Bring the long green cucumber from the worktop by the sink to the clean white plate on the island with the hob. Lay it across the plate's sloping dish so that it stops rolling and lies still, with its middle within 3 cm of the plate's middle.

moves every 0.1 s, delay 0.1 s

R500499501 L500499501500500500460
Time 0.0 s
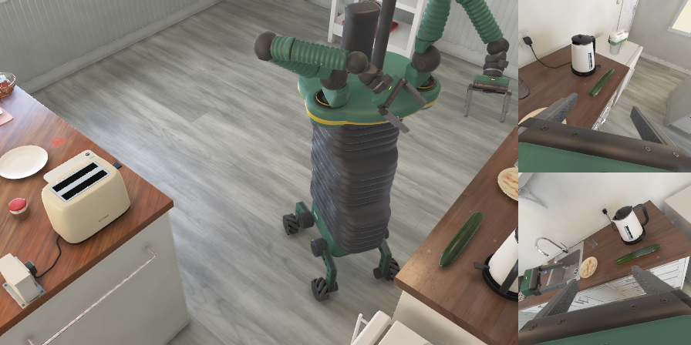C545 R629754570576559473444538426110e506718622 L700776596477563426406506534110e664682674

L499500497501500500460
L497503490502501499460
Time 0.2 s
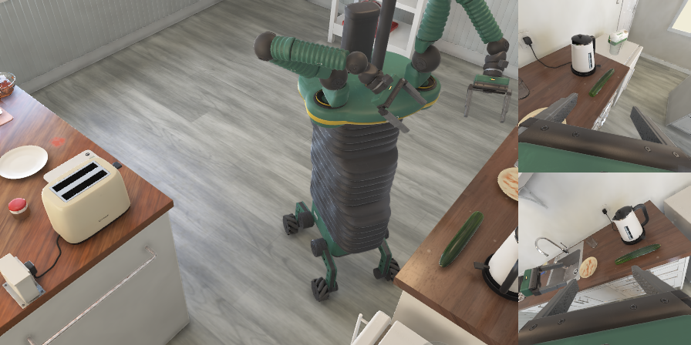C545 R629754570576559473444538426110e506718622 L700777596477563426406505534095e664682673

L494507476503503497473
L491513460506505495500
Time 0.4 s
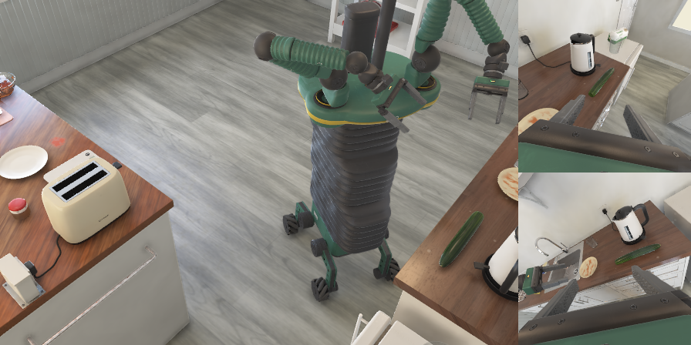C545 R629754571576559473444538426110e506718622 L699778591477565428407506536068e665682672

L489517450508506494500
L488519448508506494500
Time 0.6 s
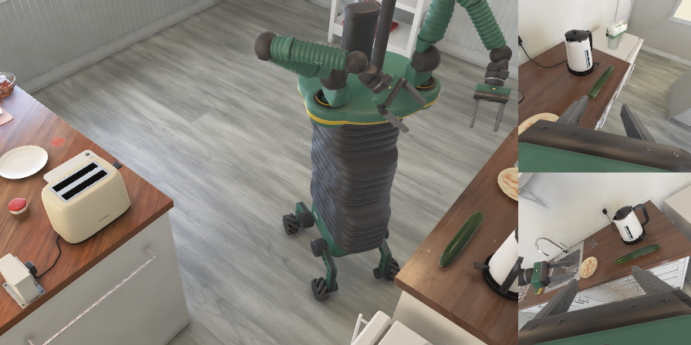C545 R629754571576559473444538426110e506718622 L696782581476570433409508541068e669682666

L487519449507506494500
L487520450507506494500
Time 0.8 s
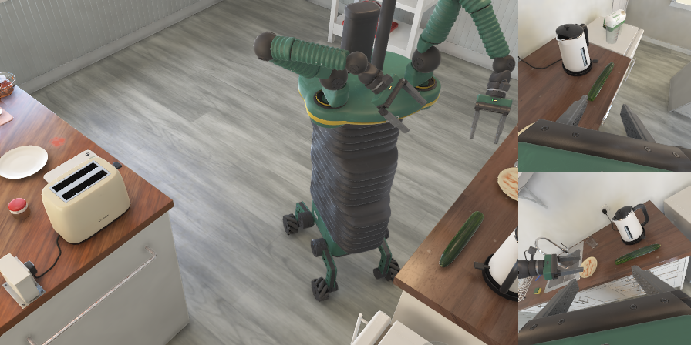C545 R629754570576559473444538426110e506718622 L694786570476575438411509545068e673684658

L488521450507505493500
L488523451508505493500
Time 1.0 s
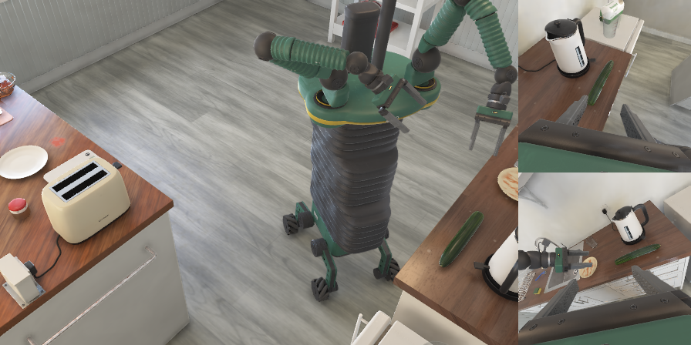C545 R629754570576559473444538426110e506718622 L691791560477579444414510549068e677686649

L488525451508506493500
L488527453507506494500
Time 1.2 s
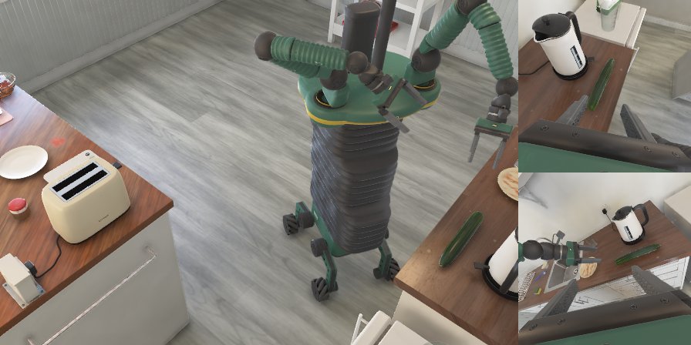C545 R629754570576559473444538426110e506718622 L689797549478584450417510554068e678690639

L488530455507506494500
L489534457507505493500
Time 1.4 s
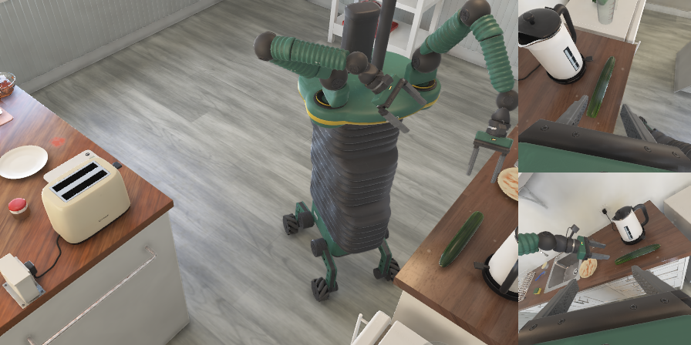C545 R629754570576559473444538426110e506718622 L686803540479587456419510558068e678696629

L490535463507505493500
L491535471506505494500
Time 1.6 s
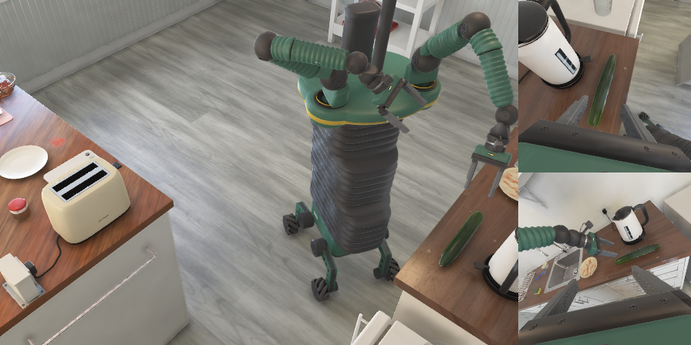C545 R629754570576559473444538426110e506718622 L684811531482590461422511562068e676704619

L494529481504504496500
L497520490502502497500
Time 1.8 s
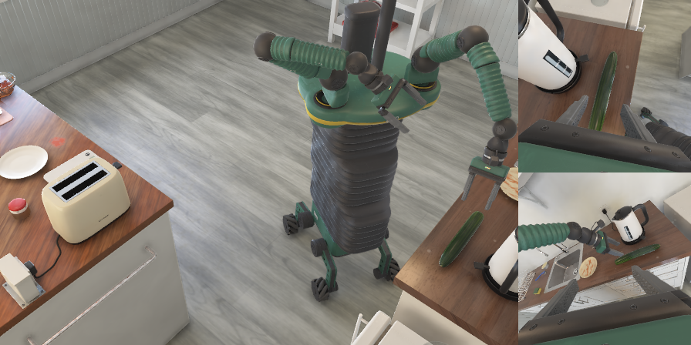C545 R628754570576559473444538426110e506718622 L682819526483593466425510565068e674710612

R501498503 L500510497501501498500
L501503501
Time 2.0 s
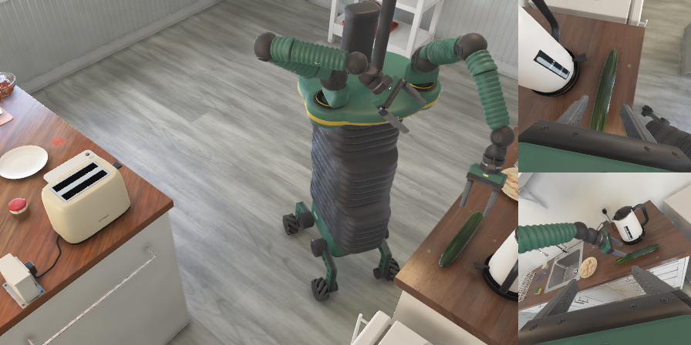C545 R628754570576559473444538426110e506718622 L682820525484593467425511566068e674712610

hold
hold
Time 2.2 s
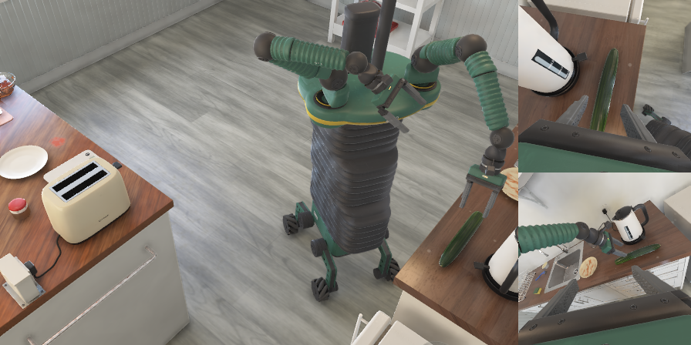C545 R628754570576559473445538426110e506718622 L682821525484593467426511566068e673712610

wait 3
L501498502
L502497502
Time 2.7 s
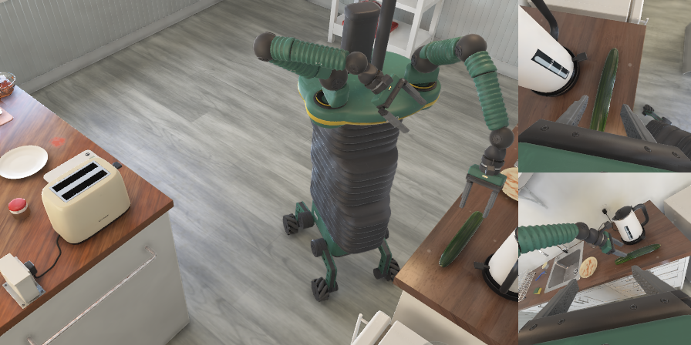C545 R628754570576559473445538426110e506718622 L682820526484593467425511566068e674712610

L502497502
hold
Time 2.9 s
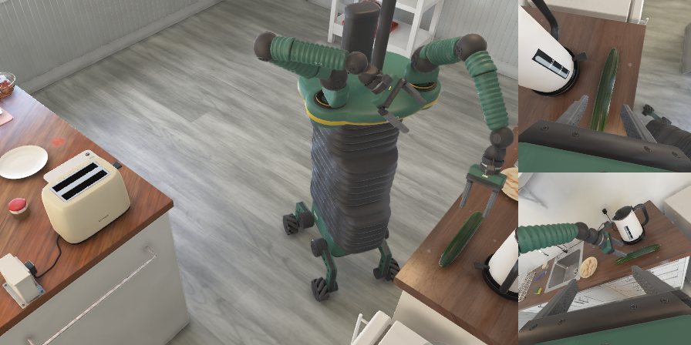C545 R628754570576559473445538426110e506718622 L682820526484593467425511566068e674712610

hold
hold
L498507499
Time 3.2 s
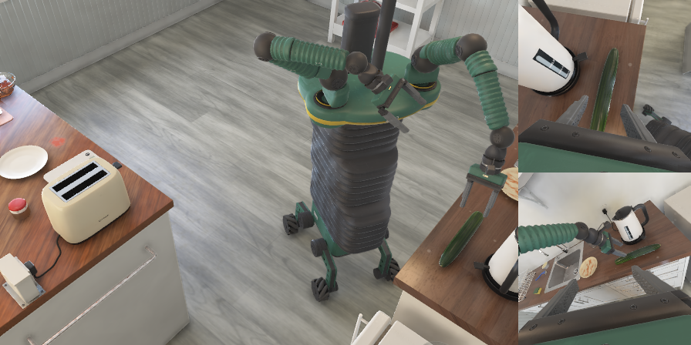C545 R628754570576559473445538426110e506718622 L682820526484593467425511566068e674712610

L496517495
L494533489
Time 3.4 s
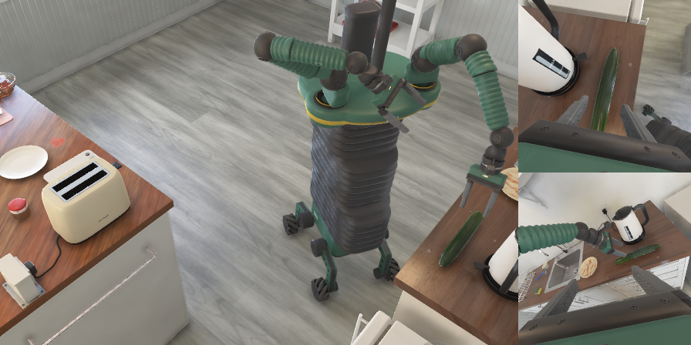C545 R628754571576559473445538426110e506718622 L681822525484593467425511566068e674715608

L492543484
L492545485
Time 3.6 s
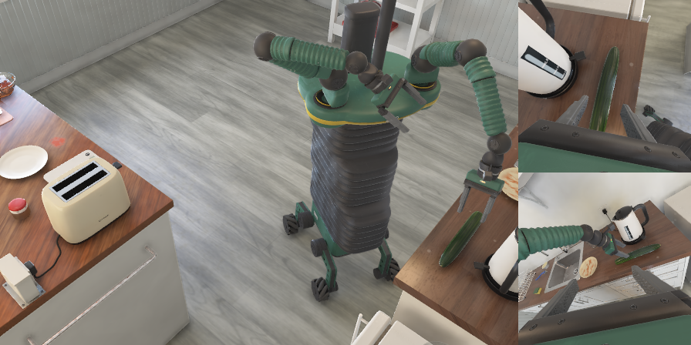C545 R628754571576559473444538426110e506718622 L680830522484593467425511566068e674722604

L493538487
L496526492
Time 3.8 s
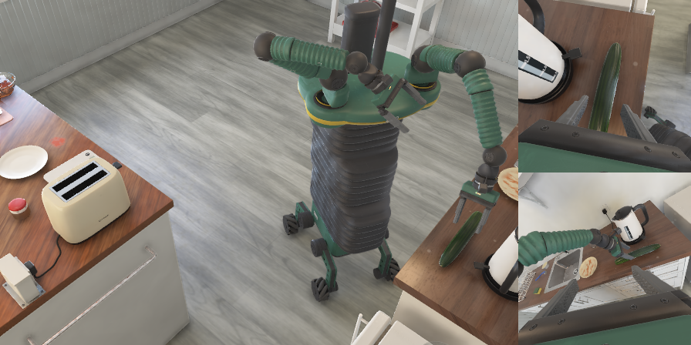C545 R628754570576559473444538426110e506718622 L678840519484593467426511566068e674729600

L498514496
L500505499
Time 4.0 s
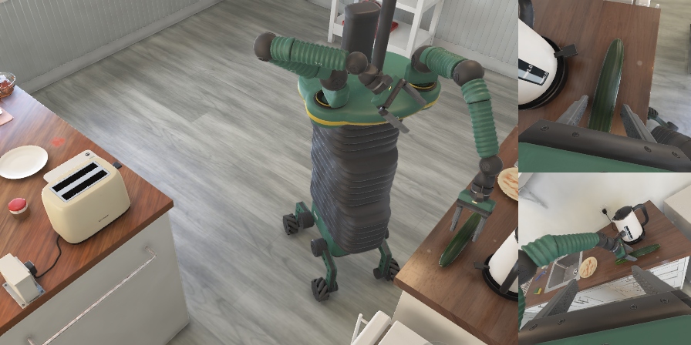C545 R628754570576559473444538426110e506718622 L677845517484593467426511566068e674732599

hold
hold
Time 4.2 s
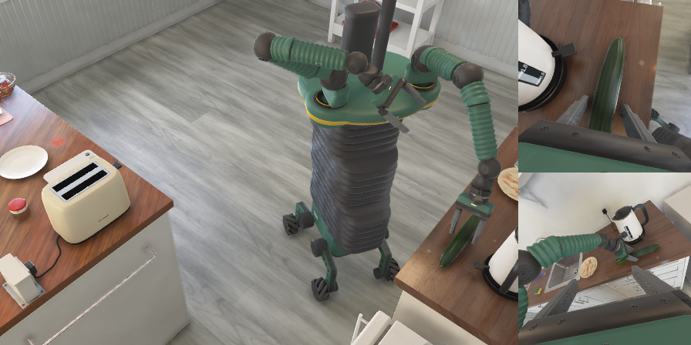C545 R628754570576559473445538426110e506718622 L677846517484593467425511566068e674733599

L500498501500500500467
hold
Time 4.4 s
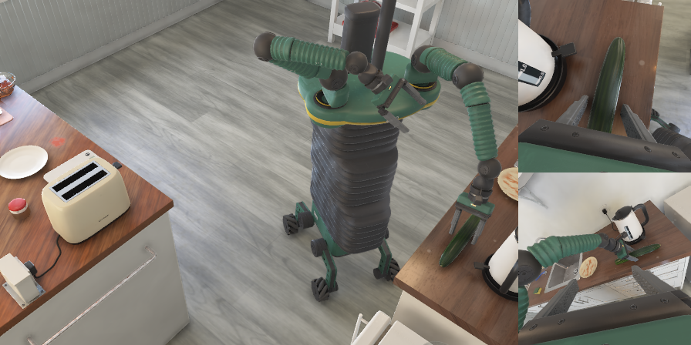C545 R628754570576559473445538426110e506718622 L677846517484593467425511566067e673733599

hold
L501499502
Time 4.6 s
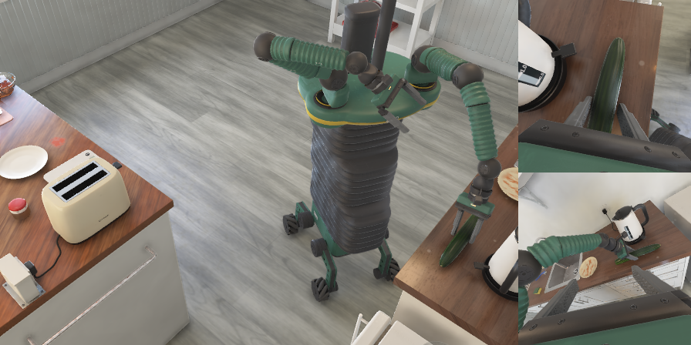C545 R628754570576559473445538426110e506718622 L677846516485593467425511566044e673733599

hold
hold
L501493502
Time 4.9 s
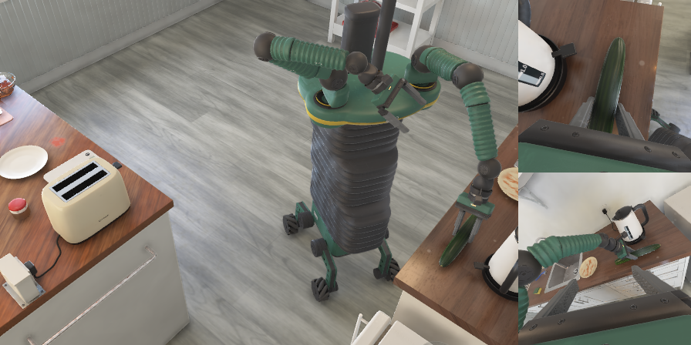C545 R628754570576559473445538426110e506718622 L677846517485593467425511566043e673733599

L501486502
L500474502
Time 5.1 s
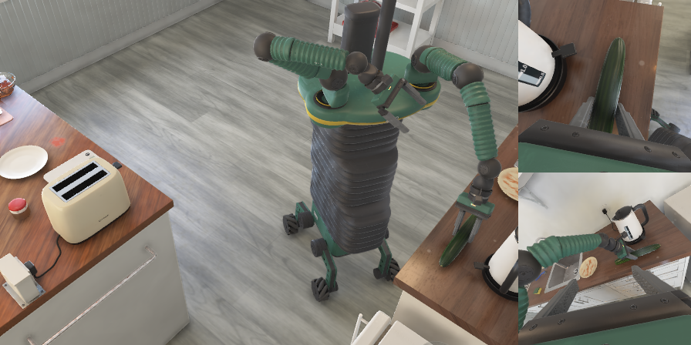C545 R628754570576559473445538426110e506718622 L677844517485593467426511566043e673731599

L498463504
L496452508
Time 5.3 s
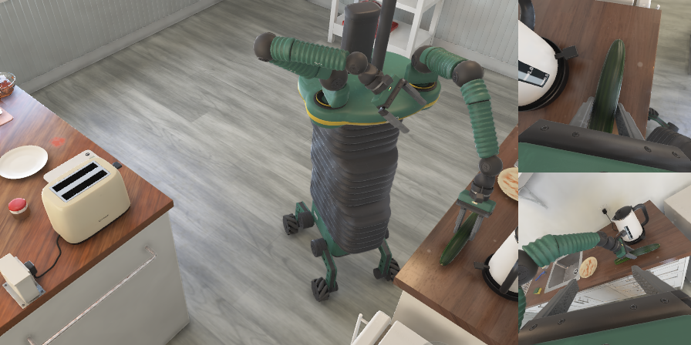C545 R629754570576559473445538426110e506718622 L677839517485593467425511566045e672726601

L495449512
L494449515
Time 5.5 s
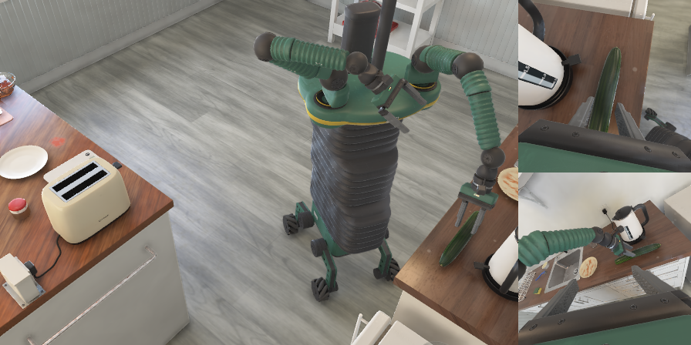C545 R628754570576559473445538426110e506718622 L676829518485593466425511566042e670719605

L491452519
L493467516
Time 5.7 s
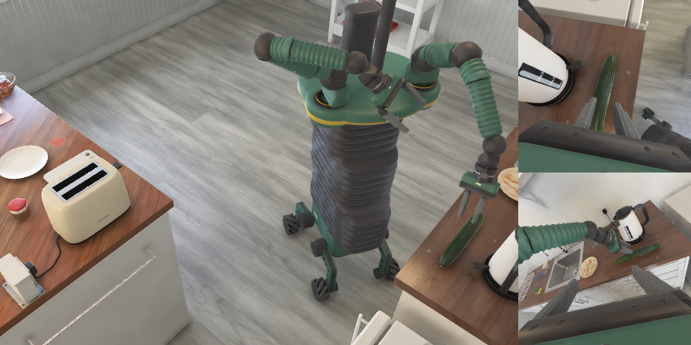C545 R628754570576559473445538426110e506718622 L674819521485593466425512566035e668711610

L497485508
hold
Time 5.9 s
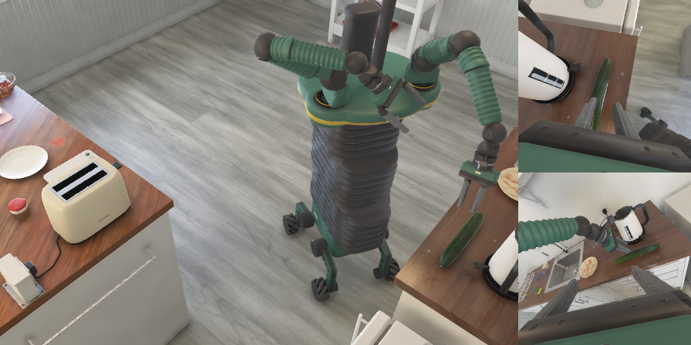C545 R628754571576559473445538426110e506718622 L673813524485593466425511566035e667709612

hold
L504502500500500500533
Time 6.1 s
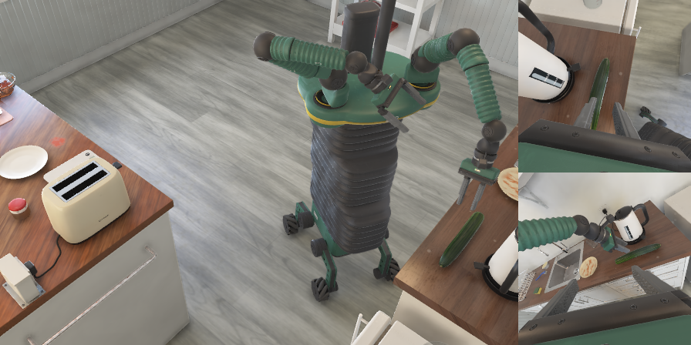C545 R628754570576559473445538426110e506718622 L673813524485593467426511566035e667709612

L507506501
L510515500
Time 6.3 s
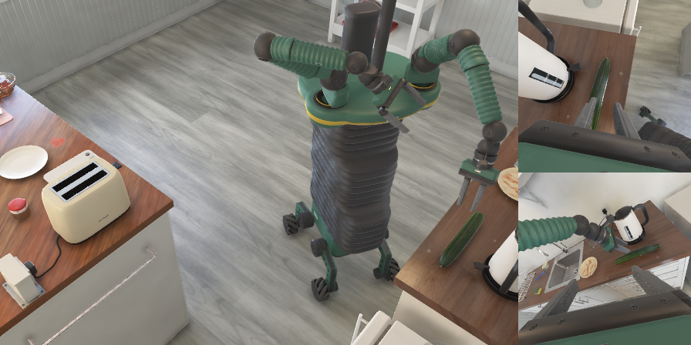C545 R628754570576559473445538426110e506718622 L674814524485593467425511566043e668710612

L512525497
L512538493
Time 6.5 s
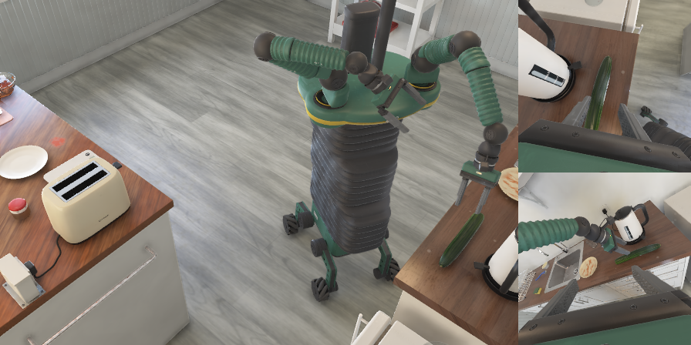C545 R628754571576559473445538426110e506718622 L676818524485593467426511566068e670713609

L509547488
L504551486
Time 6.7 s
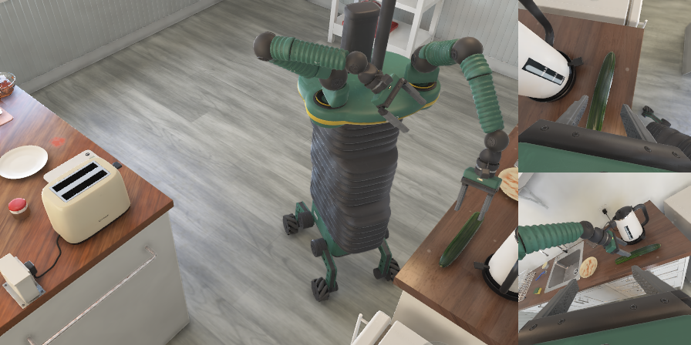C545 R628754571576559473444538426110e506718622 L678827522484593467426511566068e672720605

L499547486499501500500
L497535490
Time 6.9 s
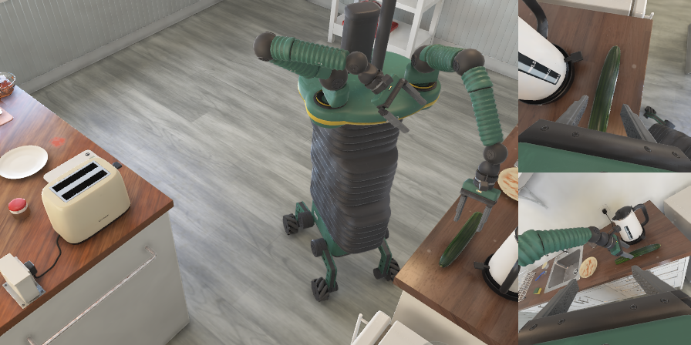C545 R629754570576559473444538426110e506718622 L679837518484593467426511566068e673728600

L497521494499500500500
L498508498
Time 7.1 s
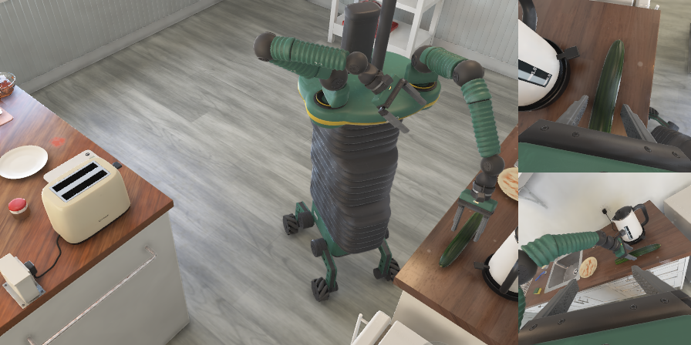C545 R629754570576559473444538426110e506718622 L678844516484593467426511567068e673733598

L500501500
hold
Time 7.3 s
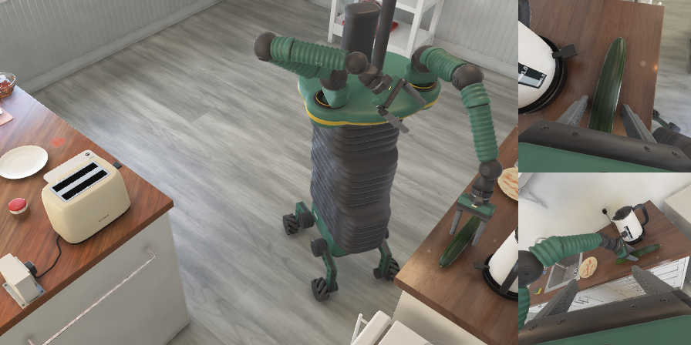C545 R628754570576559473444538426110e506718622 L677846516484593467426511566068e673734598

L501498501500500500467
hold
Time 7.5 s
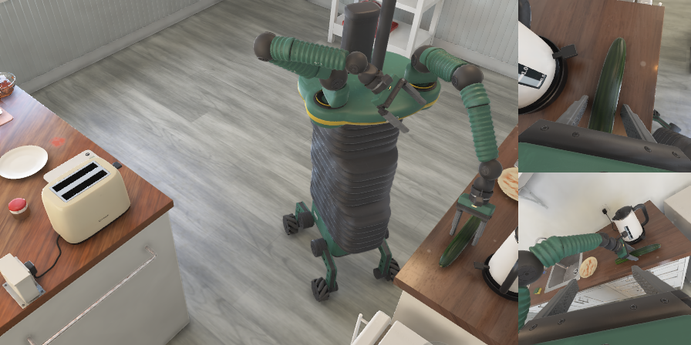C545 R628754570576559473445538426110e506718622 L678846516484593467426511566068e673734598

hold
hold
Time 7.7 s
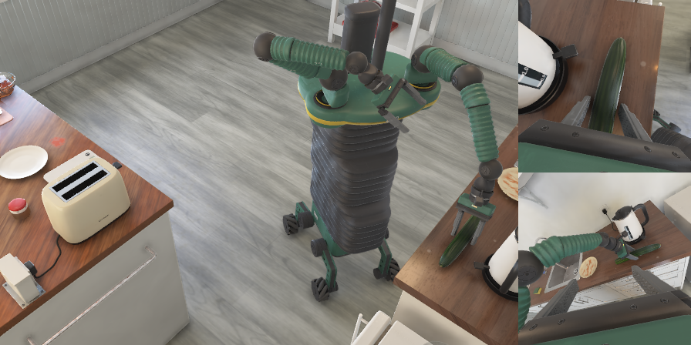C545 R628754570576559473445538426110e506718622 L678846515484593467426511566045e673734598

hold
hold
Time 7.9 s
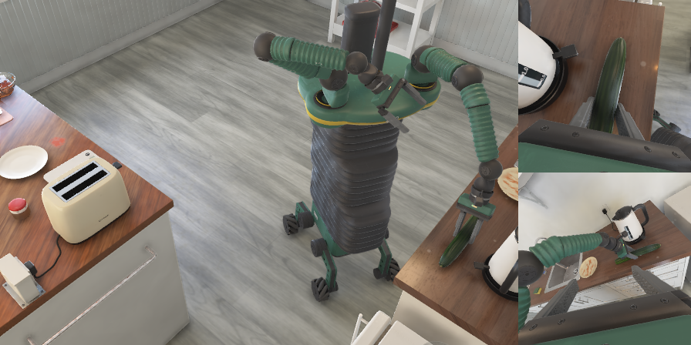C545 R628754570576559473445538426110e506718622 L678846515484593467426511566043e673734598

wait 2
L500493502
L500486502
L500474502
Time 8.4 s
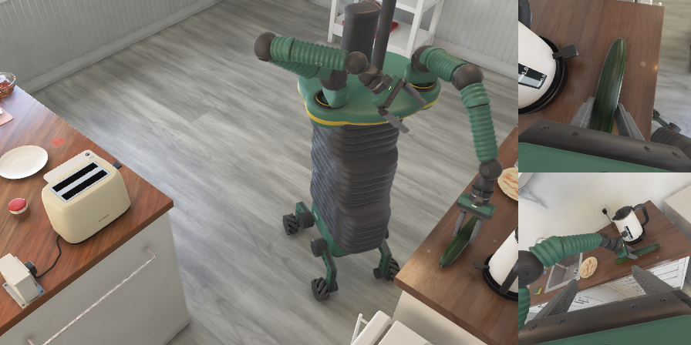C545 R629754570576559473445538426110e506718622 L677845516484593467426511566043e673732599

L499462504
L497451508
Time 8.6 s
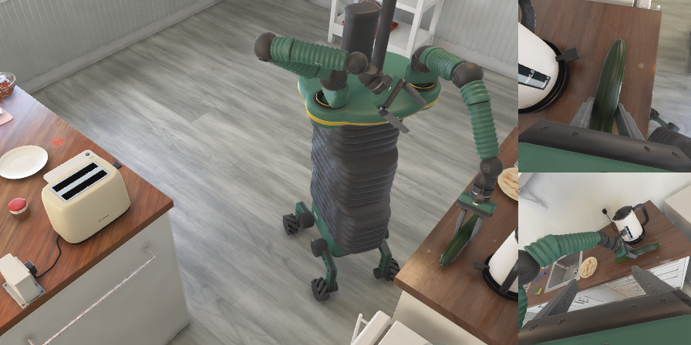C545 R629754570576559473445538426110e506718622 L677839516484593467426511566043e672727601

L495446512
L493446517
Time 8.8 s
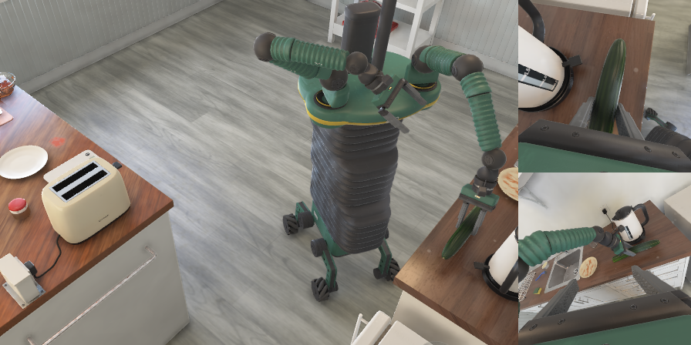C545 R629754570576559473445538426110e506718622 L677829517484593467426511566043e670720605

L490449521
L488452525
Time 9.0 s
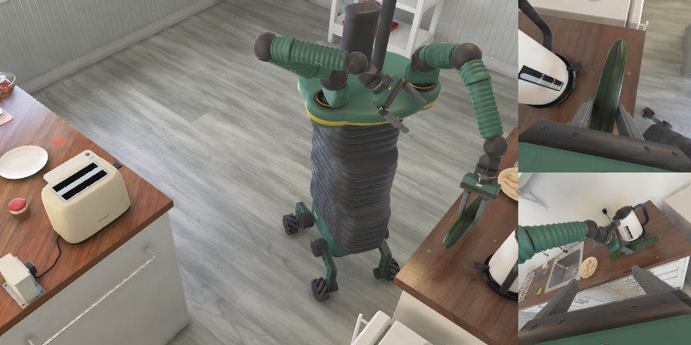C545 R628754570576559473445538426110e506718622 L675819521484593467426511566043e668712610

L485455529
L484459533
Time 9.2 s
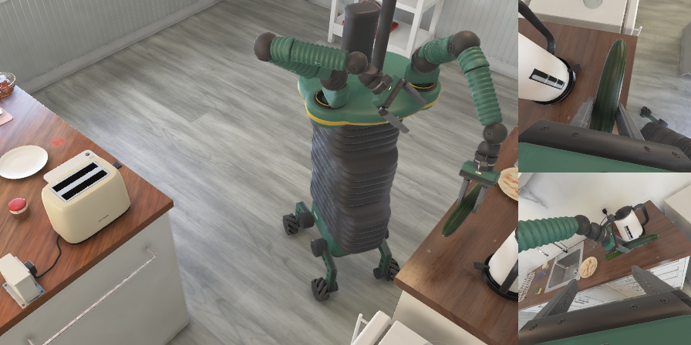C545 R629754570576559473445538426110e506718622 L672809526484593467426511566043e666704617

L481463537
L479468540
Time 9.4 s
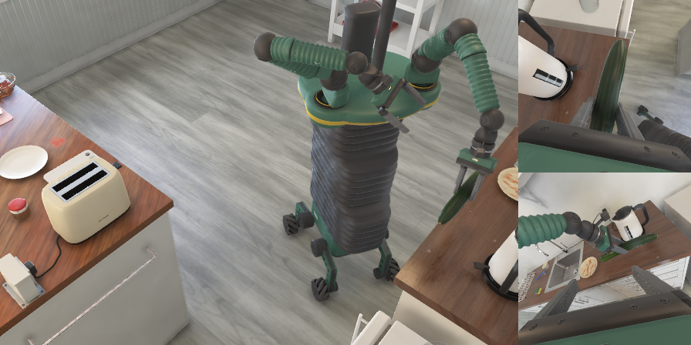C545 R628754570576559473445538426110e506718622 L668802532484593466426511566043e663698624

L479472542
L478476544
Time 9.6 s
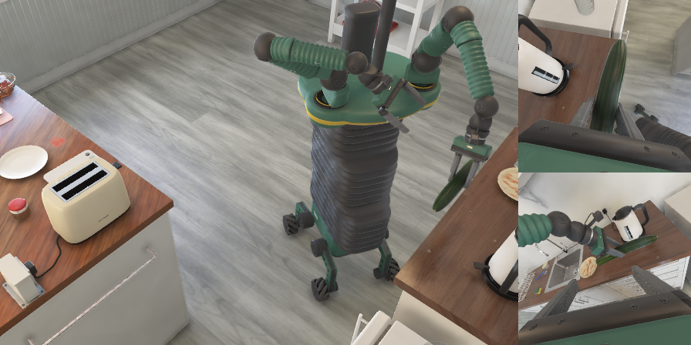C545 R628754570576559473445538426110e506718622 L663794543484593466426512566043e662692633

L477479545
L478483542
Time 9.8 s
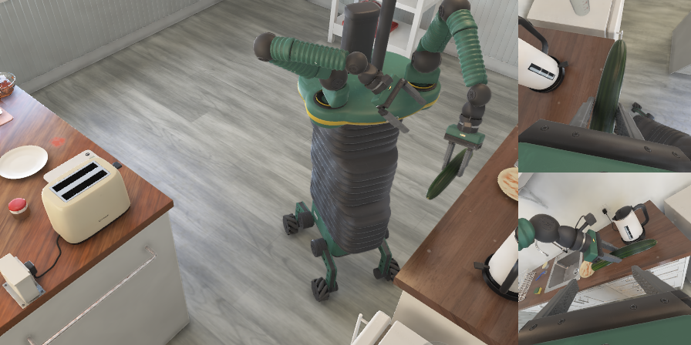C545 R628754570576559473445538426110e506718622 L659791549484593466426512566043e661688642

L481487537
L487492527
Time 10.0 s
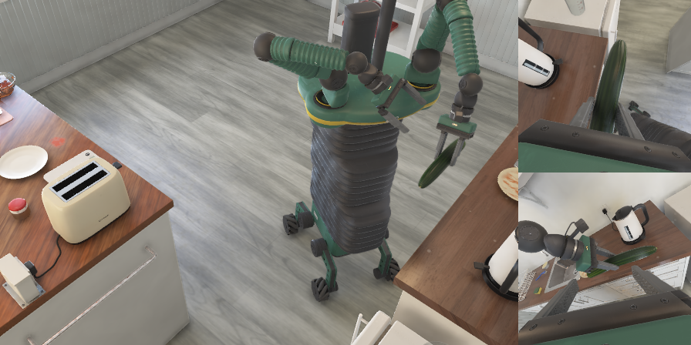C545 R628754570576559473445538426110e506718622 L654788558485593466426512566043e661685650

L492495517
L497497508
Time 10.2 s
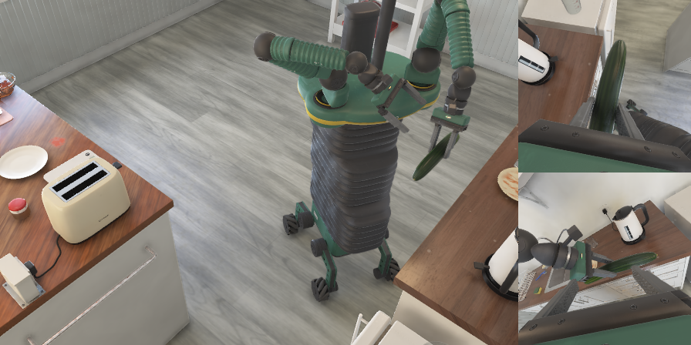C545 R628754571576559473445538426110e506718622 L652787563485593467426511566043e661684653

hold
hold
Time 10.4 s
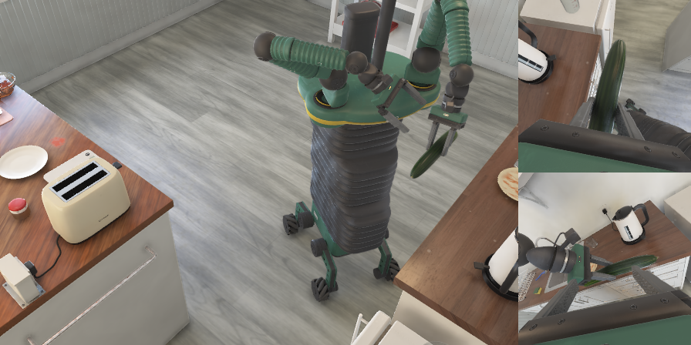C545 R629754570576559473445538426110e506718622 L651787564484593467426511566043e661684654

hold
hold
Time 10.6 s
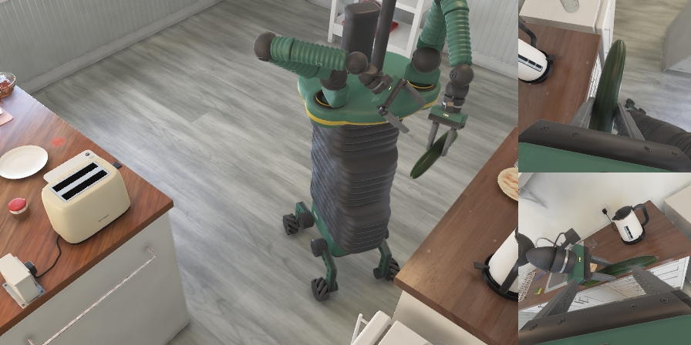C545 R628754570576559473445538426110e506718622 L651787563484593467426511566043e661684654

B500498499
B498493496
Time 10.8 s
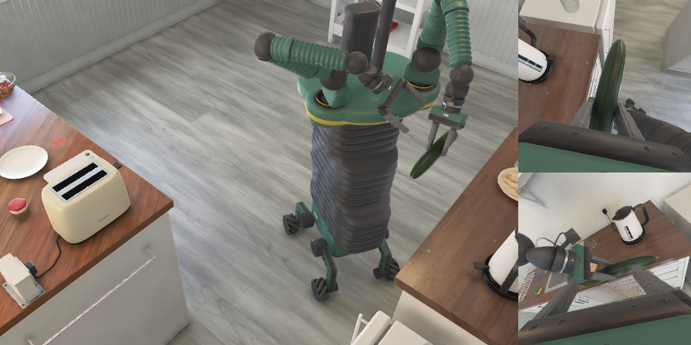C545 R628754570576559473444538426110e506718622 L651787563484593467426511567043e661684654

B495486491
B493478486
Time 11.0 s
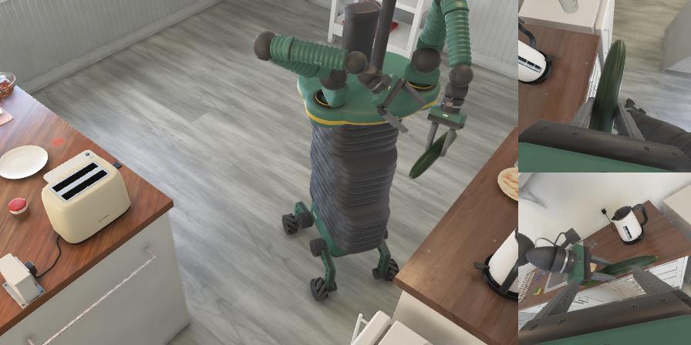C545 R626754570575559472443538427110e503718624 L649787563483593467427510567043e658684653

B491470481
B488463477
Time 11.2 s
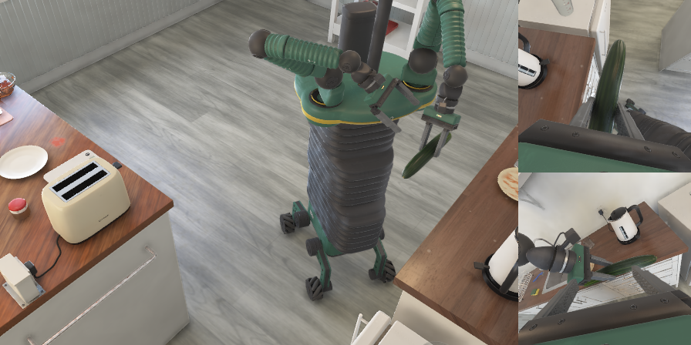C545 R617754570575560470441537428110e495718627 L639787562482593468429510569043e651684652

B486457473
L495497501 B484452469
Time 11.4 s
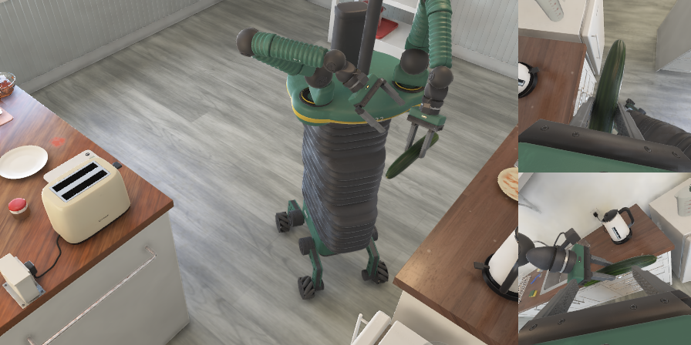C545 R602754570574559467439538431110e483719632 L624787561481593469432511572043e640684650

B482447466
B481443463
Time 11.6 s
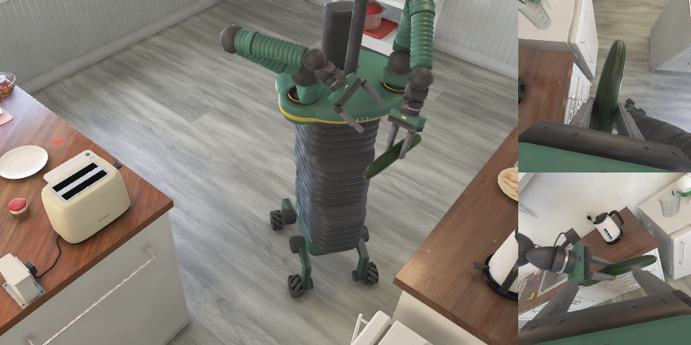C545 R584754571572559463435538434110e469719639 L606787561480593470436511576043e627684649

B479439460
B478436459
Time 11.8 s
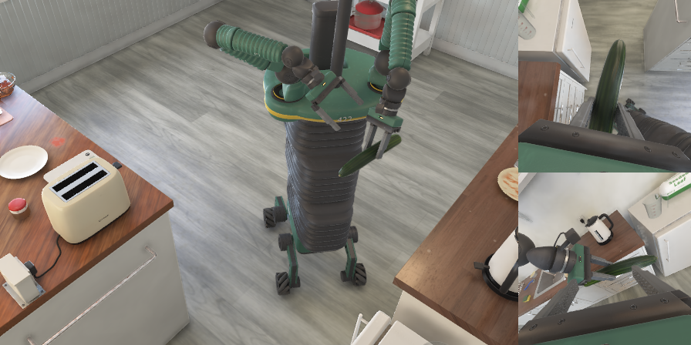C545 R565754573569559459431538438110e454718648 L586787562478593471440511579043e612684649

B477434458
B477433457
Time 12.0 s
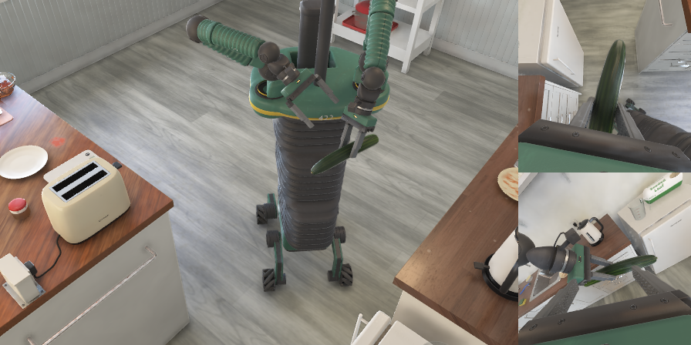C545 R543754577567559455427538442110e438718658 L563787564476593472445511583043e595684649

B477433456
B477434457
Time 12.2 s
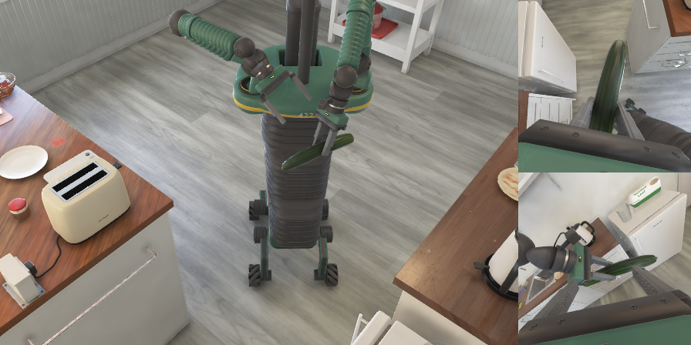C545 R521754582564559450424538447110e421718670 L540787568475593474451511586043e578684651

L501497502499500501500 B477435458
B478437459
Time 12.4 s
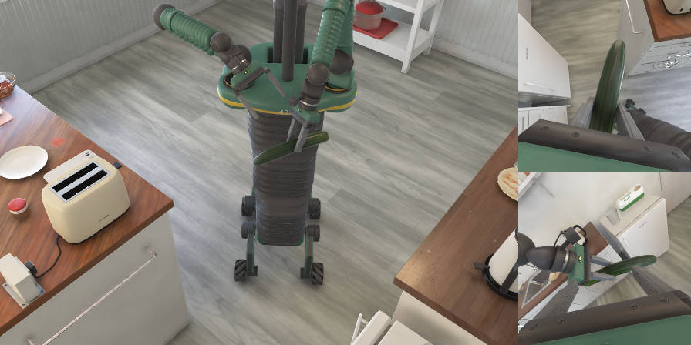C545 R500754588561559446421538452110e407718683 L518787573473593475457511589043e562684653

B480440461
B481444464
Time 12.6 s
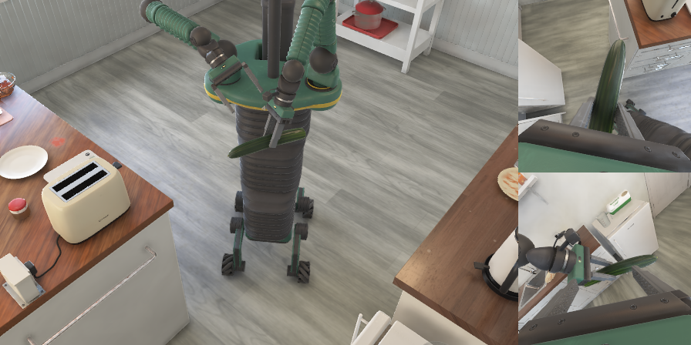C545 R481754596557559443418538457110e394718695 L498787579471593477462511592043e547684657

B483449467
B485455471
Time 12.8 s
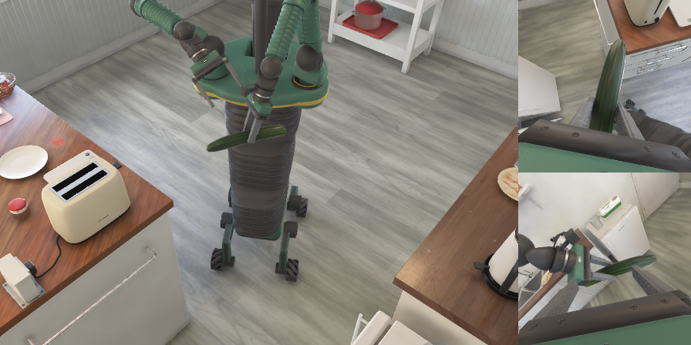C545 R465754603554559440416538461110e384718706 L482787586470593478467511594043e535684660

B487461474
B489467478
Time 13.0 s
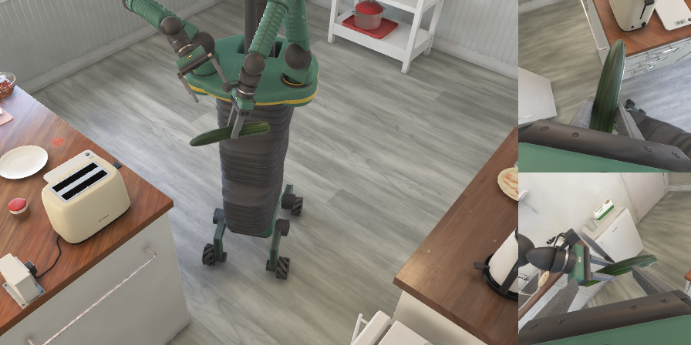C545 R453754609552559438414538465110e376717715 L469787591470593479471511595043e525684664

B492473483
B494480488
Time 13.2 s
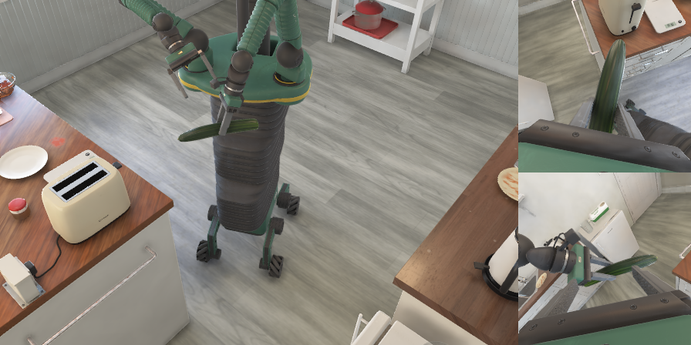C545 R445754613550559436414538467110e371717722 L461787595469593480473511596043e519684666

B496488493
B499495497
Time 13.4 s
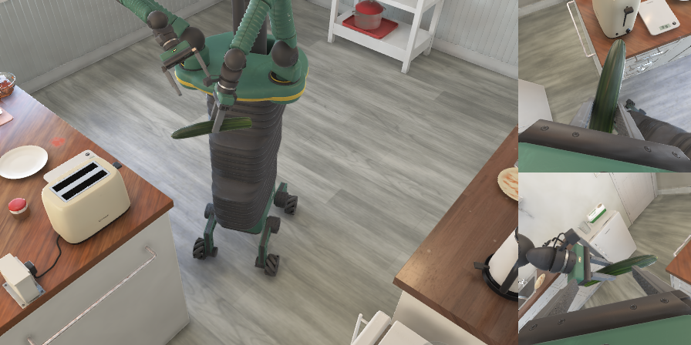C545 R441754615549559436413538468110e369717725 L456787597469593481474511596043e515684667

B501495497
B503489494
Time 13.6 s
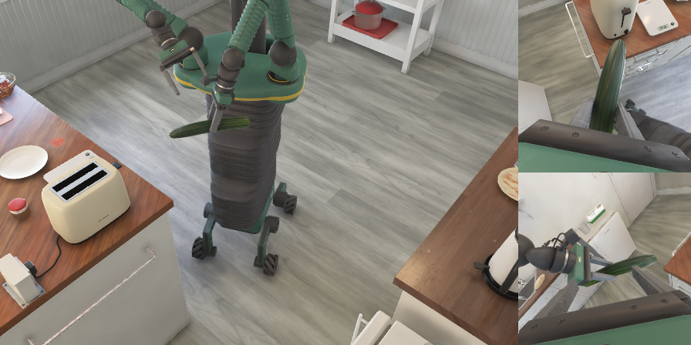C545 R441754615549559436413538469110e368717725 L456787597468593481475511596043e514684667

B506479489
B508470485
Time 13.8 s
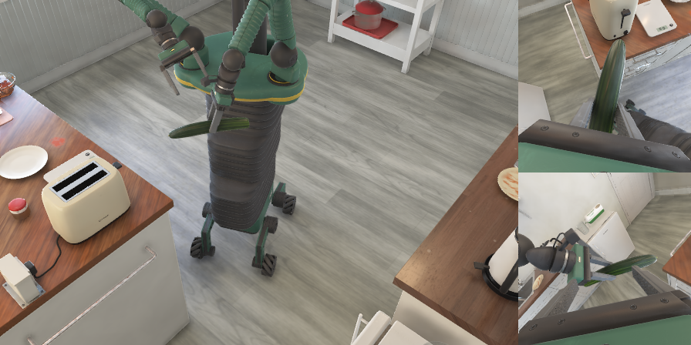C545 R438754615547560435412537470110e364718728 L453787597467593482476511596043e509684667

B510462481
B511456478
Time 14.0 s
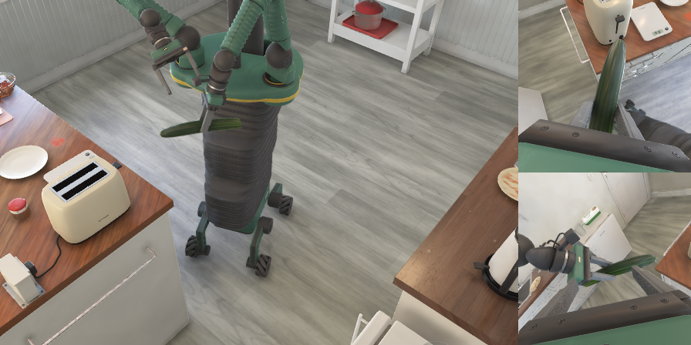C545 R427754617545559434411537473110e356719732 L441787598467593483479511597043e500684666

L494497503500500499500 B513450474
L499497502 B514445471
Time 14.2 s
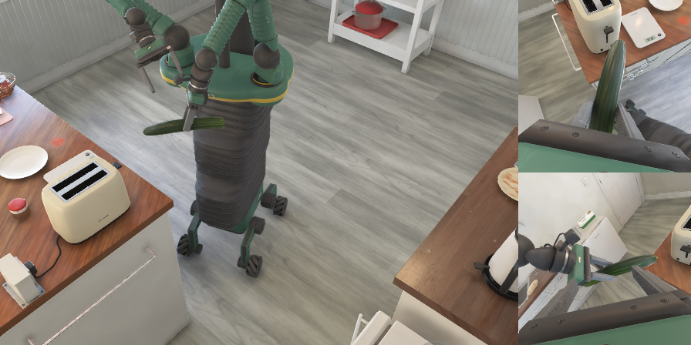C545 R410754620543559432411538476110e345719737 L424787601467593484483511598043e487684666

B515441469
B515437467
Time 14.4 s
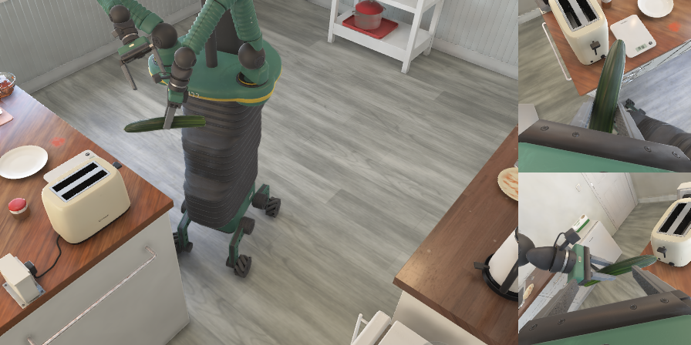C545 R393754624540559430410538480110e334719744 L406787604466593486487511599043e472684666

B516434465
B516432465
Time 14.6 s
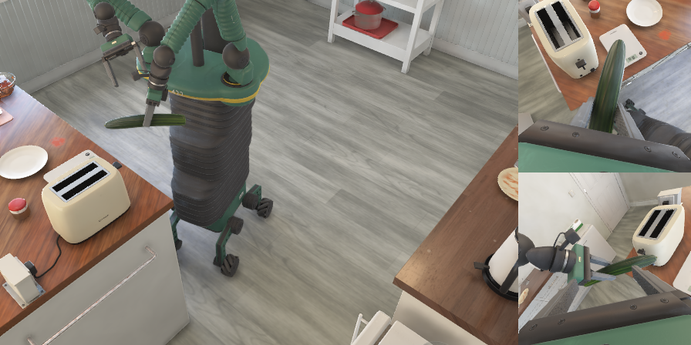C545 R374754629536559428409538485110e321718752 L386787608465593487492511599043e455684667

B516432465
B516432464
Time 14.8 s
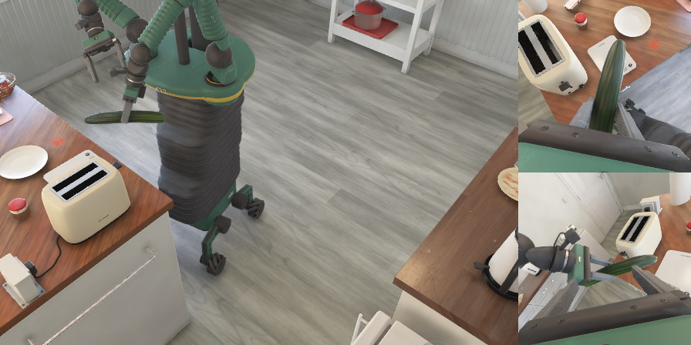C545 R354754636532559426408538490110e308718761 L365787614465593489498511599043e437684670

B516434465
B516437467
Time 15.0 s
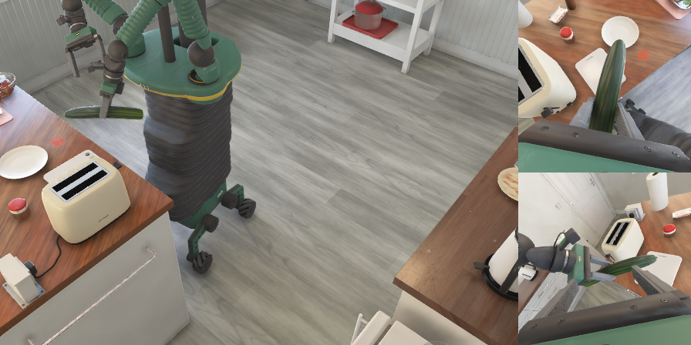C545 R335754644528559424408538495110e296718771 L344787622465593491503511599043e420684673

B515440469
B514445471
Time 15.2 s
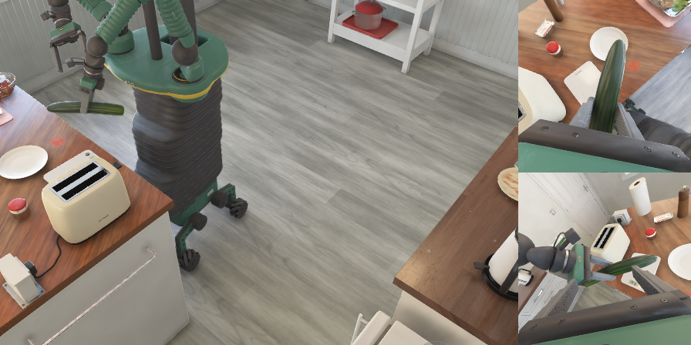C545 R318754652525559423408538499110e286718780 L326787629464593493508511599043e405684676

B512450474
B511457477
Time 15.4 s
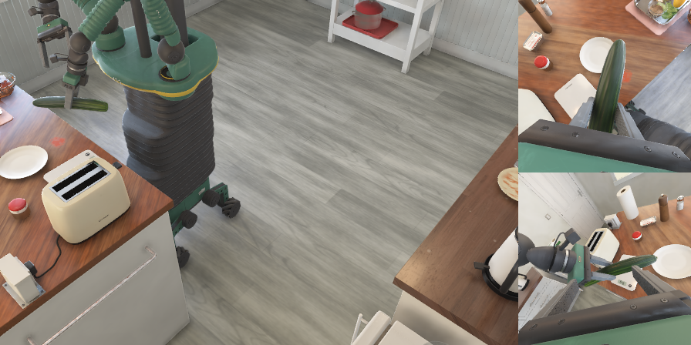C545 R304754659522559422408538503110e278718788 L312787636464593494512511599043e392684680

B509463481
B507471485
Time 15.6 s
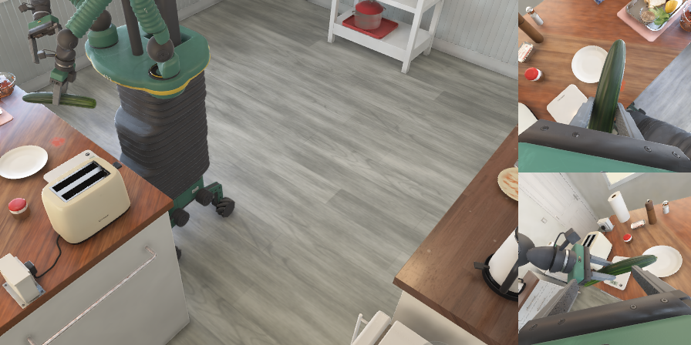C545 R294754665519559421408538506110e272717794 L301787642464593495515511598043e383684683

B505479489
B504488493
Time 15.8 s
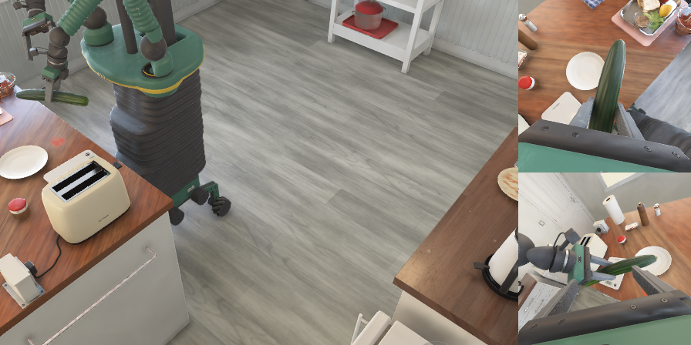C545 R289754668518559421408538507110e268717798 L295787645464593496517511598043e378684685

hold
hold
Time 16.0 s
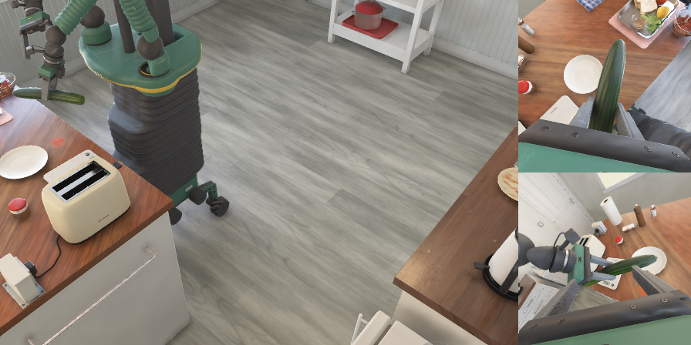C545 R287754669518559421408538508110e267717799 L293787646464593496517511598043e376684685

hold
hold
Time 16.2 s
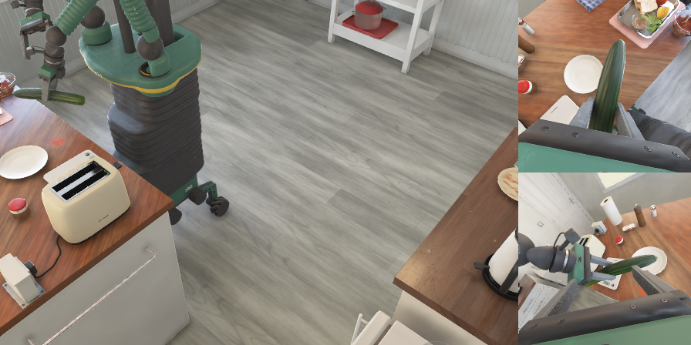C545 R289754668517559421408538508110e268717799 L295787645463593496517511598043e377684685

hold
hold
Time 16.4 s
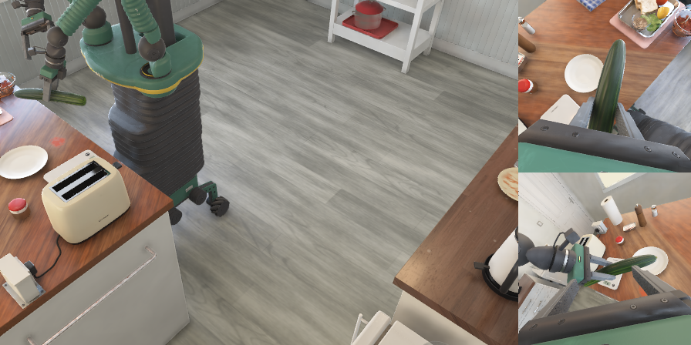C545 R289754668517559421408538508110e268718799 L295787645463593496517511598043e376684685

hold
hold
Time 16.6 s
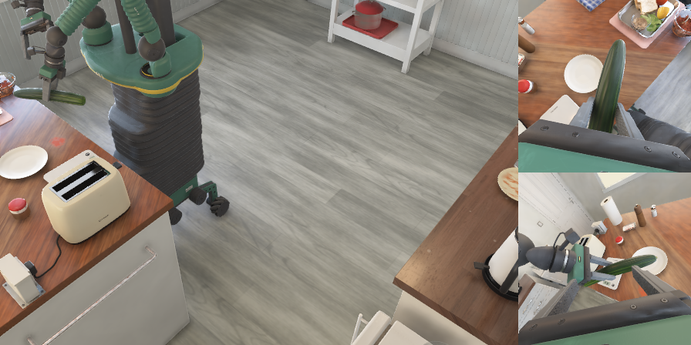C545 R288754669518559421408538508110e267718800 L294787645464593496517511598043e376684685

hold
hold
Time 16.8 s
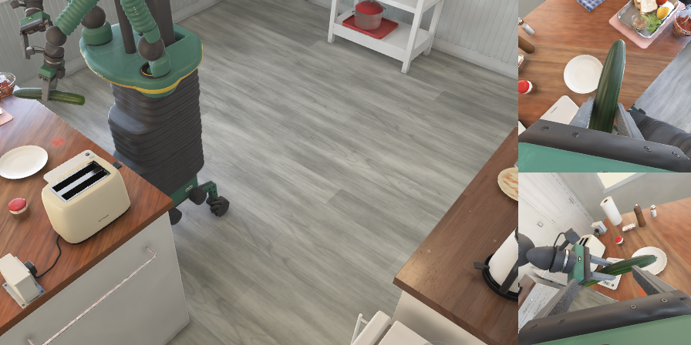C545 R288754669518559421408538508110e267718800 L294787646464593496517511598043e376684685

L497500496
L489504490
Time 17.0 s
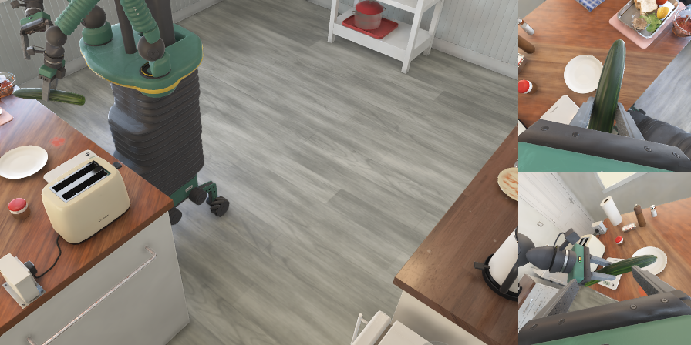C545 R288754669517559421408538508110e267718800 L293787645464593496517511598043e375684685

L476511481
L466518473
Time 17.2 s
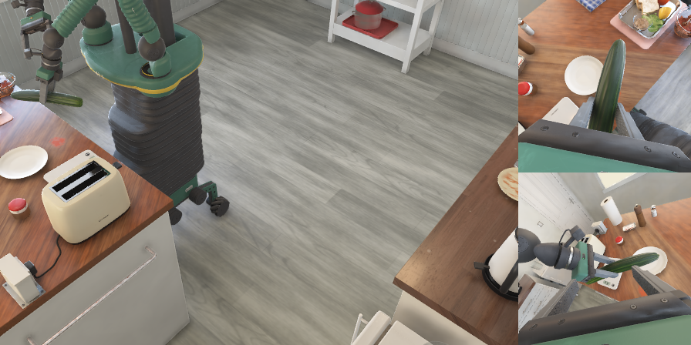C545 R288754669517559421408538508110e267718800 L289790641464593496517511598043e369686682

R500499500 L462524470
L463527470
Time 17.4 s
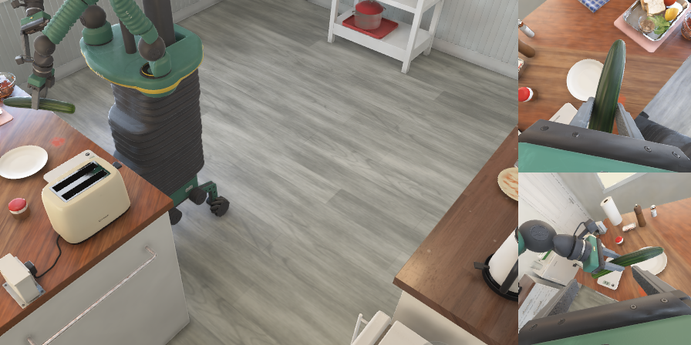C545 R288754668517559421408538508110e267718800 L280795635464593497517510598043e359691677

L466530472
L469533474
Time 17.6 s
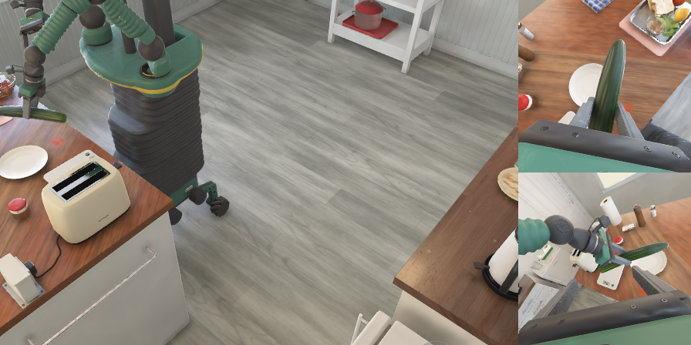C545 R287754668517559421408538508110e267718800 L273802629464593497517510598043e350697672

L472537477
L475541479
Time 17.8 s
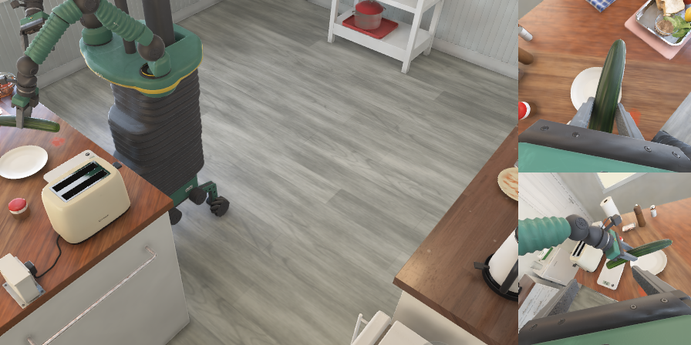C545 R288754669517559421408538508110e267718800 L266810624464593497517510598043e343704668

L479545482
L483547485
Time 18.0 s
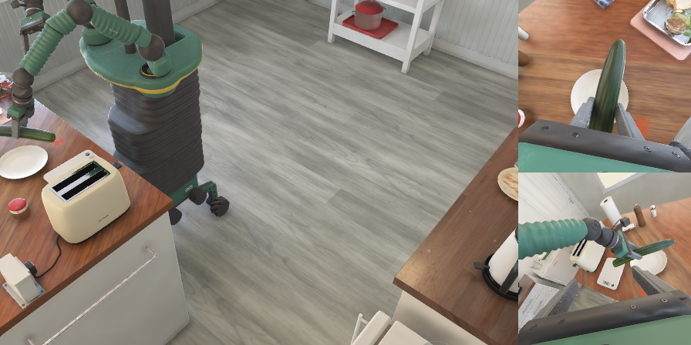C545 R288754668517559421408538508110e267718800 L261820620464593497517510598043e337712663

L488545490
L493540493
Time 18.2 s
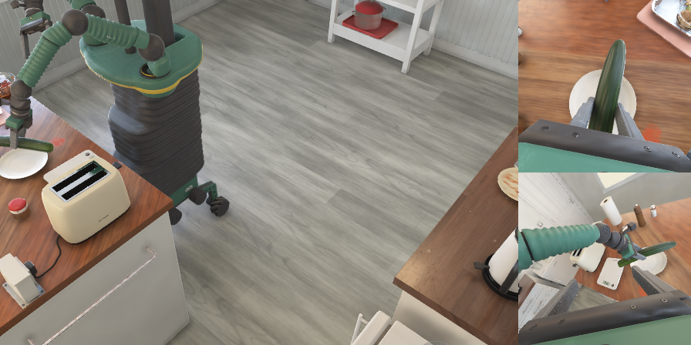C545 R288754668517559421408538508110e267718800 L258830618464593497517510598043e333720660

L497533497
L500525499
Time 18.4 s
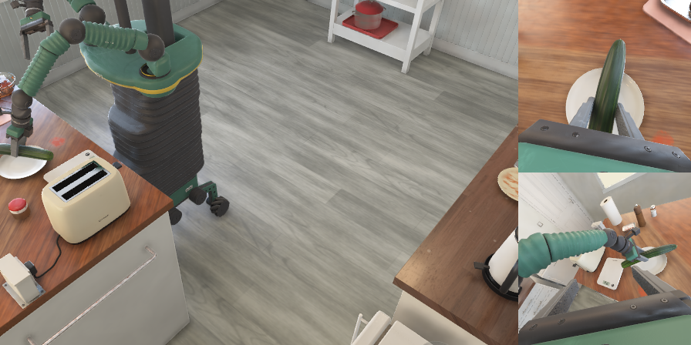C545 R288754668517559421408538508110e267718800 L257838617464593497517510598043e331726657

L501516499
L502509500
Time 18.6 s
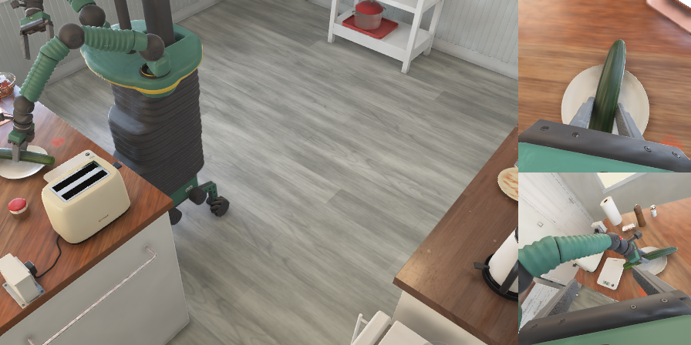C545 R288754668517559421408538508110e267718800 L257843617463593496517511598043e330729656

hold
L502500501
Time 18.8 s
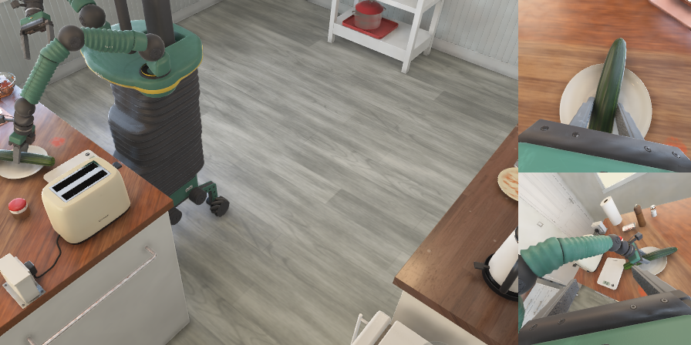C545 R288754669517559421408538508110e267718800 L257843617463593496517511598043e330729656

hold
hold
hold
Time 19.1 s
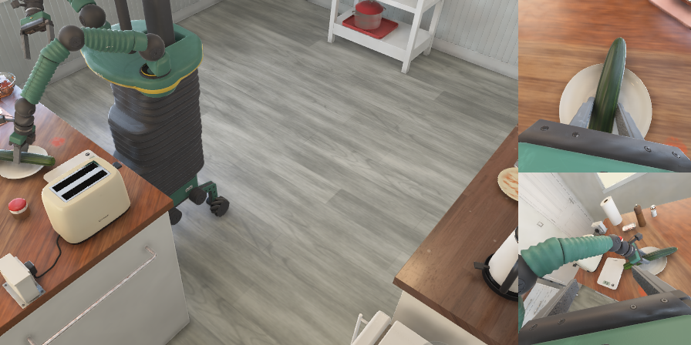C545 R288754669518559421408538508110e267718800 L257844617463593496517511598043e330729656

L502498500
hold
L501498500
L501498500
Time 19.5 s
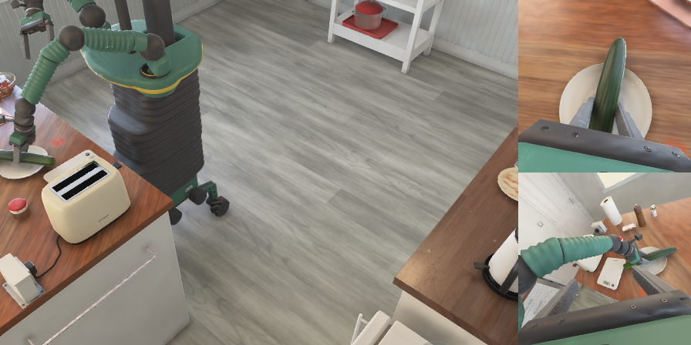C545 R288754669517559421408538508110e267718800 L257843617463593496517511598043e330729656

L501499500500500500525
hold
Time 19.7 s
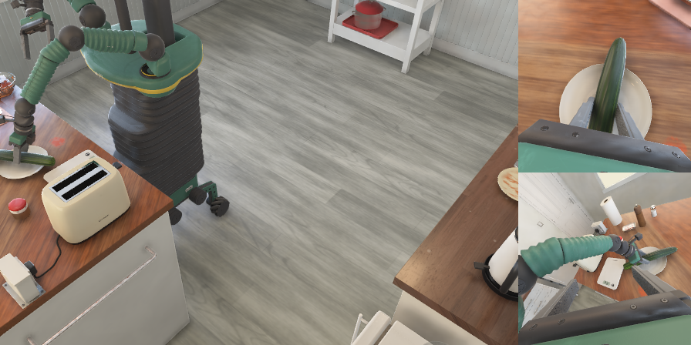C545 R288754669517559421408538508110e267718800 L257843617464593496517511598050e330729656

hold
hold
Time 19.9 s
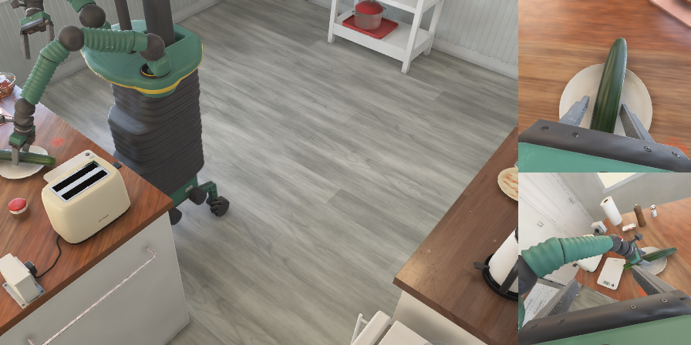C545 R288754669517559421408538508110e267718800 L257844617464593496517511598068e330730656

L502496501
L504492501
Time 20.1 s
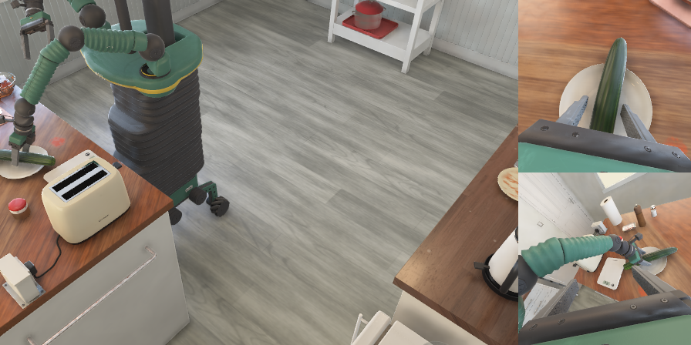C545 R288754668517559421408538508110e267718800 L257843617464593496517511598068e330729656

L507484501
L512472501
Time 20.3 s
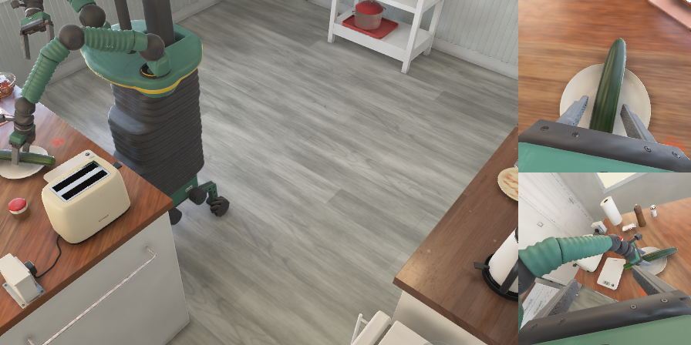C545 R288754668518559421408538508110e267718800 L258841617463593496517511598068e331727656

L515462502
L516458502
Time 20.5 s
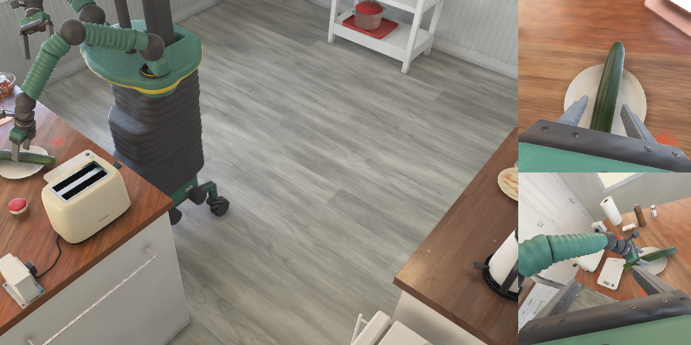C545 R288754668518559421408538508110e267718800 L261833617463593496517511598068e334720658

L515459502
L513463501
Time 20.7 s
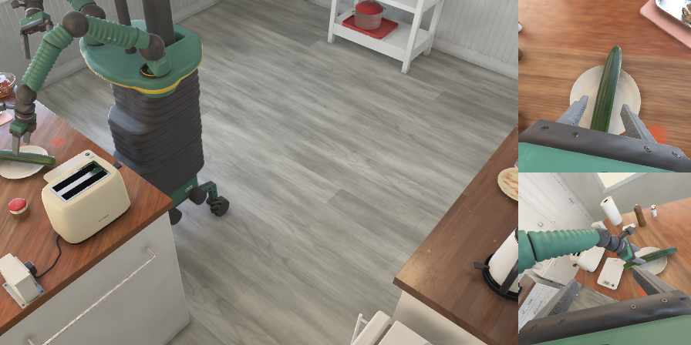C545 R288754669518559421408538508110e267718800 L264825618463593496517511598068e337714660

L510469501
L508479501
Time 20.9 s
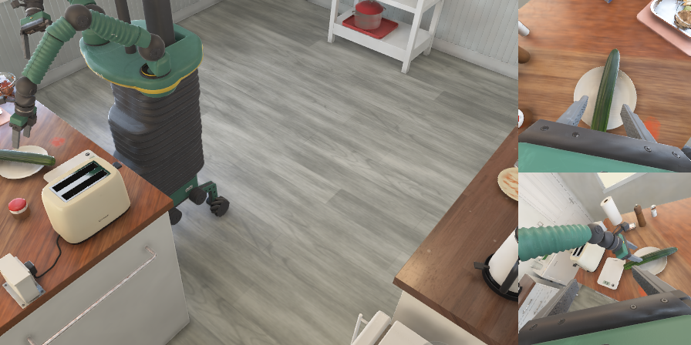C545 R288754669518559421408538508110e267718800 L265819618463593496517511598068e340710662

L506488500
L503494500
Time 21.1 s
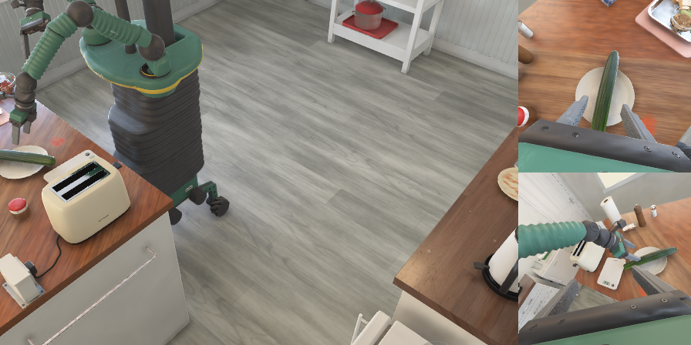C545 R288754669518559421408538508110e267718800 L266816618463593496517511598068e341708663

hold
hold
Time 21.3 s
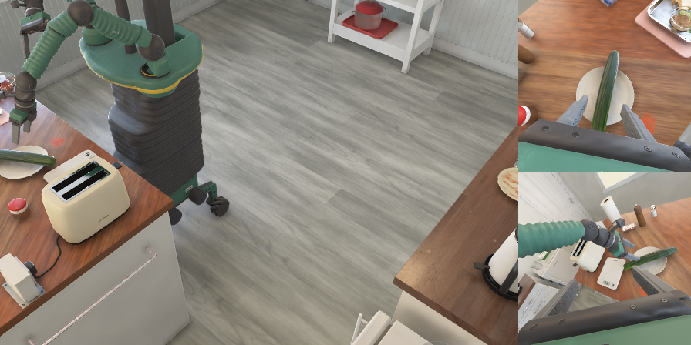C545 R288754669518559421408538508110e267718800 L266816618464593496517511598068e341708663

hold
hold
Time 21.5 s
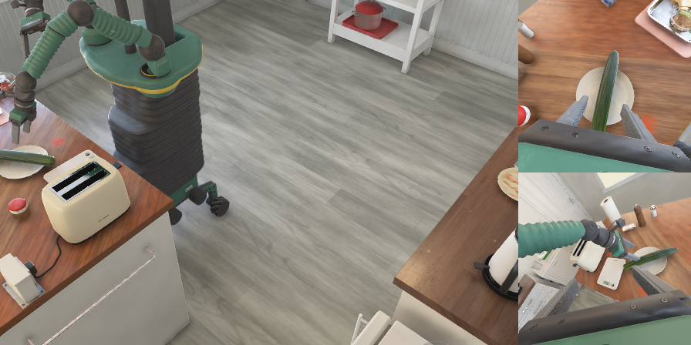C545 R288754669517559421408538508110e267718800 L266816618464593496517511598068e341708663

hold
hold
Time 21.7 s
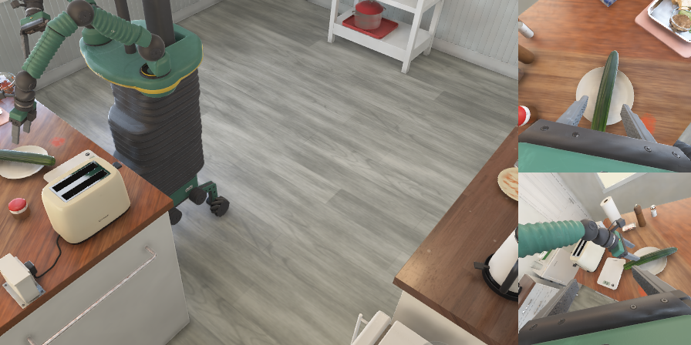C545 R288754669517559421408538508110e267718800 L266816618464593496517511598068e341708663

hold
hold
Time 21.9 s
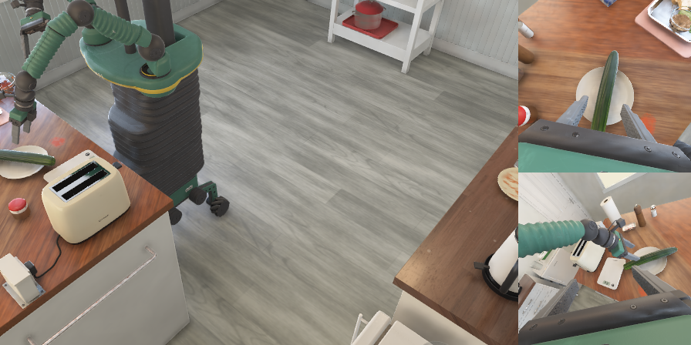C545 R288754669517559421408538508110e267718800 L266816618464593496517511598068e341708663

done
